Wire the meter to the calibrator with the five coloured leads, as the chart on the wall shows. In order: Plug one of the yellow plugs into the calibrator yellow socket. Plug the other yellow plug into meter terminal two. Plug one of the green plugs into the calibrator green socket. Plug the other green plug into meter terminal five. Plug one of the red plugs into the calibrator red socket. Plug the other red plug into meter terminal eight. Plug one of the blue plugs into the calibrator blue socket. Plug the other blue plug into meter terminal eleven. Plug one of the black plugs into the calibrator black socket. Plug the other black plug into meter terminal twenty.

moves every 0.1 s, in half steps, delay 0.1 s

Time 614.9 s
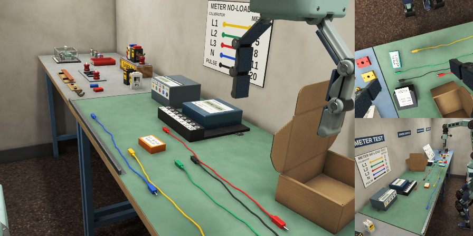C521 R538534349501600500451500587138e450463346

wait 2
B500502500
B501505500
B501508500
B501511500
B501513500
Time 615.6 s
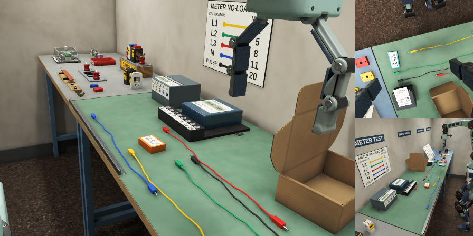C521 R537534351500600500451500587138e449463348

B502515500
B502517500
B503519500
B503521500
B503523500
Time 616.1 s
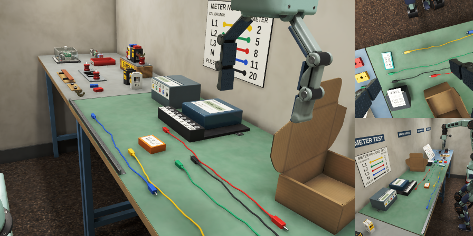C521 R534534360501600500451500587138e446463356

B503526500
B503528500
B503530500
B504531500
B504532500
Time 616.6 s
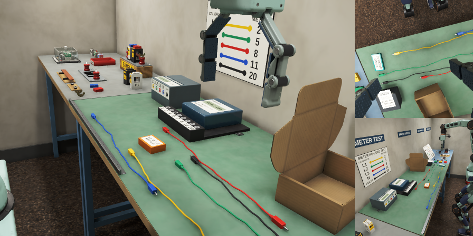C521 R528534374501600500451500587138e440463370

B504533500
B504535500
B505537500
B505537499
B505538499
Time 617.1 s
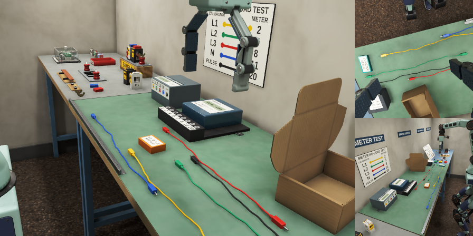C521 R520534391501600500451500587138e433463387

B505538500
B505540500
B505540500
B505540500
B505540500
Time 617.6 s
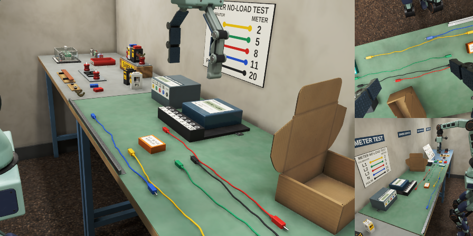C521 R512534411501600500451500587138e425463407

B504539500
B504539500
B505539500
B505539500
B505538500
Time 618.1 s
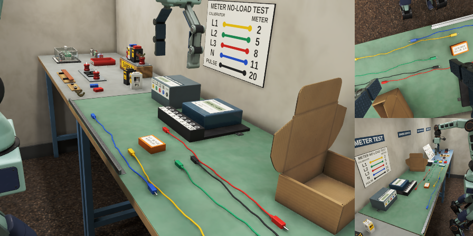C521 R504534431501600500451500587138e416463427

B505537500
B504536500
B504535500
B504533500
B504532500
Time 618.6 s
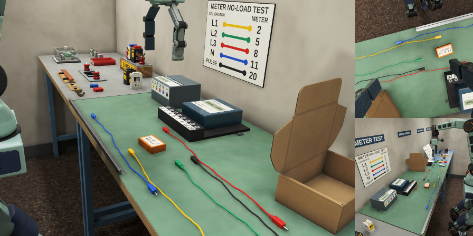C521 R496534450501600500451500587138e408463446

B504531500
B504529500
B503526500
B503525499
B503523499
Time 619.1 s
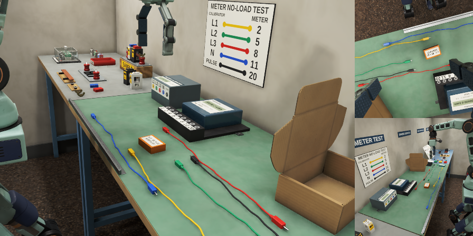C521 R490534465501600500451500587138e402463461

B503521500
B502519501
B502517500
B502514500
B501512500
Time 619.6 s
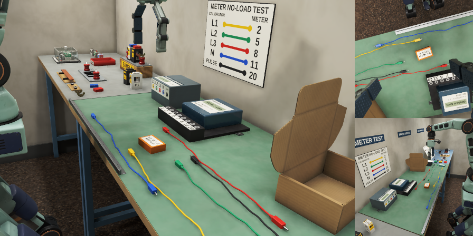C521 R486534474501600500451500587138e398463472

B501509500
B501507500
B501504500
hold
hold
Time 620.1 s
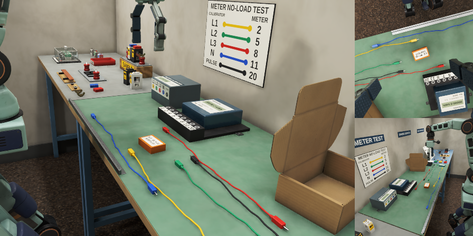C521 R484534478501600500451500587138e396463476

R499506498502494499460
R499514496504486499460
R496526493508476498460
R495538491511466497460
R497546489513460496460
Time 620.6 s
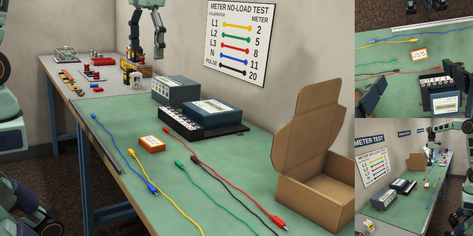C521 R484538477501600504439497579111e395462475

R496550487513456496460
R496552487513454496460
R495552489513454496460
R497552489513452496470
R497552489513452496500
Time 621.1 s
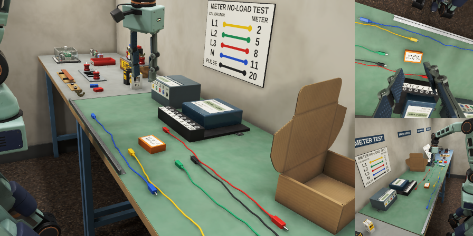C521 R483552474500598518412492547038e397463473

R496552487513454496500
R496552487513454496500
R497550489513454496500
R497552489513454496500
R497552489515454495500
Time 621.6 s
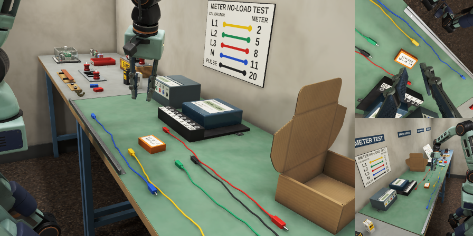C521 R482567471493595529400492503030e408466473

R497552489515454495500
R499552490513454496500
R499554490513454494500
R496564493511460495500e551530495
R493570498510470497500
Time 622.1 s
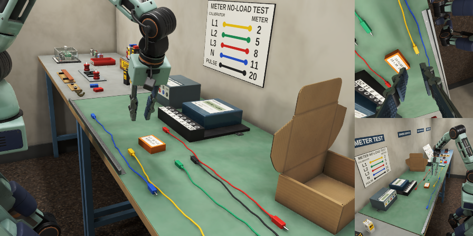C521 R481582468482591536408498460030e422472470

R496560501504482499500
R498540501
R497520503
hold
hold
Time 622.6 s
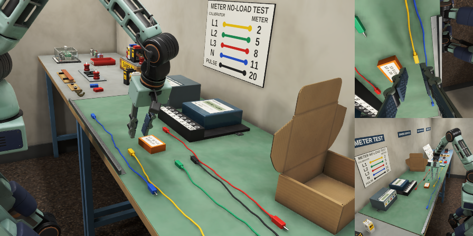C521 R480593468479591537413500450030e430478470

hold
R497512503500502500490
R492526507
R486542508500504500500
R484550511499506498500
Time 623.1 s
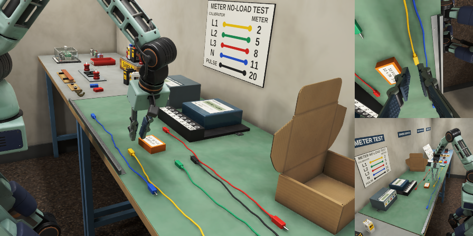C521 R479597469479591537413500451020e431478470

R485550513
R486546515500504500500
R489538514500502500500
R493528511e511510509
R496522507
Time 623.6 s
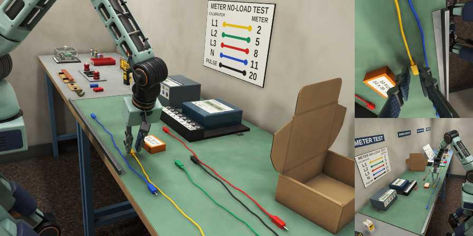C521 R476609472481591537411500454020e434481470

R497518505
hold
R500504500
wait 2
R500504500500500500490
R500504500500500500490
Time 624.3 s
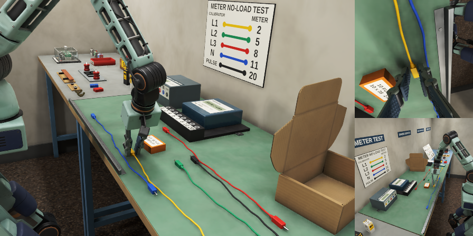C521 R475612473481591538411500454020e436483472

R500504500500500500490
R501502502500500500487
hold
hold
hold
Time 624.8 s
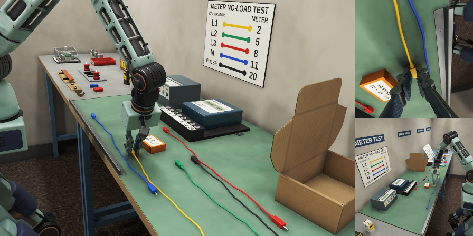C521 R475612473481591538411500454012e436483471

hold
R501484502
R500466506500502500500
R492452528496516499500
R481450556491530498500
R474460581487540498500
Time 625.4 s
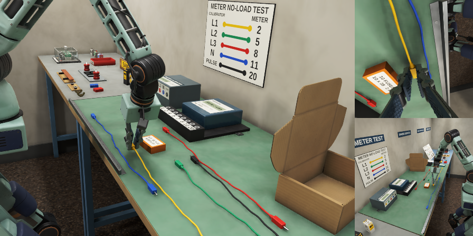C521 R474606476483591538409500459012e430478473

R472472594485548498500
R470478597487550498500
R471476598486550496500
R470476597486550496500
R472478596487548498500
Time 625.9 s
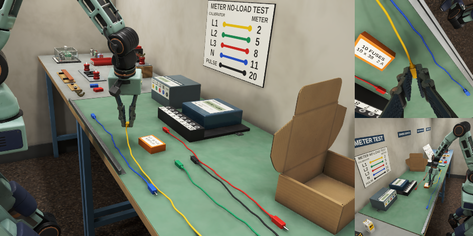C521 R467597501501596528400501501012e406466481

R476478595489546497500
R477476597491548497500
R475474597493548496500e456500536
R476472601492548494500e460504547
R475470606492546494500
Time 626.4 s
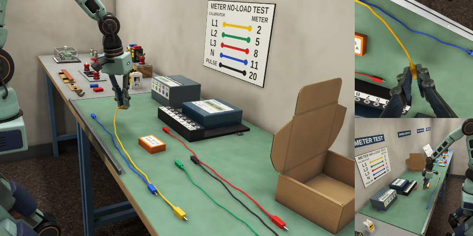C521 R460591527514598514410507543012e391464487

R477470605492546494500
R479470604494546493500
R479470604496544493500
R479468604496544493500
R483468603495542491500
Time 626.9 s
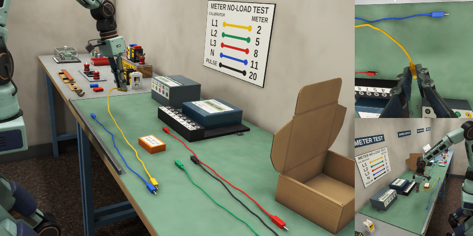C521 R453582555523597499437516576012e382468505

R485468605496542493500
R486470607498544492500
R490470607500546494500
R494472606500548494500
R501476600503548497500
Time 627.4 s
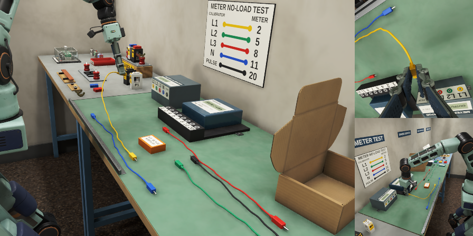C521 R449573584526595484474523594012e378484528

R509484593508546498500
R519496576514530498500
R527518557521498494500
R531532533526470488500e464466484
R526534509523456485500e450442467
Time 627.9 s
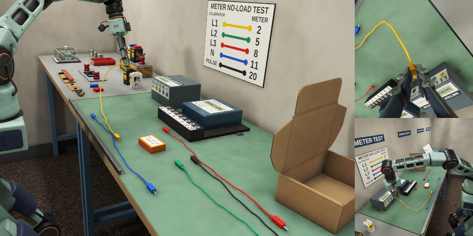C521 R451572607525596485502515599012e387502543

R526538496516452485500
R527540492515452487500
R527544494514456490500
R529544498510466491500
R533548505507476494500
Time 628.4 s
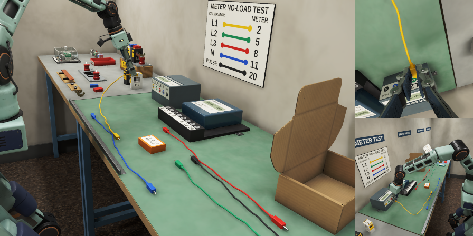C521 R458582607536592513463501593012e380490534

R533550513503486497500
R531548514
R527540513
R520528511
R510512505
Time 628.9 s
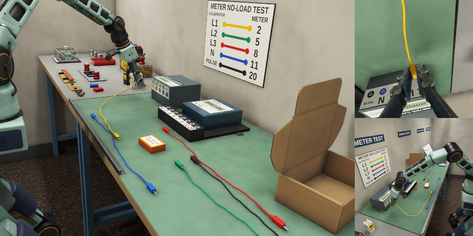C521 R467595610537591520452500588012e388495537

hold
R499498498
hold
R503500503
R508500512
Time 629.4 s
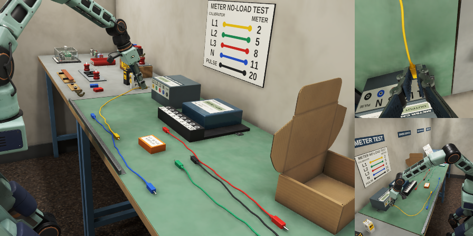C521 R468597611537591520452500588012e389496538

R513500517
R517500516
R516500510
R515500508
R512500507
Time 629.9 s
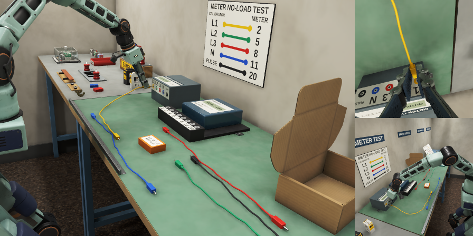C521 R471597614537591520452500588012e392499540

hold
hold
R510500505501500498500
R517502509
R522502512501500498500
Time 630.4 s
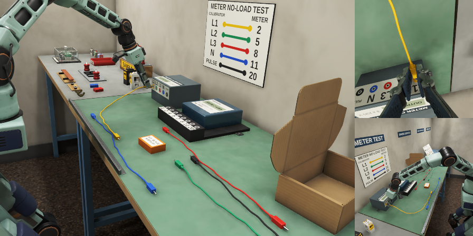C521 R473597615537591520452500588012e393501540

R522502512503500497500
R525504513
R520504511
hold
R519504509
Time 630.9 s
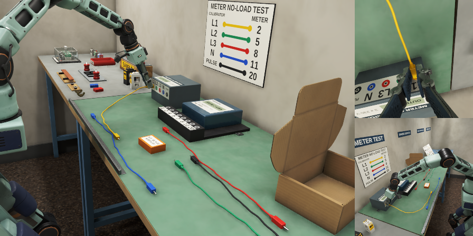C521 R475597616538591520453500588012e395503541

R510502505
R502500499501498498500
R500500500
R502500499
R502500499500500500500
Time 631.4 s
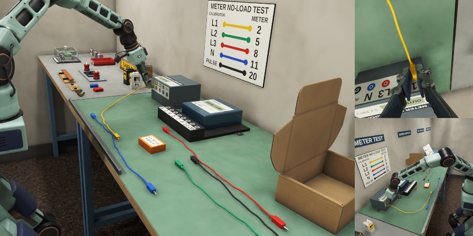C521 R475597616538590521452500588012e394501540

hold
hold
R502500499500500500510
R500500500500500500509
hold
hold
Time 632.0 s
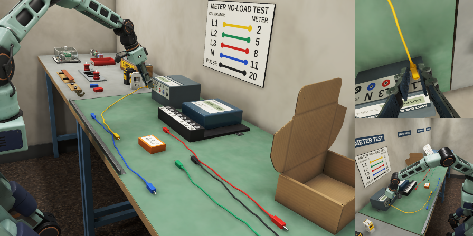C521 R475597616538590521452500588021e395501540

R499498498
R494484495
R486468494
R473450487
R460444479
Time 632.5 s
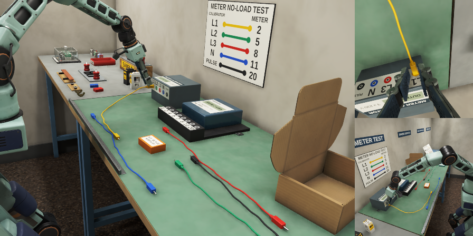C521 R473592615538590521452500588021e393499539

R442446465498500501500
R429458452494496502509
R440476432487484504500
R460492414477474507500e488454452
R479504408471466509500e505468461
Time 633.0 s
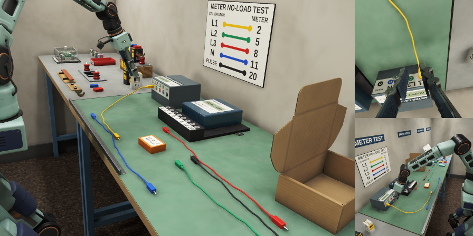C521 R458581601535592518445504583030e383484527

R490510411469462509500
R496514411468462512500
R498514411468462512500
R499512413467462510500
R497512413467464510500
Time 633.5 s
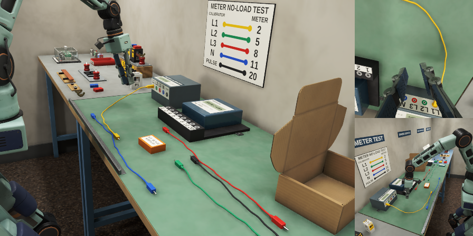C521 R456584577523597502419518556030e387477518

R496512411467464510500
R497514413469462509500
R496514411468462512500
R497512413467464510500
R497514413469462509500
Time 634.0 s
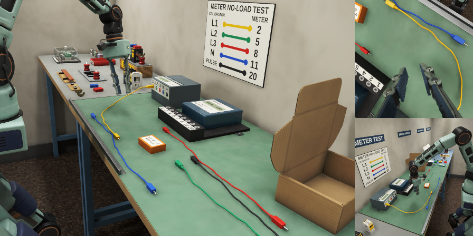C521 R455587553518596480404521517030e390474513

R495514412469462509500
R495512414469464509500e495498497
R495514412467462510500e494498500
R495514414469462509500e495498497
R495518414469464509500
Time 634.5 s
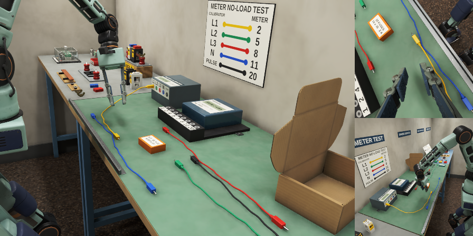C521 R454591529521589460404512476030e390473511

R497530421473468508500
R499542435479476506500
R500544458489486503500
R501536483
R501520496
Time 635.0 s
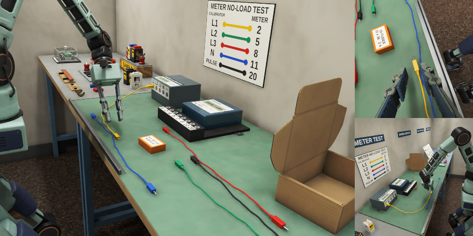C521 R454601512527582450411501454030e390475514

hold
R500500500
hold
R502502499498500501488
R502512491498496501500
R503524482498494501500
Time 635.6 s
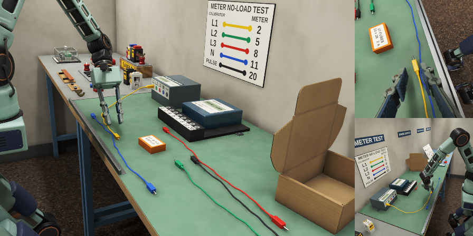C521 R454602512527582449411500454029e391476516

R508528477500496500500
R511528480500496500500
R511524486
R513516496
R514510504
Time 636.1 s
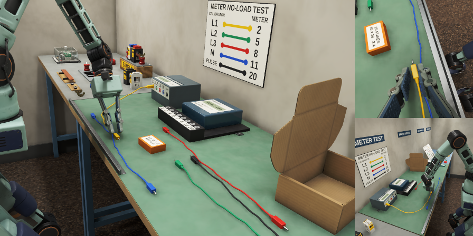C521 R456609507528582449413499450018e394479519

R512508505
R507510504
R502512501
R500508500
R498506501500500500482
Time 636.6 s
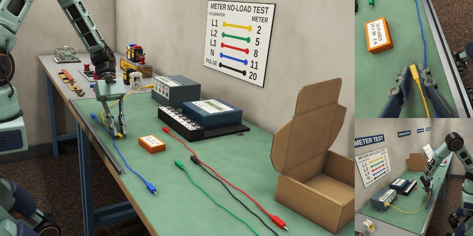C521 R459612508529581449413500450018e396481522

hold
R498506501501500502500
hold
hold
hold
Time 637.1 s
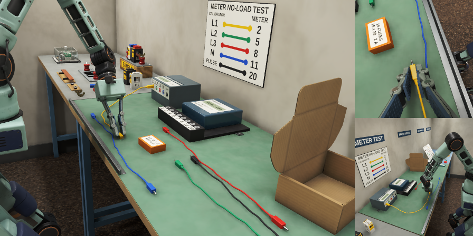C521 R459612508529581450413500450012e396482522

R498488499
R498472501502502501500
R511454509513510496500
R523448520523518493500
R531458528531524491500
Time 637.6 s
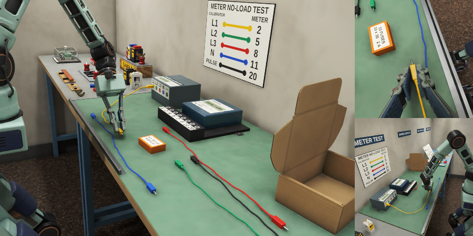C521 R459607509528583452412503453012e395477517

R537472533536528489500
R538478535540530488500
R537480533540530488500
R535480533540528488500
R536480535540528488500
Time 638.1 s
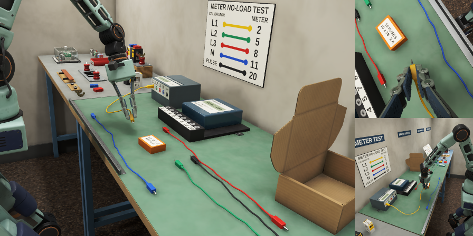C521 R469598517527593475404523482012e396471504

R535480533538528487500
R535480533540530486500
R535482533540530488500
R535482533540528488500
R535482533538528489500
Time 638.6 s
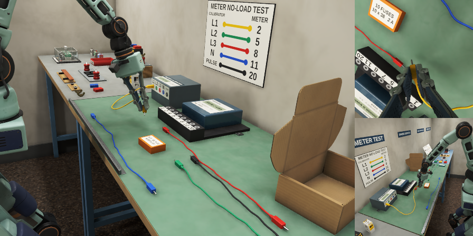C521 R478593527535594502408534520012e397467496

R533482534540528488500
R533482534540528488500
R533482534538528489500
R534482536538530489500
R533484534540530488500
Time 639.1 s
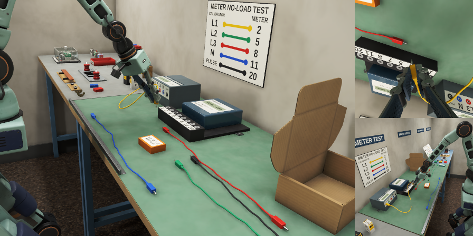C521 R488588536548584525422529555012e399466490

R533484534540528488500
R534482536540528488500
R531486535536528489500
R529494533534526490500
R521514527527518492500
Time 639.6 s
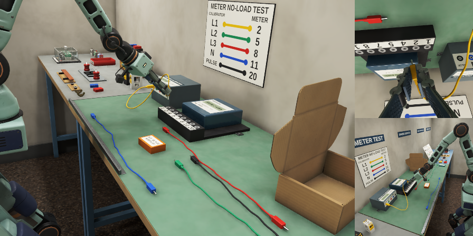C521 R497583545565566536444511582012e407468487

R513534517519512492500
R507542508e548526515
R502538501502502499500
R499522498
hold
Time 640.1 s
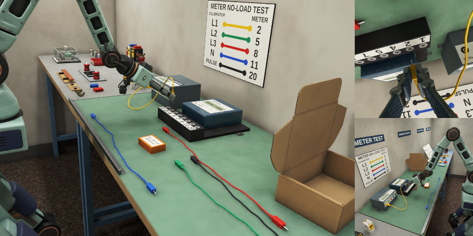C521 R501591549572557538453500588012e419475492

hold
hold
R501508502
R499518504
R499520502
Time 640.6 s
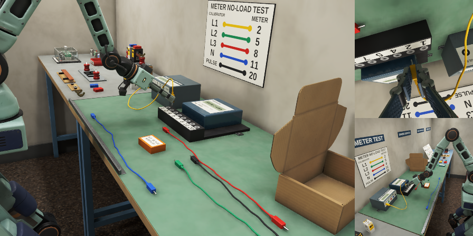C521 R500592549572558538453500588012e420475492

R498518501
R498518501
R500516500
hold
hold
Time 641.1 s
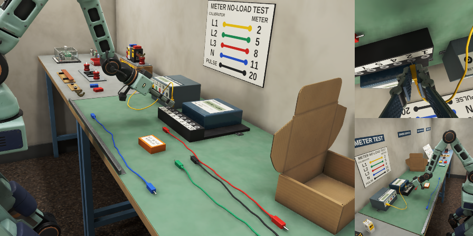C521 R500597550572558538453500588012e423478495

R502514501
R502524501
R505528503499500502500
R505530503
R507534504497500505500
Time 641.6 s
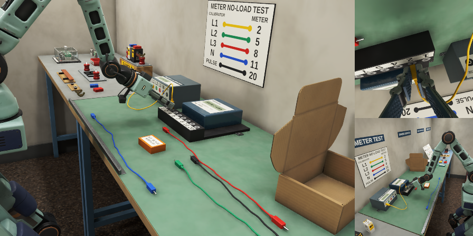C521 R500599550573557539453500588012e425480496

R507534504
hold
R506526505
R505514503
R502502501499498502500
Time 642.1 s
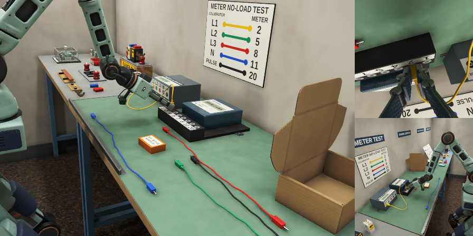C521 R500600550573557538453500588012e426481496

R502500501
hold
hold
R501500502500500500510
R501500502500500500509
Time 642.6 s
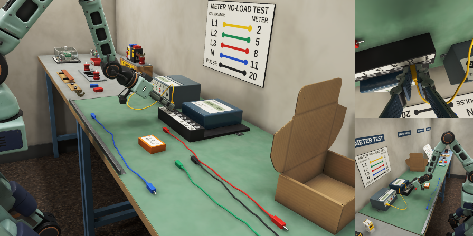C521 R500600550572558539452500588012e425480495

hold
hold
R494494495
R482484489
R468472478498498501509
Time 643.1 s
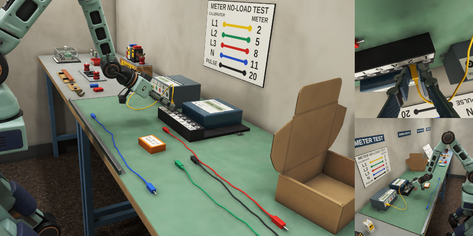C521 R499599549572558539452500588021e425480495

R458462465492496502500
R465466452483488507500
R485476444474478512500
R506490438467472516500
R516496435464468519500
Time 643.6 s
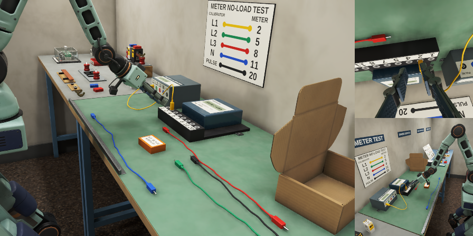C521 R492591538563568538442510581030e413470485

R520498434464468519500
R521498431466468519500
R521502431468468518500
R524500426470466519500e536518433
R525500422473464523500
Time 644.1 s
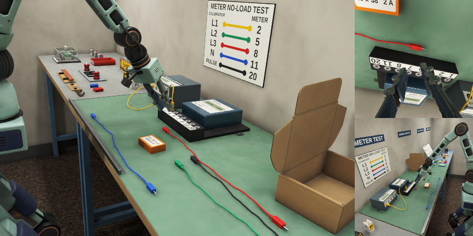C521 R498591519540588528418520554030e415469468

R523500418478462523500
R526500411482460524500
R526502407487458525500
R527504402492456523500
R526504400497454520500
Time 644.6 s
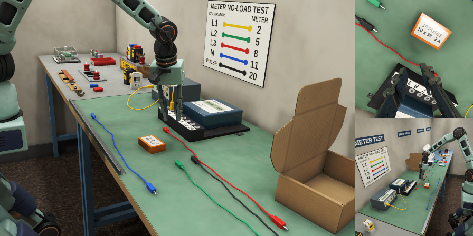C521 R505591495510597520402507516030e428478451

R528504398503454518500
R526504400510454514500
R525504401515454508500
R523504403520454504500
R522514412523458501500
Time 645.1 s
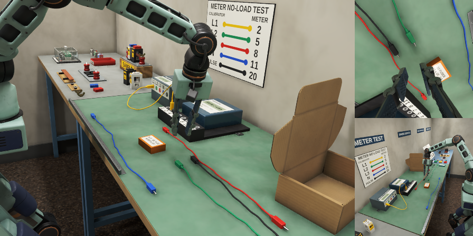C521 R513591467487595527404495473030e439495433

R519530425523464499500
R512540450516474499500
R504542480506486500500
R500532500
R497516505
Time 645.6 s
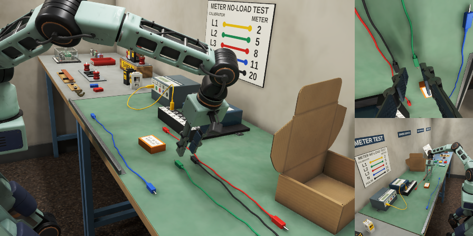C521 R516600453478590537414500450030e446513423

hold
R500500500
hold
R498504501500502500490
R494514502
R489526505499504498500
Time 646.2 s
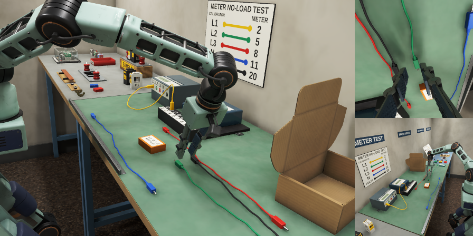C521 R516602454479591537413500450027e446514423

R486536508
R486536510500504500500
R491532513
R495524510
R496518507
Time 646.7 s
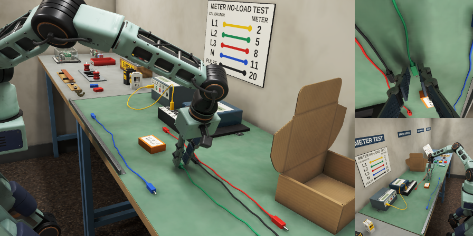C521 R513610456480591537412500453020e445514421

R499514502
hold
R501508502500500500490
R501508502500500500490
R501508502500500500490
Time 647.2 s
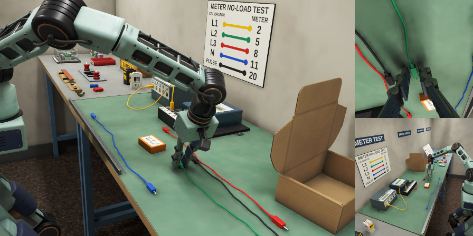C521 R512612457480591537412500453020e446515421

R501508502500500500487
hold
hold
hold
hold
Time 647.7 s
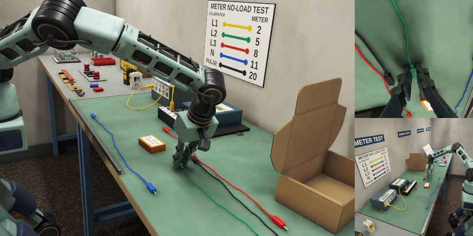C521 R512612457480591537412500453012e446515421

R500490500
R500470506
R502448529500506500500
R504438555500512500500e490464516
R508444581500518500500
R510454595500522500500
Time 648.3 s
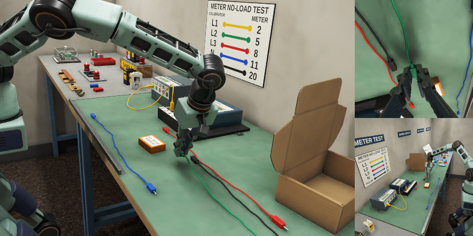C521 R512602463482591538410500457012e444509423

R510460602502522499500
R507460600502522499500
R505460601502524499500
R506460603500524500500
R504462603500524500500
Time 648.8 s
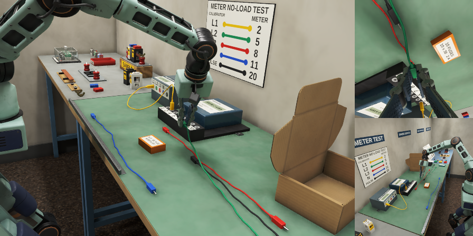C521 R514591490491591541403501477012e443498434

R501464602500526500500
R497464601502526499500
R492466605502526499500
R487468604500528500500
R485470605500528500500
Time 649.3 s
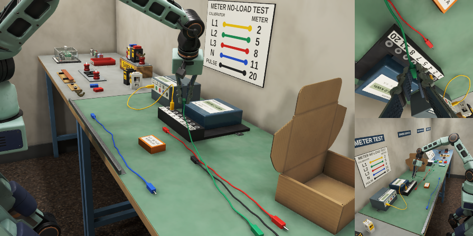C521 R514581519501591542400501501012e440489449

R481470604500528500500
R477470603500530500500
R470472601500532500500
R465476600500532500500
R460482597498532501500
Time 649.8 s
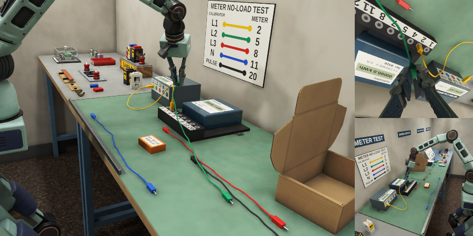C521 R508573547513591540404500529012e434481468

R452490598500534500500
R445498594499534498500
R439504589500534500500
R435512584500534500500
R430522579502534499500e459498566
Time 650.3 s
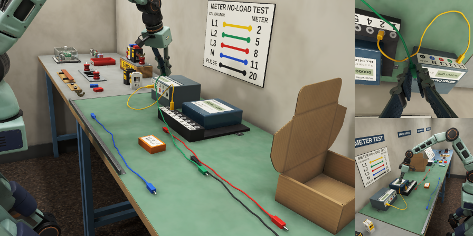C521 R494571573524591534418501557012e424476488

R426528572502534499500e459502565
R423534569502536499500e457506571
R424540567500536500500e455514574
R431546562499534498500e460522575
R455548553502526499500
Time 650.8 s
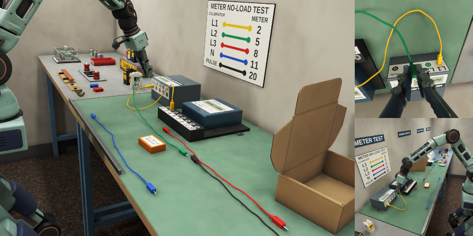C521 R474579593534591525440500580012e412477507

R483550541502516499500
R509552529502508501500
R523548522500504500500
R526542517
R522536512
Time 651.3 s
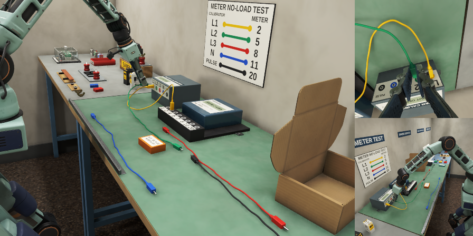C521 R471592604538591520453500588012e411487521

R514518506
R504506501
hold
hold
R505498503
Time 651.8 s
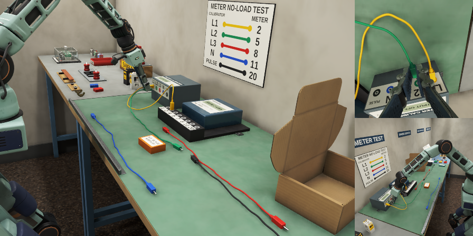C521 R474597605538590520453500588012e413490524

R509496503
R512498505
R512500507
R512502507
R512500505
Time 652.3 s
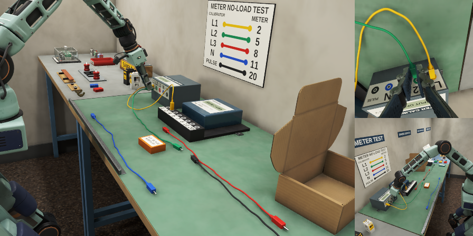C521 R476597607538590520453500588012e414492524

R507498502502500499500
R505500503
hold
hold
R512500505
R519500509
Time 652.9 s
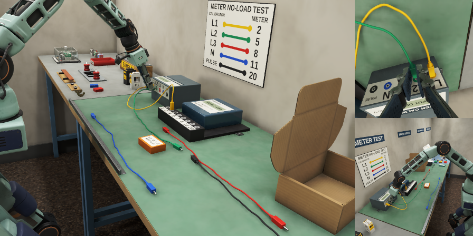C521 R477597607538590520453500588012e415493524

R524500512501500498500
R524502512503500495500
R525502513
R522502512
hold
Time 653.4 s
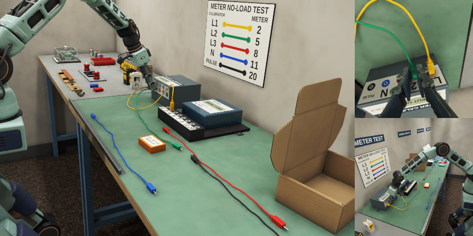C521 R479597608538590520453500588012e417495526

R520502511
R510500505
R502500501502500499500
R500498500
hold
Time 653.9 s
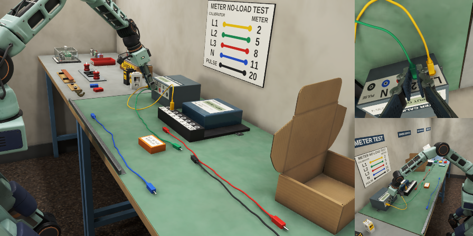C521 R479597608538590520453500588012e416494525

hold
R502500499499500498510
R502500499499500498509
hold
hold
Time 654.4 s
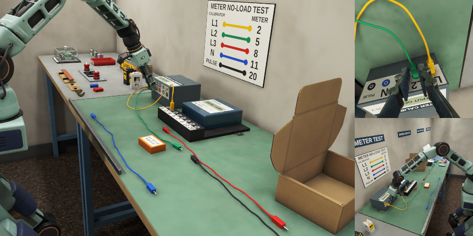C521 R480597608538590520453500588021e416494525

R496490499
R488474495
R476456488
R463442480
R448442467498498501500
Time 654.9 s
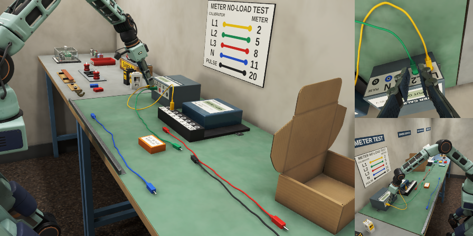C521 R476590607539590520453500588021e414490523

R433452451498496501500
R446468431492486502509
R481486410481470506500
R516504401473460508500
R535512400473458506500
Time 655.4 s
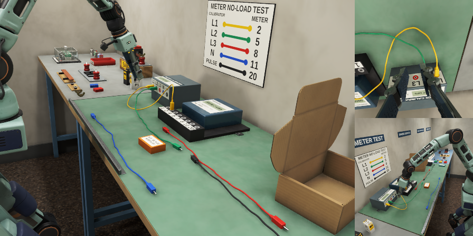C521 R466581589534592518440507579030e406476508

R540512403473456506500
R542512402471456507500
R544512403471456507500
R543512406473456506500
R542512404473454506500
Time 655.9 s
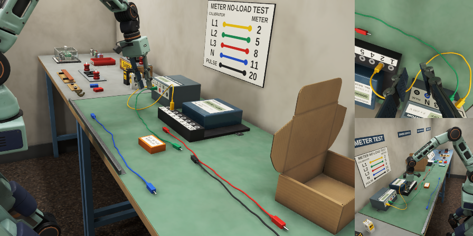C521 R477584562525597505413520545030e414474497

R540512404473454506500
R540512404473456506500
R538512405472456504500e525506472
R538512405472456504500
R540512403472456504500
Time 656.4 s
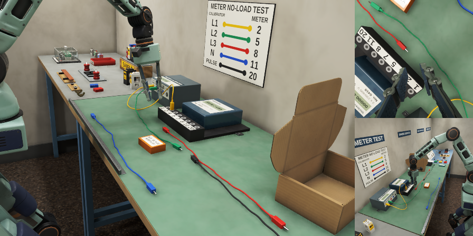C521 R488587536521597490402521499030e421475489

R539512407473456506500
R540512404473456506500
R540514404474456504500
R538514405472456504500
R534522412474460504500
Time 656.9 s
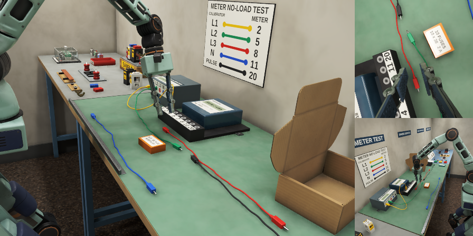C521 R499591509524594474411510455030e426476482

R533536421478466502500
R525544443486476502500
R513542473494488502500
R504530493
R500516500
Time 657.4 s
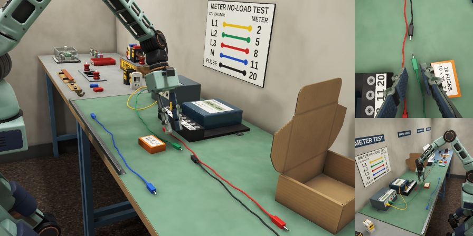C521 R505601494528590467424500435030e431479480

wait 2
R500498500
hold
R502500499499500498490
R503510497499502498500
R504520493498504501500
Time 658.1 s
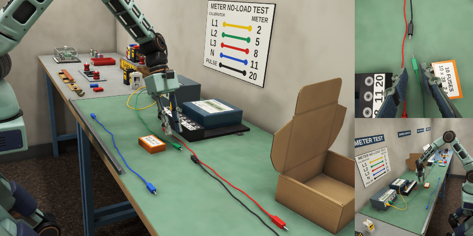C521 R506602494529590467424501435028e432480480

R509530487498504501500
R510534484
R511532486499502498500
R507526489
R505520494500500500500
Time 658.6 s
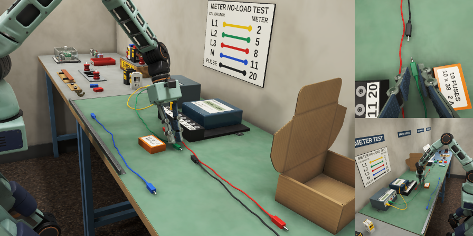C521 R508609491528590465422500438020e436484482

R501514496
R501508498
hold
hold
R501506498500500500490
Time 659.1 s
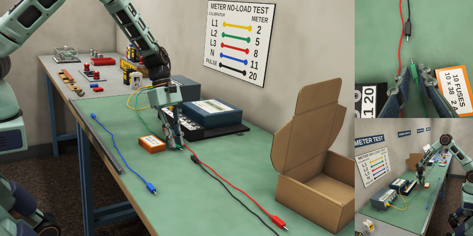C521 R508612491528590466422500437020e438486482

R501506498500500500490
R501506498500500500490
R500504500500500500487
hold
hold
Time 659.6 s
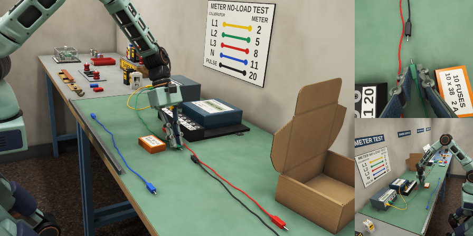C521 R509612490528590466422501437012e438486482

hold
hold
R500488500
R501468502502502501500
R501452510514512498500
R501450523525520494500
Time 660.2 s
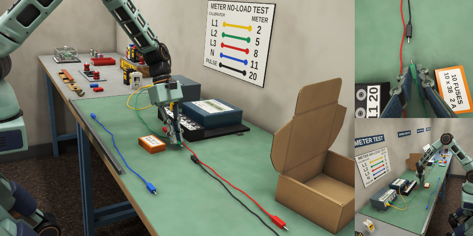C521 R509607491528590467421502439012e436484481

R501460531535528492500
R500474535539530492500
R502480535541532492500
R502480535541532492500
R500480535541530492500
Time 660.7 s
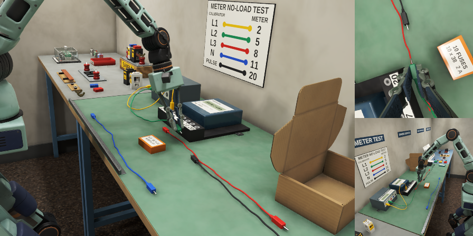C521 R509599499529595491409525467012e429477473

R500482535541530490500
R500484535541532490500
R500482535541532492500
R498482536541530492500
R498484536541530492500
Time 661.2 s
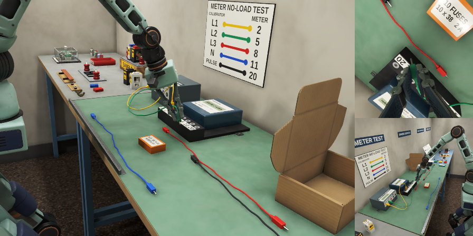C521 R509593509539590518408538507012e423473467

R499486538541532492500
R499484538539530492500
R499484538541530490500
R499484538541532490500
R499484538541532492500
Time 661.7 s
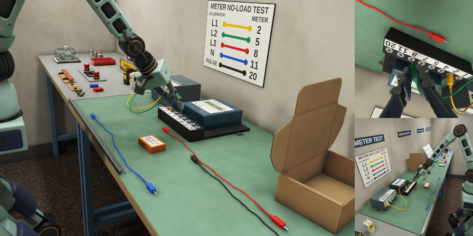C521 R508589519554575537419535548012e420472462

R497484540541530492500
R499486538541530490500
R499486538541532490500
R499488538539530490500
R498494536535528492500
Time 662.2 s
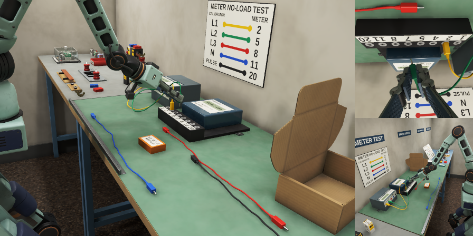C521 R508585530572554544441515579012e424474462

R500514529529522493500
R501532518520514496500
R501540510510506497500
R501538504504502499500
R500524500
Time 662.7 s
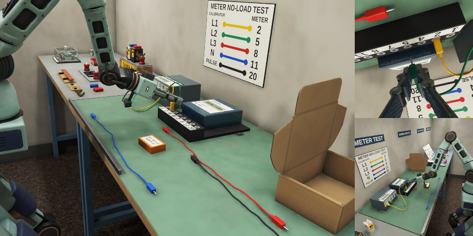C521 R508591536580542542453501588012e438484466

hold
hold
hold
R500506500
R499512498
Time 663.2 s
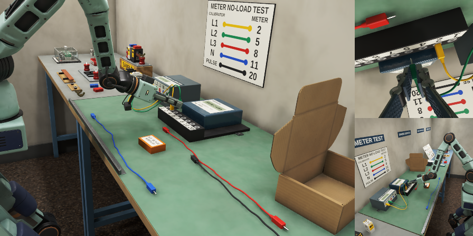C521 R508593536580542542454500589012e440487466

R499516498
R500516500
R500516500
R502514499
hold
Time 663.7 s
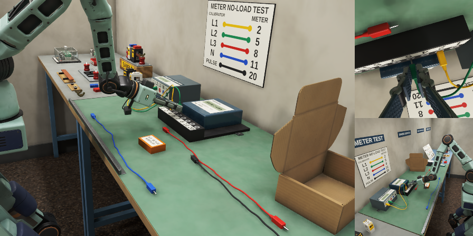C521 R508598535580542542454500589012e443490466

hold
R500502500
hold
R500504500
R500512500
R502520501499500502500
R502524501
R504526501497500503500
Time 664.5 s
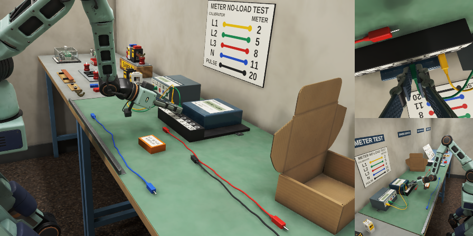C521 R508599535580542542454501589012e445492467

R505530503497500505500
R505526503
R505524503
R505522503
R502510501
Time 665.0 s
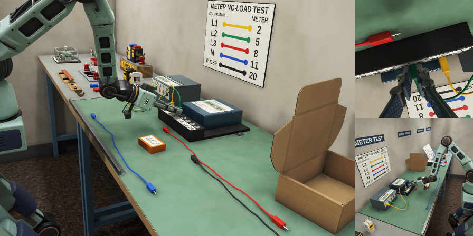C521 R508601535581542542454501589012e446493467

R502500499499500502500
R500496500
hold
hold
R500496500499500498510
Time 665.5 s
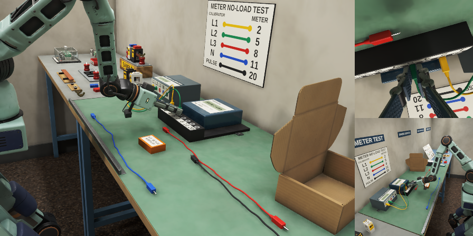C521 R508601535580543541454501589012e445492467

R500496500499500498509
R500498500
hold
R493498496
R480490489
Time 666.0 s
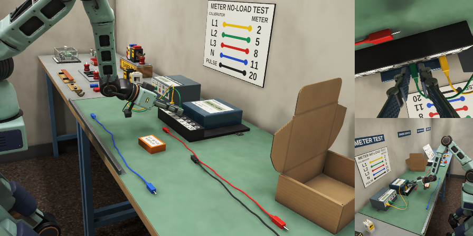C521 R508600536580543541454501589021e445492468

R463478480498498501509
R450472471493494504500
R456472471482486510500
R475482480470478513500
R492490486463472517500
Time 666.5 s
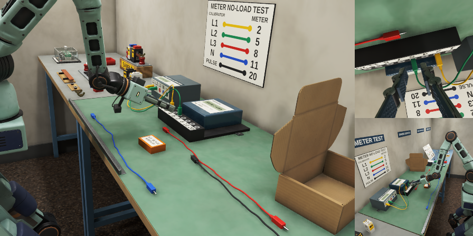C521 R498595530577548543449505586030e434481465

R501496489461470518500
R505496488461470518500
R505498490464470519500
R506496492466470520500
R505498490467468522500
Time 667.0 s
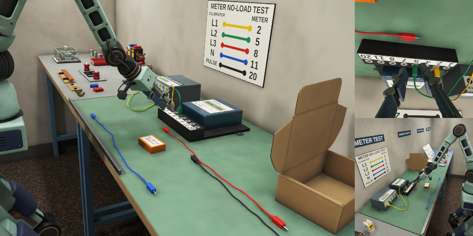C521 R498593527556573540426522563030e419471466

R505498490470466524500
R507500488472464525500
R509500487476464524500e537522497
R507500488480460525500
R505500488484458524500
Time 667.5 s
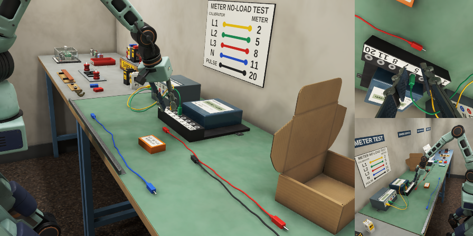C521 R500592523526592530406517530030e424473466

R507500483490458522500
R507500483497456520500
R507502483503452518500
R507502483510452514500
R507502483517454507500
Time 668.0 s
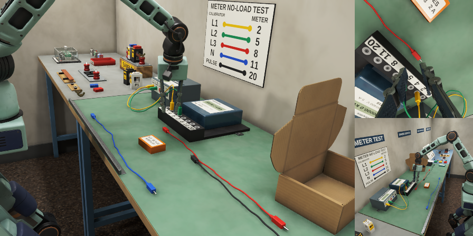C521 R502592519496596527401499487030e438485460

R506512484520456503500
R503528489520460503500
R501540496513474502500
R498542501506488500500
R497530503
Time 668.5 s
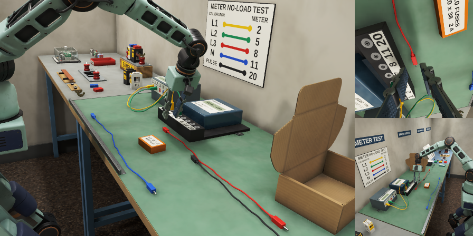C521 R504597516479591536413499451030e448498451

hold
hold
R500500500
hold
R499506502500502500490
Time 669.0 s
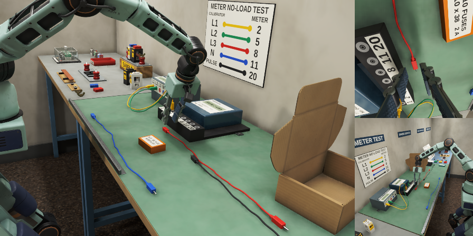C521 R503601516479591537413500450030e450500451

R493514506500504500500
R488526510500506500500
R488536514500506500500
R489538514500504500500
R493530512
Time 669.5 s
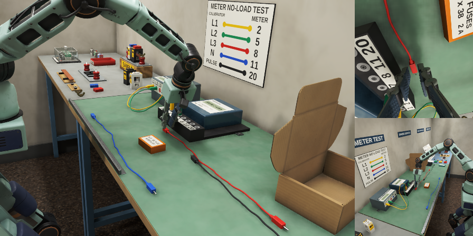C521 R501607519480591537411500454020e450501451

R494524508
R497520505
R499512502
hold
hold
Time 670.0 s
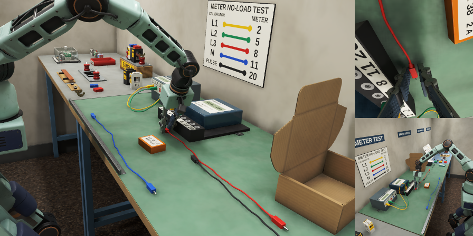C521 R500612520481591538411500454020e452503452

R498508501500500500490
R498508501500500500490
R500508500500500500491
R502506501500500500494
R502506501500500500494
R502506501500500500494
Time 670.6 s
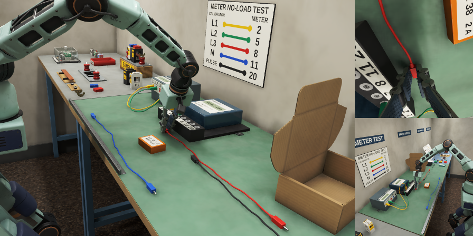C521 R500612520481591537411500454012e452503452

hold
hold
R502490501
R501472504500502500500
R496444514500510500500
R492426528500518500500
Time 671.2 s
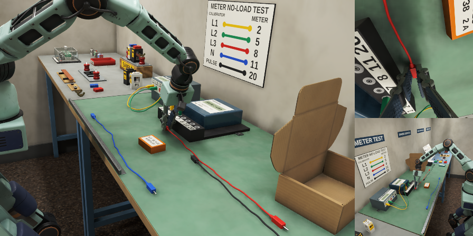C521 R500608521481591538410500456012e451501452

R487420548500528500500
R482422564500538500500
R480428573500540500500
R480432579502540499500
R482440580502542499500
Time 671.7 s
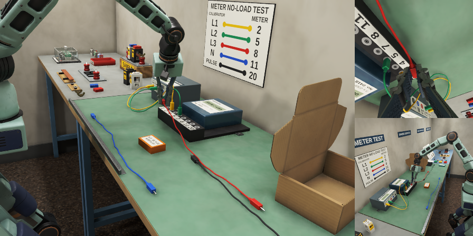C521 R496587536495591542401501485012e438485459

R482446585502544499500
R481456589502546499500
R480466594502546499500
R479478596502548499500
R474492595500550500500
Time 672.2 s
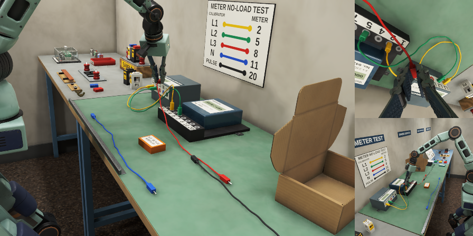C521 R490575561513590541404501528012e425475475

R466506588498548501500
R456516578500548500500
R451524567500550500500
R449528559500550500500
R451532554500550500500
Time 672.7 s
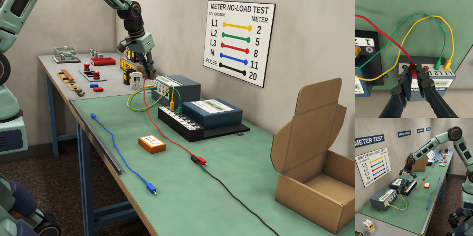C521 R479578582529590531426501567012e413473497

R459536550500546500500
R475542543500534500500
R494546537500524500500
R514546527500514500500
R525546520
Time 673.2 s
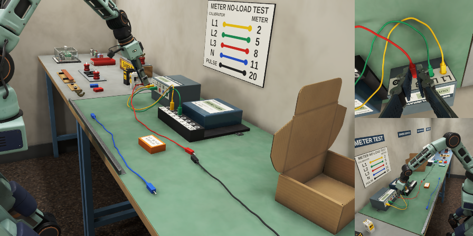C521 R473589594538591520452501588012e405480516

R527542515
R522534510
R512518507
R503504503502500499500
hold
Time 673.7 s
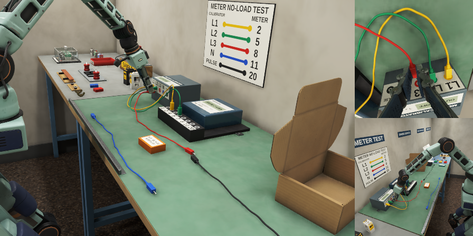C521 R478597598538590519453501588012e409487523

hold
R505498503
R507496504
R510496505
R512498507
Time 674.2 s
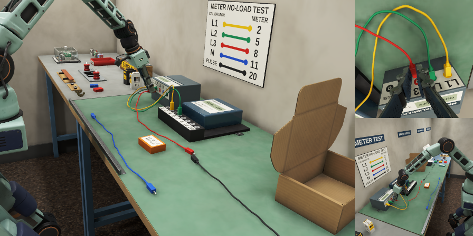C521 R479597598538590520453500588012e410488523

R512500507
R512500507
hold
hold
R502500501
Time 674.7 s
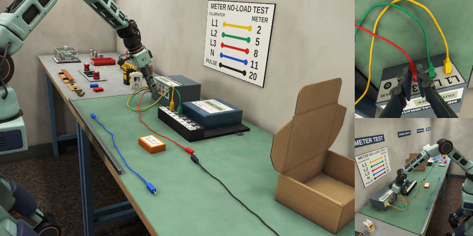C521 R482597599538591520453501588012e412490523

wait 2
R510500505
R517500509
R520502511501500498500
R522504510
R522504510503500497500
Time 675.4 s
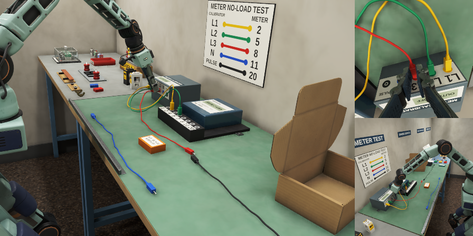C521 R483597600538590519453501588012e413491524

R517504509503500497500
hold
hold
R507502504501500498500
R500500500502500499500
R498500499
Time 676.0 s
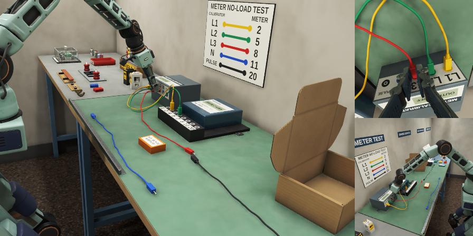C521 R484597601538590519453501588012e413491524

hold
hold
R499500498498500501510
R499500498498500501509
hold
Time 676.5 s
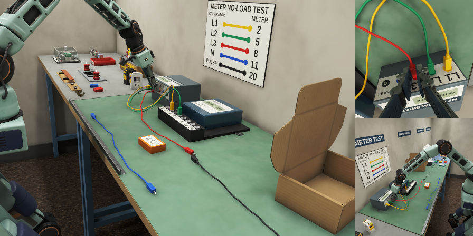C521 R484597601538590520453500588013e413491524

hold
R496490499
R488474495
R476456488
R463442480
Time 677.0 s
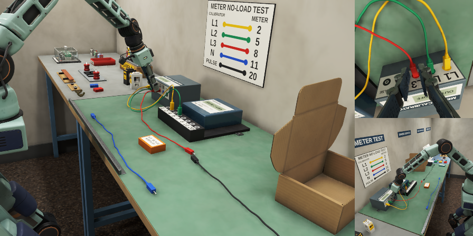C521 R482594600538590520453501588021e412489523

R446440466498498501500
R432450447496494501500
R450470429488484502509
R490490411476470505500
R525506403469462507500
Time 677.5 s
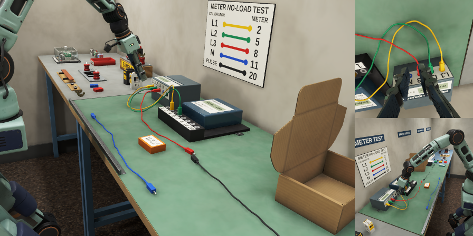C521 R469581588537591519448504585023e402475510

R540512404469458507500
R543512408469458507500
R545512405467458508500
R545512407467458508500
R545512407469456507500
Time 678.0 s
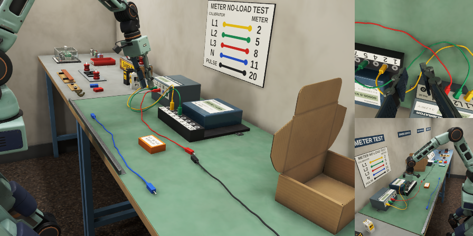C521 R478583562527596504420521556030e410474501

R544512410469456507500
R543514408468458505500
R544514410468458505500
R543512408468458505500
R543512408468458505500e526508484
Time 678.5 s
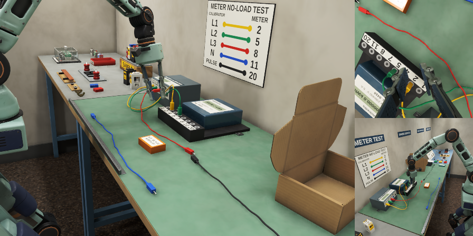C521 R491587537524596485404525512030e418476496

R542514410468458505500
R541514408468458505500
R541512408468458505500
R541512408470458505500
R543514408468456505500
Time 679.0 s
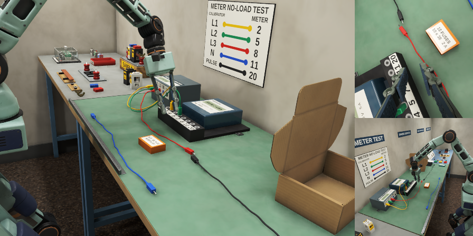C521 R503590512528590467407517467030e424478492

R539522413471460507500
R535536423475466506500
R526544440482476501500
R516544470
R506532492
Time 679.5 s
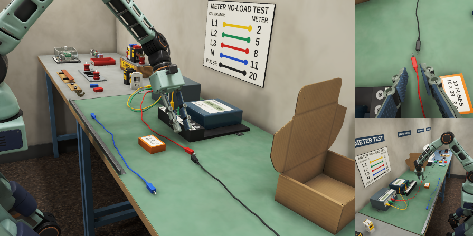C521 R513598490537582457424500435030e430481491

hold
R500502500500500500500
hold
hold
R503508497500502500490
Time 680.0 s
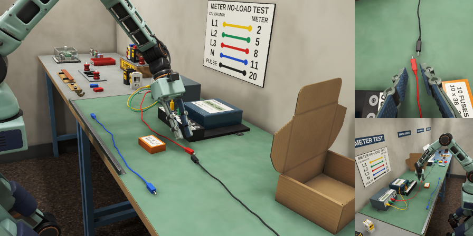C521 R514602489537582457425500434030e432483492

R508518491500504500500
R514528485502506499500
R518532482
R514530483500502500500
R511526486
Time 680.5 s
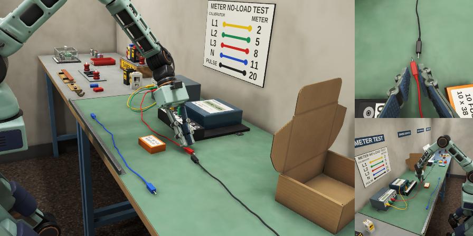C521 R517609485536582456422500437020e436487492

R506520492
R503514495
R501508498
hold
R501508498500500500490
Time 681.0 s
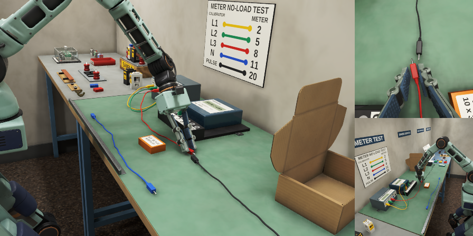C521 R518612484536582456422500437020e438490493

R501508498500500500490
R501508498500500500490
R501506498500500500494
R501506498500500500494
R501506498501500502494
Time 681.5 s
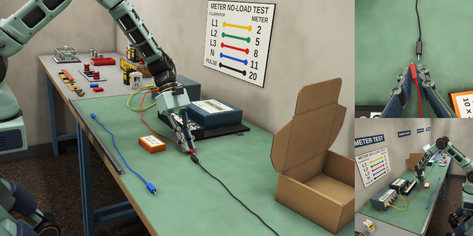C521 R518612484537582456422501437012e438490493

hold
hold
R501490498
R500472500502502499500
R499452511513510496500
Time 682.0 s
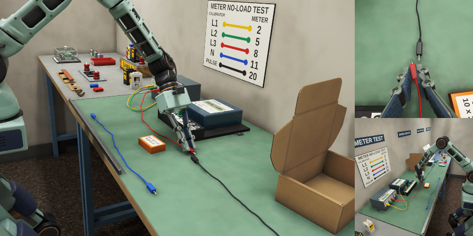C521 R519610484536582456422500437012e438489492

R498448521525520494500
R500460527536528494500
R500472529539530492500
R500480529541530492500
R498480530541532492500
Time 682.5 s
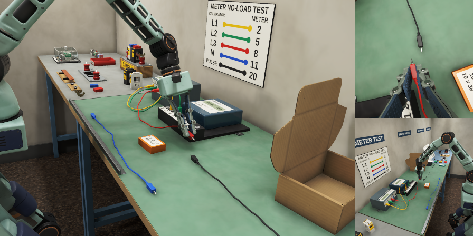C521 R518600490534590473411521459012e432481484

R498482530541532492500
R498482530541532492500
R498480530541530492500
R498482530541532492500
R498482530541532492500
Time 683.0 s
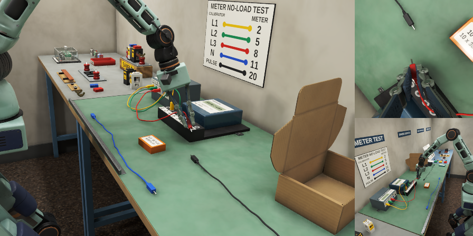C521 R518594498537593499407537498012e427476475

R497482530541530492500
R496482528541530492500
R497484530541532492500
R497484532541532492500
R497484532539530492500
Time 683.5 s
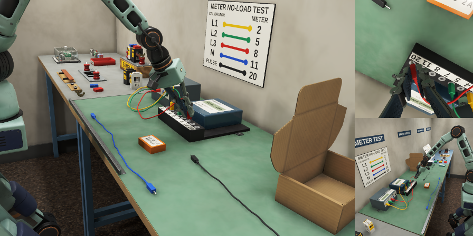C521 R517590506547585522416536541012e423473468

R497484530539530492500
R497484530541530492500
R497486532541530492500
R497486532541530492500
R495488533539530490500
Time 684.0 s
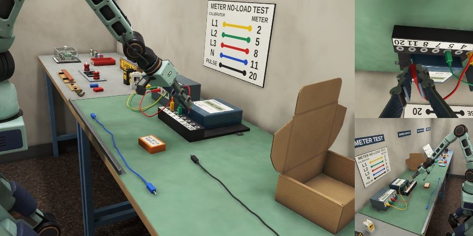C521 R516585515562570536435519574012e421472459

R496494528537528491500
R497514524529522493500
R501532516520514496500
R501542510510506499500
R501540504
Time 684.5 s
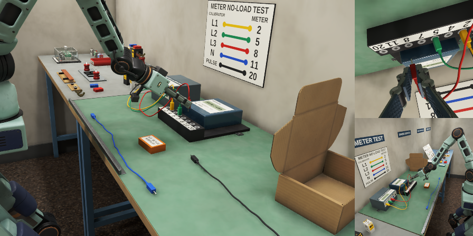C521 R515589521573556539453500588012e429478453

R498524501500500500500
hold
hold
hold
R502506499
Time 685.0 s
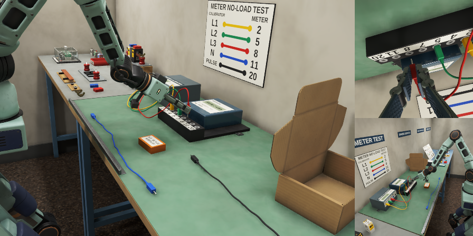C521 R515593521573556539453500588012e434482453

R503512497
R501514498
R502514499
R500514500
R500514500
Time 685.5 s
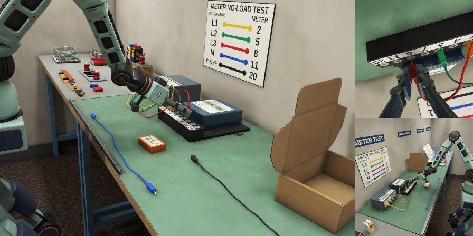C521 R516596521573556539453500588012e437484452

hold
hold
hold
R502512499
R504522501
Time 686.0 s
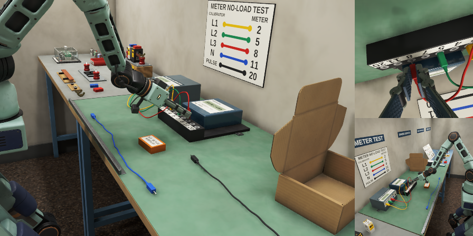C521 R515597521573556539453500588012e438486452

R504528501499500502500
R507528502
R507528502
R507528502
hold
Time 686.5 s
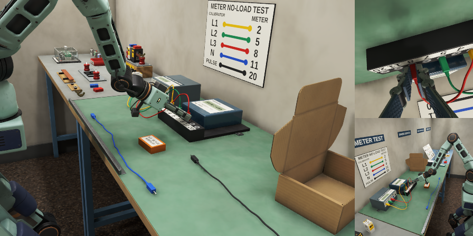C521 R515600521574555539453500588012e441489452

R507526502
R504512501
R502500499499502504500
R502498499
hold
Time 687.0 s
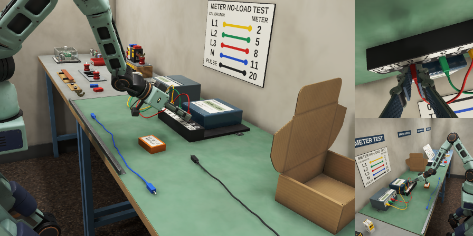C521 R516600521573556539453500588012e440488453

R502498499500500500500
hold
R502498499500500500510
R502498499500500500509
hold
hold
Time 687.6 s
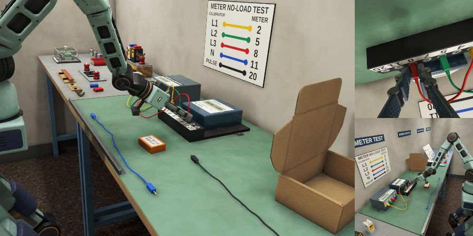C521 R516600521573556539453500588021e440487453

R496500499
R486492494
R473480487
R455470482499496498500
R440464480498490501509
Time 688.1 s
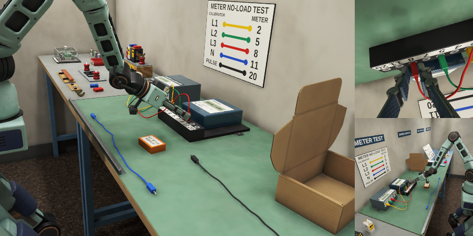C521 R513598520573556539453500588021e437485452

R427472493492478502500e439460477
R417484510487464504500e444468473
R419494522483456505500e453480470
R420498526483452505500e463488467
R423502527483452505500e472496462
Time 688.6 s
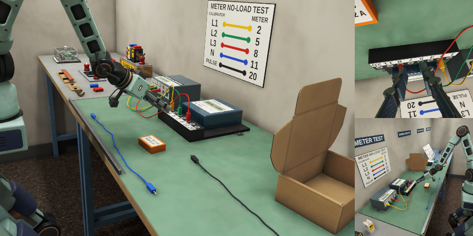C521 R493591519561562550433506574030e422475446

R423502527483452507500e482504455
R423500529483452507500e489512449
R425500529485452505500
R423500529485452505500
R425500529483452507500
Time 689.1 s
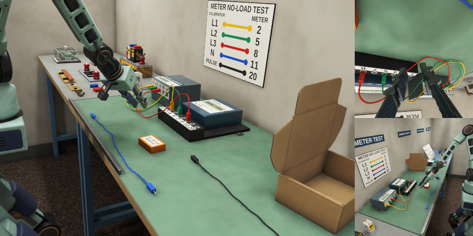C521 R472592527533573559408512537030e417476435

R424500531483452507500
R424500531483452505500
R424500531485452505500
R422502532483452507500
R424502531483454507500e551528518
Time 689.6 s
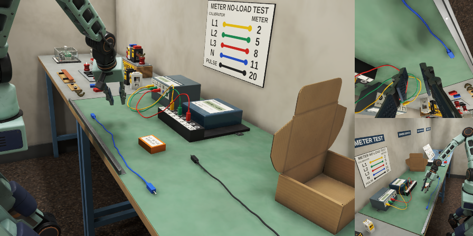C521 R451592535503584554401510491030e422481431

R424504531483454505500e553524532
R429520529485458505500e552520549
R443536527489466505500e551520558
R466540519495482504500e538518545
R486536508
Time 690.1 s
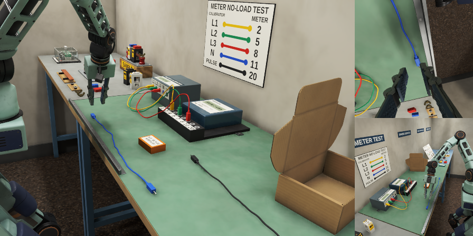C521 R432596543481591538412501453030e436487442

R496520501500500500500
R500506500
hold
hold
R498510507500502500490
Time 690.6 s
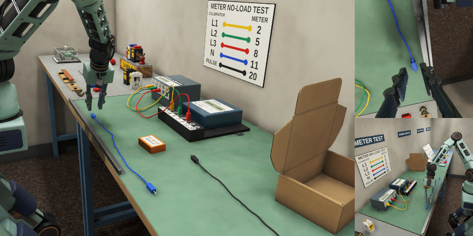C521 R430601544479591537413500451030e439489446

R493520512
R491530517500502500500
R489536520500504500500
R491534517
R493528512
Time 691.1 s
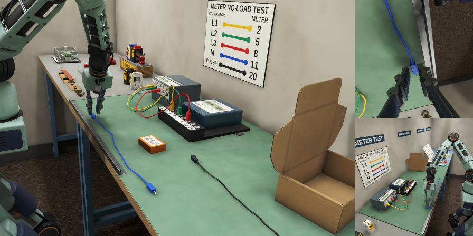C521 R428608548480591537412500453020e441489453

R498520507
R499516502
hold
R498504501
hold
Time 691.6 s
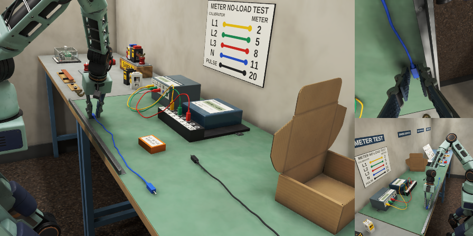C521 R427612549480591537412500453020e443490458

R498504501500500500490
R498504501500500500490
R498504501500500500482
R500504500
hold
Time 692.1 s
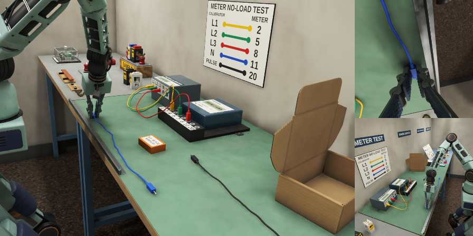C521 R427612549481591538412501453012e443490458

hold
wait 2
R500486500
R502468501500502500500
R512448507500514500500
R525436513501530502500
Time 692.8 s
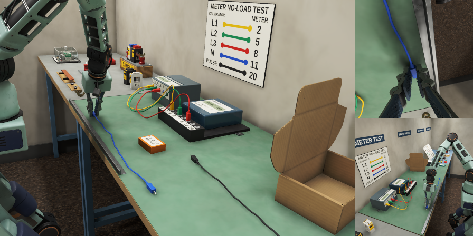C521 R427609549481591538412501453012e441488457

R535440521501542502500
R543454527500548500500
R554460534500550500500
R561462536500552500500
R561466538500552500500
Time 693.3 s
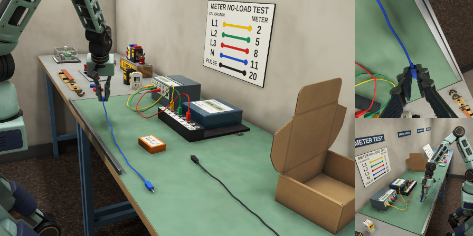C521 R437594555496591542400500490012e427476459

R560472540499550498500
R561474544499550498500
R562478546499552498500
R556484546499552498500
R549488546501550498500
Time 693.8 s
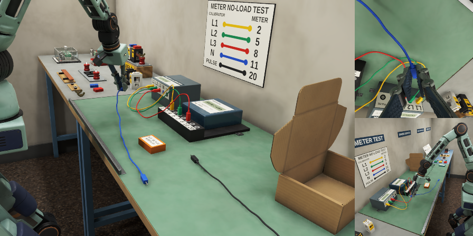C521 R454587567516591539408499538012e416470476

R548490542501550498500e488508564
R546494543499552498500e496516564
R548500542499550498500e501522566
R546508543499546498500
R545518539500536500500
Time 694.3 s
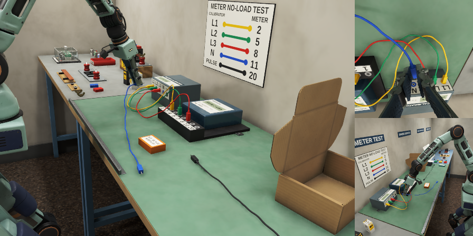C521 R467584579532591528435500576012e414473494

R543528531500526500500
R540538523502514499500
R535544519502506499500
R529542514
R520534513
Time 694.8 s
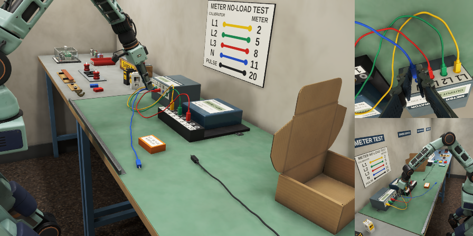C521 R479592588537591520453500588012e420482507

R511518507
hold
R500500500
hold
hold
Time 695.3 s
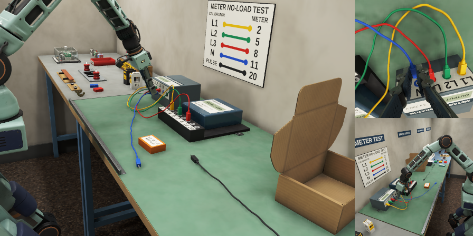C521 R482597589537590520453499588012e422486510

hold
R506498500
R511498503
R514500504
R514500506
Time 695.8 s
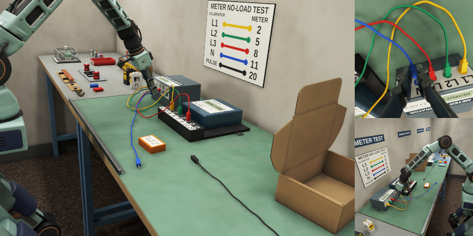C521 R483597590537591520453499588012e423486510

R512500507
R511502507
R507500504
hold
R502500501
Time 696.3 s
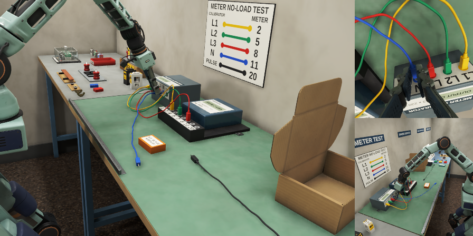C521 R486597591537591520453499588012e425488511

hold
R504500501
R510500505501500498500
R517500507
R519502509501500498500
R522502510
R522502510501500496500
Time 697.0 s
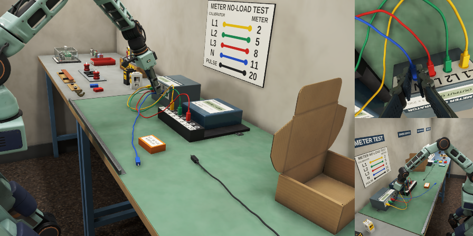C521 R487597592538590520453500588012e425489511

R519504509
hold
R517502507
R507502504
R499500498502500499500
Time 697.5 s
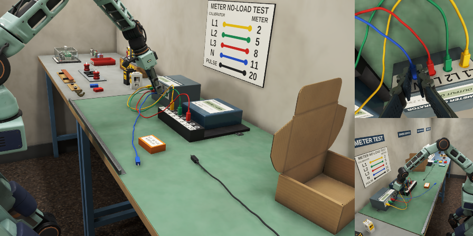C521 R488597592538590520453500588012e426490512

R497500497
hold
hold
R499500498500500500510
R499500498500500500509
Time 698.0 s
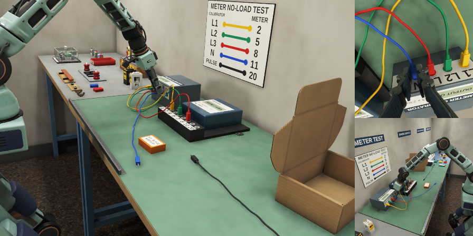C521 R488597592538590521453500588012e425489511

hold
hold
R496492499
R488476495
R478458490
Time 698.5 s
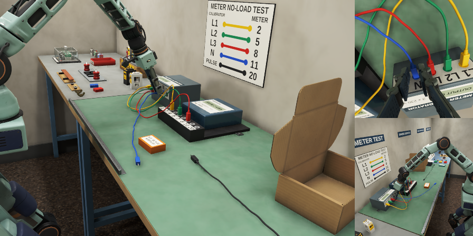C521 R487596592538590521453500588021e425488511

R468444483
R452442471498500501500
R434452459498498501500
R434466440493492504509e463454446
R454482418484484509500
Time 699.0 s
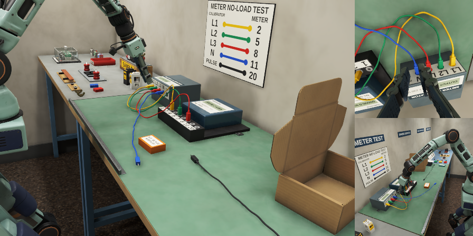C521 R474582584538590521452500588021e415477503

R483498401477478513500
R500508396474474516500
R508512395472472517500
R512514392472470517500
R510514395472470517500
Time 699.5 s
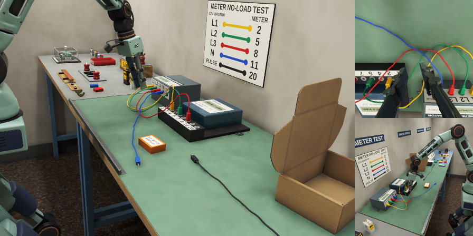C521 R471582557524597507433511573030e414471488

R510512395471470515500
R510512395471470515500
R510512395471470515500
R512514392471470515500
R510514395471472515500e521508479
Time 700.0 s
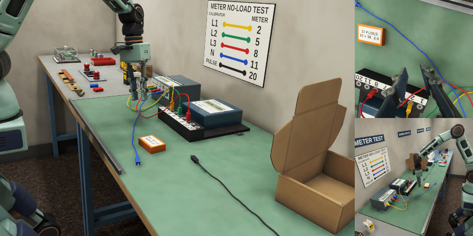C521 R474586528511598486413516547030e418471481

R510514395471470515500
R511514397473470514500
R508514395471470515500
R508514393471470515500
R508514395470470513500
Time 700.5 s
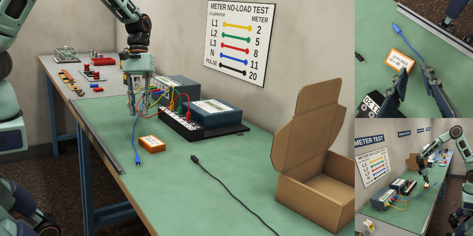C521 R477590499505593463402511516030e422473476

R507514398472472512500
R507522406474474512500
R506536417478478511500
R504544443485486507500
R502542472494494502500
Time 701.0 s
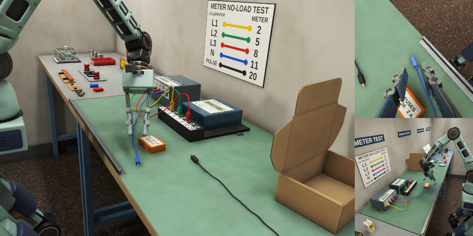C521 R479597473506583444400501491030e427476474

R500530492e520514496
hold
hold
R501498502500500500500
hold
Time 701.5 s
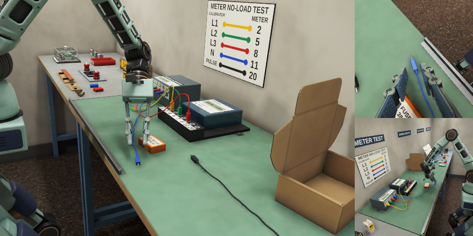C521 R479602471507582443401500489030e431478474

R501504498500498500490
R500512492500494500500
R500522485500490500500
R500532479500488500500
R501536477501490502500
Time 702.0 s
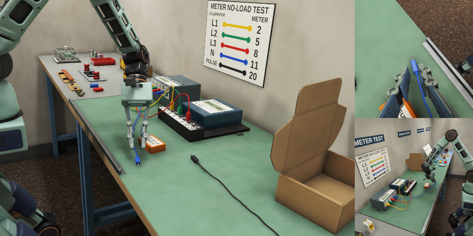C521 R479605469510582443401500484020e431479473

R503530480501494502500
R504524484
R501518489
R501514496
hold
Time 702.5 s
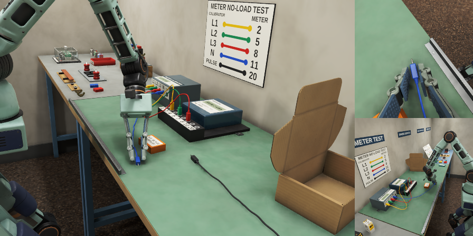C521 R480612465511582444402500480020e435482473

R499506498500500500480
hold
hold
hold
hold
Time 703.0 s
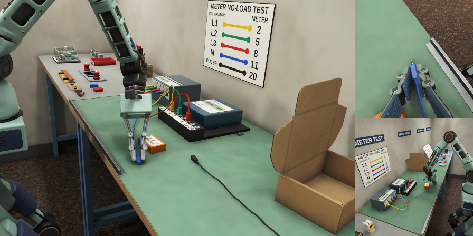C521 R480612465512582444402501480012e435482473

hold
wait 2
R498488499
R498470499502502501500
R506446505513508494500
R509434510524516489500
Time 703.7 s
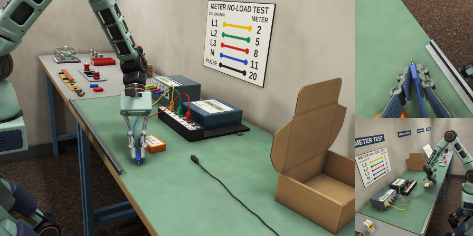C521 R480609464511582444402500480012e432480472

R514438512533522484500
R517450516539526482500
R518458520540526482500
R524458524540526480500
R528462529540526480500
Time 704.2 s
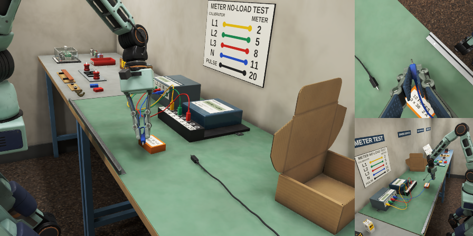C521 R484594468515594469402517503012e414468464

R534466538540526482500
R540470544540526482500
R545472551540526480500
R548476557538526480500
R552480562540526480500
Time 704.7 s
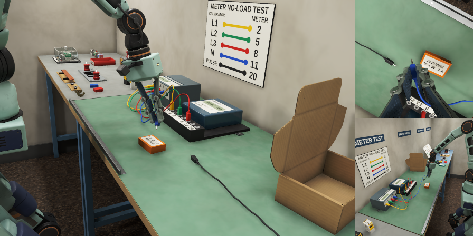C521 R493585479529596500411527536012e406465460

R550486562540526482500
R547488561540526482500
R545494560540526480500
R542498558542526479500
R540504557540524480500
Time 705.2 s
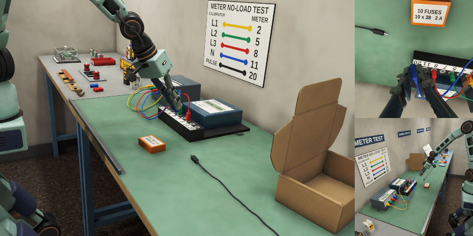C521 R507580496549584524428523566012e408466457

R538508557540526480500
R536512556538524480500
R530516552537522483500e565542472
R522532539528516488500
R512546528516510491500
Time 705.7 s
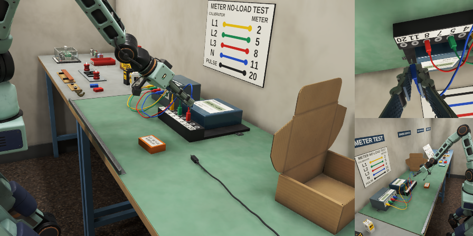C521 R517582510569562537449506586012e422474449

R506548513509504495500
R501542504
R500522500500500500500
hold
R498502501
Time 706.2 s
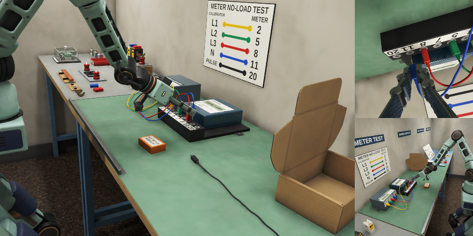C521 R519593514574556539453500588012e434484446

hold
hold
R500506500
R500512500
R500516500
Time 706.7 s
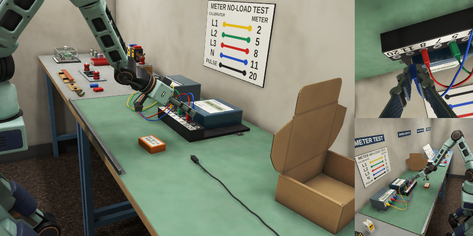C521 R519593514573556538453501589012e434484447

R500514500
R500514500
R500514500
hold
hold
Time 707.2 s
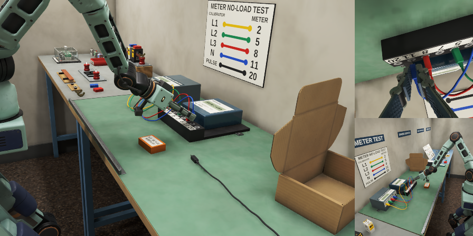C521 R519597514574556538454501589012e437487446

hold
R500512500
R501522502499500502500
R502526501
R503528503499500504500
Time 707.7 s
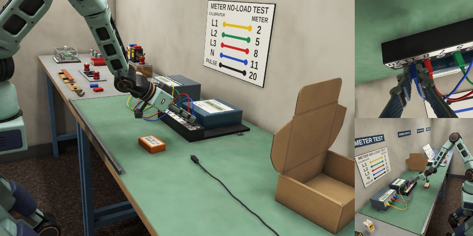C521 R519599514574556538454501589012e439488447

R503526503
R503528503
hold
R503526503
R502512501e501504496
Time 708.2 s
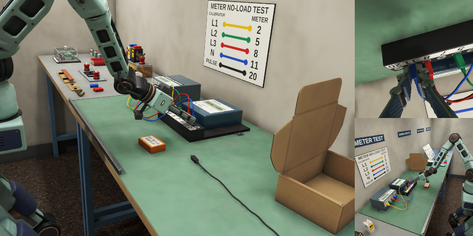C521 R519600514574555538454501589012e440490446

R500500500499500502500e494496493
R498498501e494494502
Re497496503
hold
hold
R500498500500500500510
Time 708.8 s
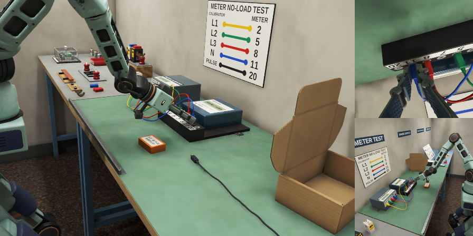C521 R519600514573556538454501589012e439489446

R498498501500500500509
hold
hold
R494494495
R482486489
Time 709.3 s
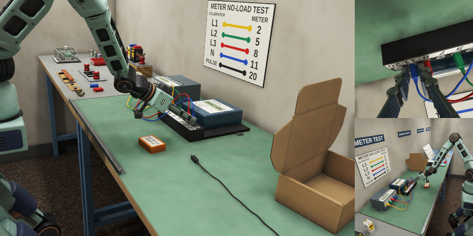C521 R519600514573556538454501589021e439489446

R469474480499496502509
R457464469493492504500
R462466463483486507500
R481478464472478512500
R502490466467472516500
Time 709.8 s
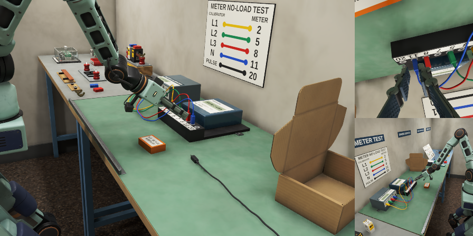C521 R511592508570561538448505586022e427479444

R511496466464470519500
R513500467464468519500
R514498469466466519500
R514498464468466520500
R515500460471466521500
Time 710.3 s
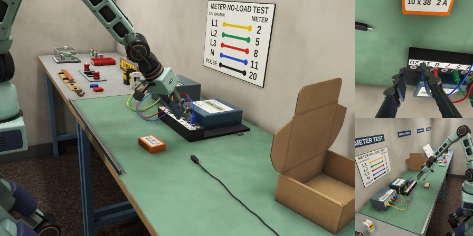C521 R513591499547582532424519563030e421474448

R515502460473464523500
R517502459476462524500
R518502455480460523500
R517502453486458523500
R519504451492456521500
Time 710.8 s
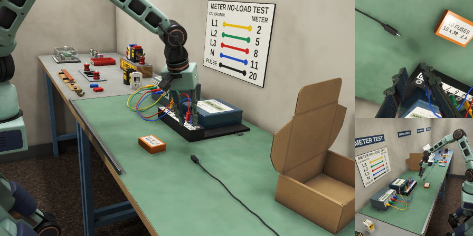C521 R518591487519596522405512528030e432483445

R518504449497456520500
R517504447505456517500
R519504446510454514500
R517504447515454508500
R516504449520456504500
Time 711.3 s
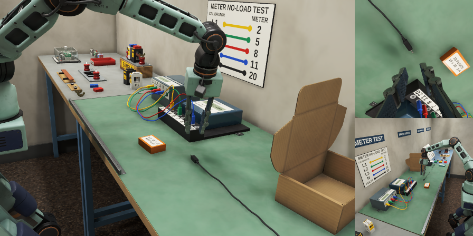C521 R523591473492597524401496485030e446501437

R515514452523458501500
R512532463521464500500
R506542477515474500500
R500542494
R499530502502498499500
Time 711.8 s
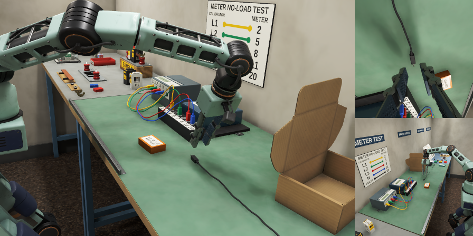C521 R526597462479591537413499451030e454521432

hold
hold
hold
hold
R499508502500506500490
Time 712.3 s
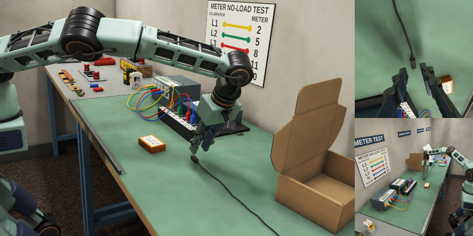C521 R526601462479590537413500450030e455523431

R495516506500512500500
R494524508498516499500
R495530510498518499500
R493534512500512500500
R493534512500506500500
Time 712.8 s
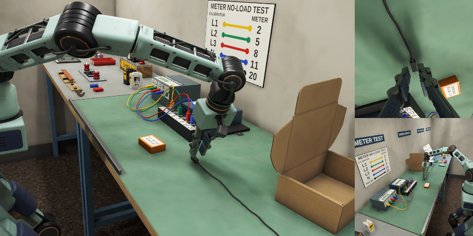C521 R525606464483591538408500460020e452520429

R497528509
R497520505
R499510502
hold
hold
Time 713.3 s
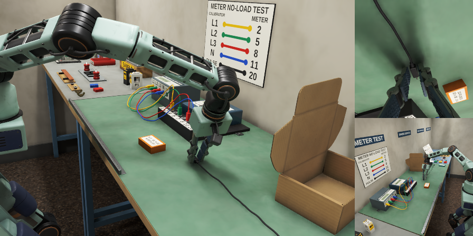C521 R524612466485591539407500463020e452521428

R498508501501500502490
R498508501501500502490
R498508501500500500490
R498506501500500500487
hold
R498506501
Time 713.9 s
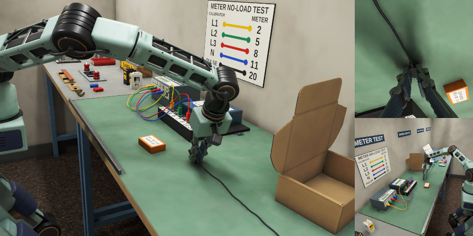C521 R524612466485591539407501463012e452521428

hold
hold
R498488501
R497470503
R488448522499508498500
R476436547498520494500
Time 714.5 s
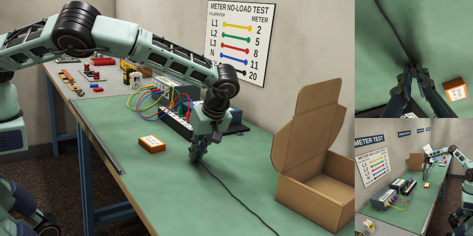C521 R524609466485591539407500463012e452519428

R464438569496530493500
R456448584498534492500
R454460591498536492500
R451466588498536492500
R452468590498534492500e446422550
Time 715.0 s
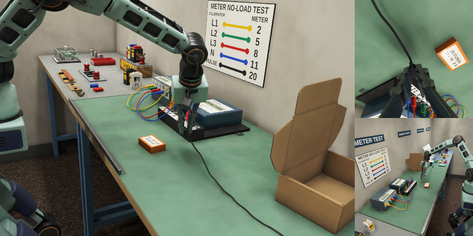C521 R514595485502592538401507490012e437494432

R452470592498534492500
R453472593497534490500
R451472594497534490500
R452472592498534492500
R454474589498532492500
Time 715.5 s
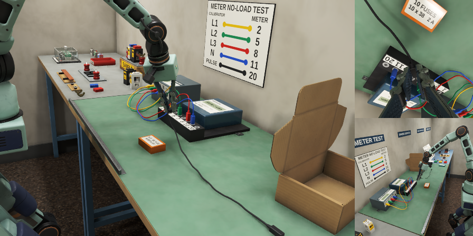C521 R501586510523592532404516522012e422474451

R457480586498532492500
R461482585498530492500e456480578
R465484584498530492500e467490570
R466488583498532492500
R468492589498532492500
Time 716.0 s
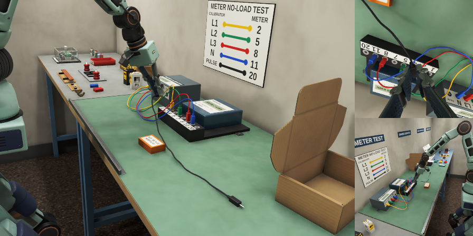C521 R489581534538590521416524548012e408466474

R466494596498534492500
R466498602497538490500
R466502604499538490500
R469508605499536490500
R475516599498534492500
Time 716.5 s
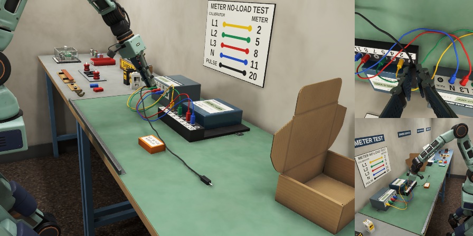C521 R480580560549587504438531572012e406470496

R486528586498528494500
R507542558499516496500
R523550535
R532552522502500499500
R532548516e532536522
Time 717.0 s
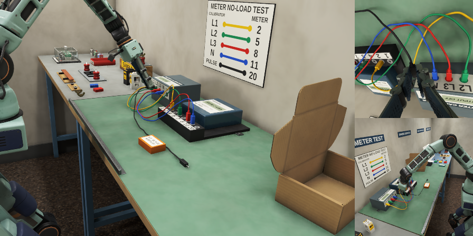C521 R479588580553585492456535582012e411484517

R527542513
R519528509
R510514505
hold
hold
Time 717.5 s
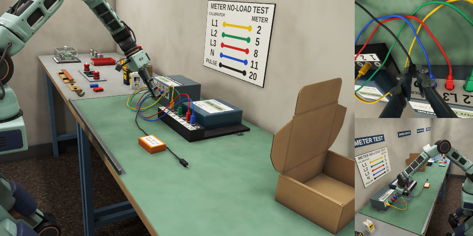C521 R485598583553585492456535583012e417491522

hold
R505498503
R511496503
R514498504
R512500507
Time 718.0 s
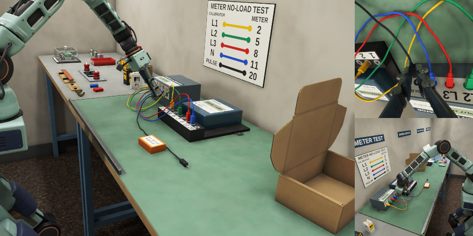C521 R487597583553585492456535583012e417492522

R513500509
R512500507
hold
hold
hold
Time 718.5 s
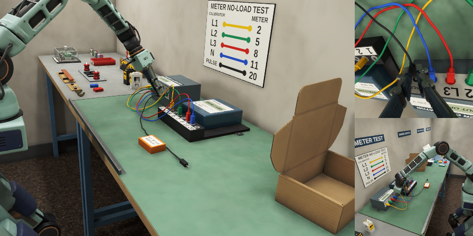C521 R490597585552585492456535583012e419494523

R509500503502500499500
R517502507
R522502510501500498500
R522504510
R521504508501498498500
R519504507
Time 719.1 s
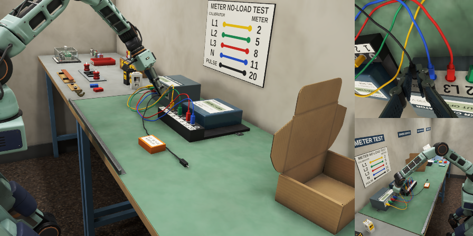C521 R492597586553585492457535583012e420495524

hold
R516504506
R507502502
R499502498501498498500
R497500497
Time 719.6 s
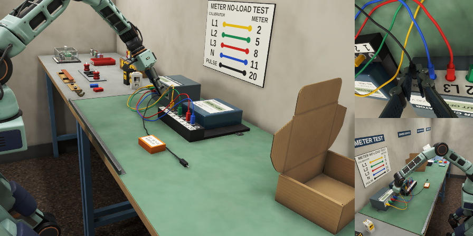C521 R492597586553585493456534583012e420495523

R497500497500500500500
hold
hold
R498500499498500501510
R498500499498500501509
hold
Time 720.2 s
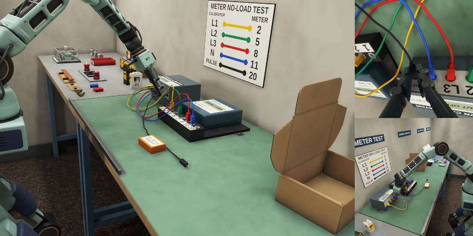C521 R492597586553584493456535583012e419494523

hold
R494494502
R486480502
R473460500
R459444496
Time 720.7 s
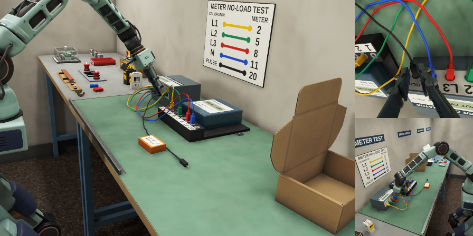C521 R490595586553584493456535583021e418493523

R448442478
R438450454499500502500
R449466428493494506509
R475482409484484511500
R503496399477474515500
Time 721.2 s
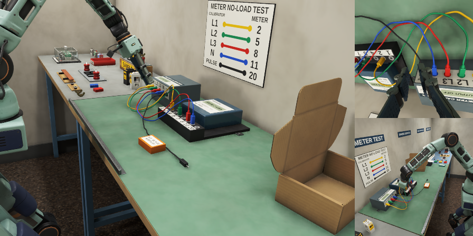C521 R477582577552585493454535581021e409479512

R523508397474470518500
R532512398475468520500
R536514397473468521500
R535512400472468519500
R533514402472468519500e528500460
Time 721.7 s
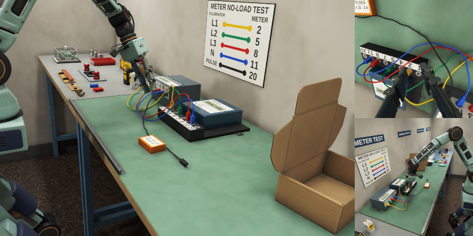C521 R482583549541590486428542555030e412473497

R535512400472466519500
R536514397472466519500
R533514400472466519500
R533514400472466519500
R535512400472466519500
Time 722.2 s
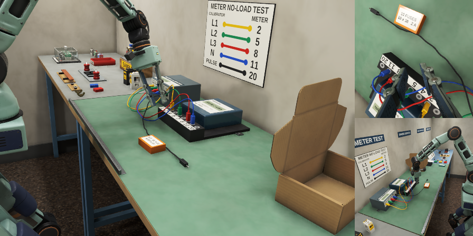C521 R492587522532591474409537519030e419474488

R535512400474466518500
R533514402474468518500
R533514400472468519500
R535514400472466519500
R535514400472466519500
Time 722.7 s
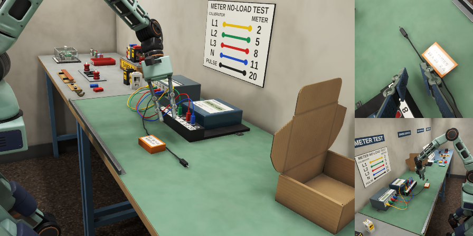C521 R501591494526588460404520482030e426476482

R531522407475468516500
R526536419481474512500
R519544444486482508500e532524488
R511542474
R504530493
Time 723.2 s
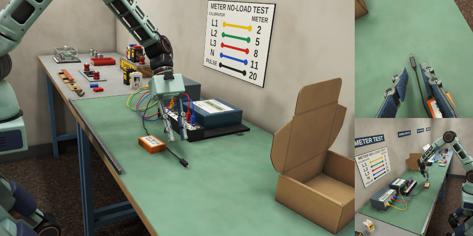C521 R509599471525583450411500455030e434481477

hold
R498502501
R500500500
hold
R503504497500500500490
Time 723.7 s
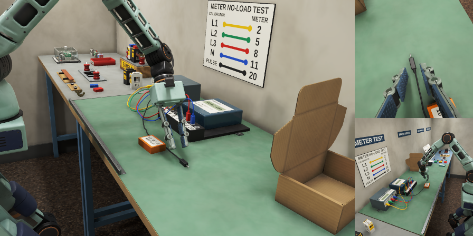C521 R510603470526582449411500454030e436483478

R505512490500498500500
R509522483500496500500
R515530479500494500500
R515532479
R511528482
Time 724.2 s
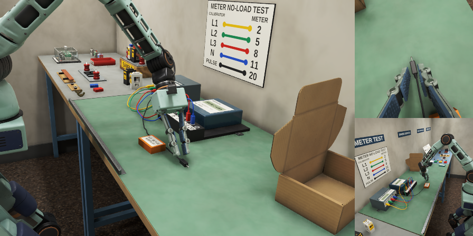C521 R512608466527582450412500452020e438486477

R507520488
R504518493
R503512495
hold
R501508496500500500490
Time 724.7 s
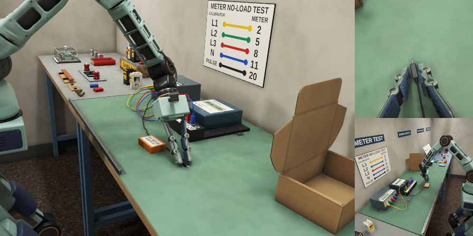C521 R514612464528582450413500452020e441488477

R501508496500500500490
R501508498500500500491
R499508498500500500494
R499506498500500500494
R499506498501500502494
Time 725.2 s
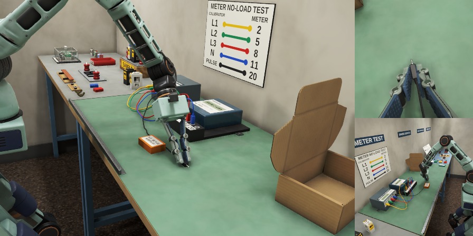C521 R514612464529582450413501451012e441488477

hold
hold
R499490498
R502472499502502499500
R506450505511508497500
R507440510523518493500
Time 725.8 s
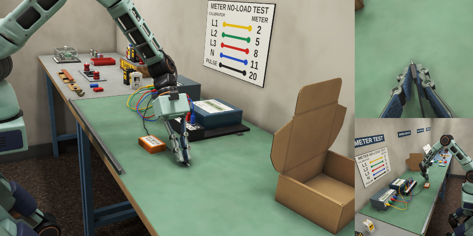C521 R514609464528582450412501452012e440487476

R511446516533524490500
R513460517538528489500
R514466519540530488500
R515464523540530488500
R514466527540528488500
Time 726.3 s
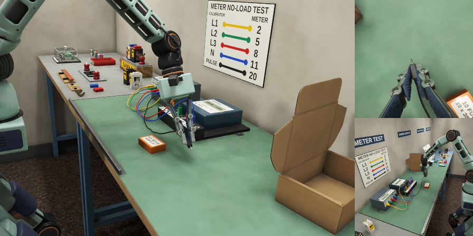C521 R517596468527592471405520476012e431479466

R513470530540528488500
R512470534540528488500
R514470540538528489500
R514472546540530488500
R513474550540530488500
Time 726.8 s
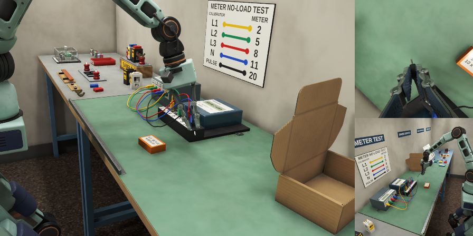C521 R520587477533594498407533512012e425475459

R511478549540528488500
R511480549540528488500
R508484548540528488500
R506488546540528488500
R503494545540530488500
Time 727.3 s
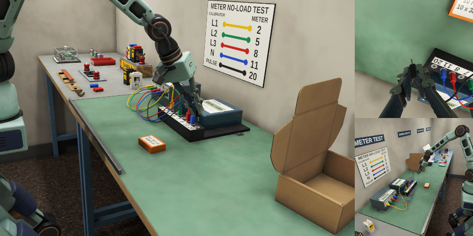C521 R523581490546586521419531549012e421473454

R502500541540530488500
R499504538540528488500
R498506536538528489500
R498510534538526487500
R497516532534524488500
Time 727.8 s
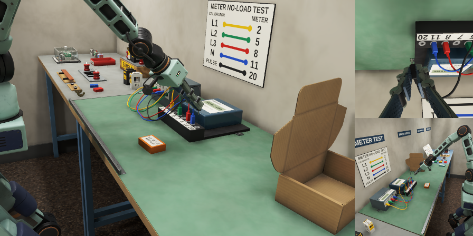C521 R523581501563569535440515579012e421475446

R497530524527518492500
R499542517517512495500
R499546511510506497500
R501540502
R500524500
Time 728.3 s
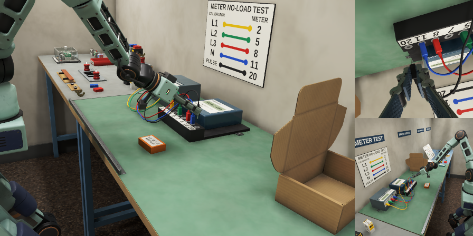C521 R523590507574556538454500589012e432486437

hold
hold
hold
R499506498
R499512498
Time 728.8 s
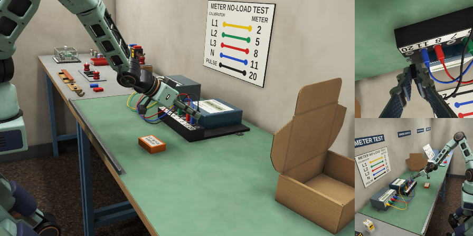C521 R523593507573556538454500589012e434488436

R500514500
R500514500
R500514500
R500514500
hold
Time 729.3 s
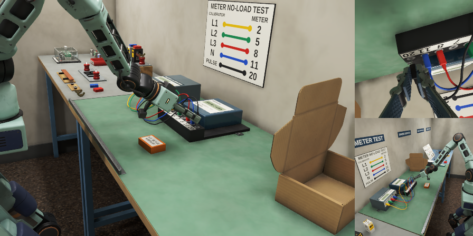C521 R523597507573556538453500588012e436491435

R499504498
hold
hold
R500512500
R500522500499500502500
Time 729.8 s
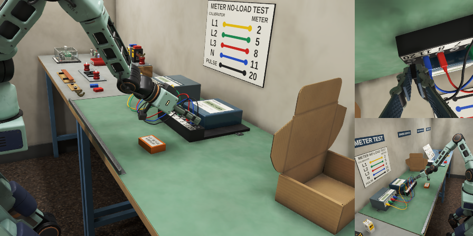C521 R523597507574556539453500588012e437492435

R502526501
R502526501497500505500
R504524501
R504526501
hold
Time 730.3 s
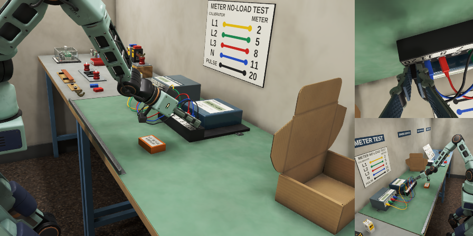C521 R523600507574556538453501588012e439494435

hold
R502512501499500504500
R500500500499500502500
R500498500
hold
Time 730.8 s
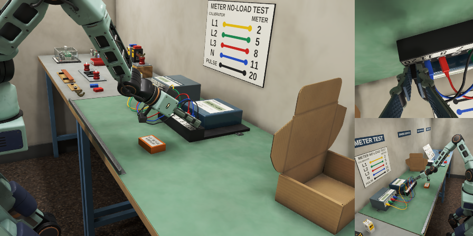C521 R523600507573556538453501588012e439493435

R500498500500500500500
hold
R500498500500500500510
R500498500500500500509
hold
hold
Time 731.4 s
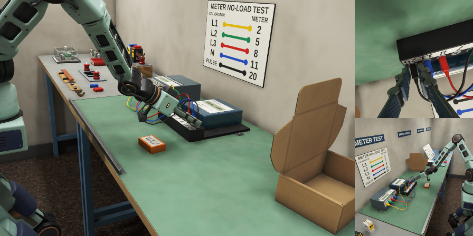C521 R523600507573556538453500588021e438493435

R498498499
R488492495
R478482490
R465472481
R457462473500500500524
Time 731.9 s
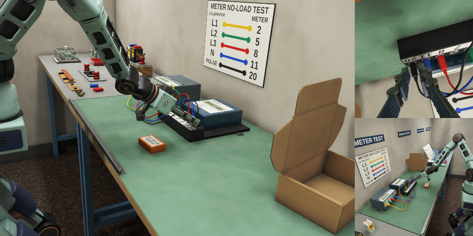C521 R521598506573557538453500588021e436490435

R458448465
R469438459
R479430452
R485426450
R489428451
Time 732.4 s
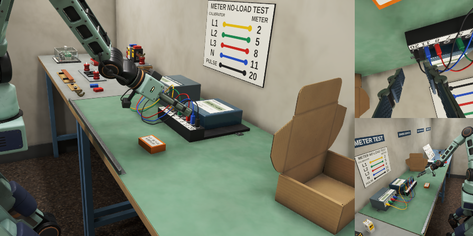C521 R511583496573557538453501588045e416478431

R492438459
R497454470
R498470480
R500486492
hold
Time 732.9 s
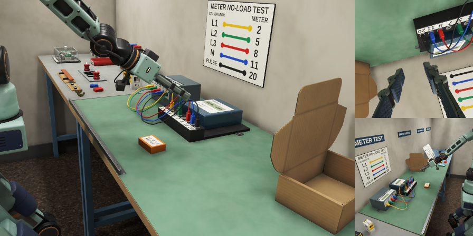C521 R509568486573557538453501588045e399473426

R502500499
hold
hold
hold
hold
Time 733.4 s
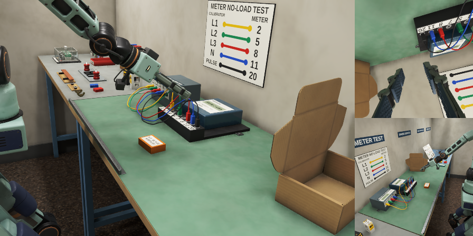C521 R509568485573557538453501588045e398473425

hold
hold
hold
hold
hold
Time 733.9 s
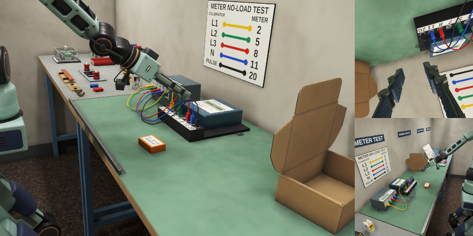C521 R509568485573557538453501588045e398473425

done
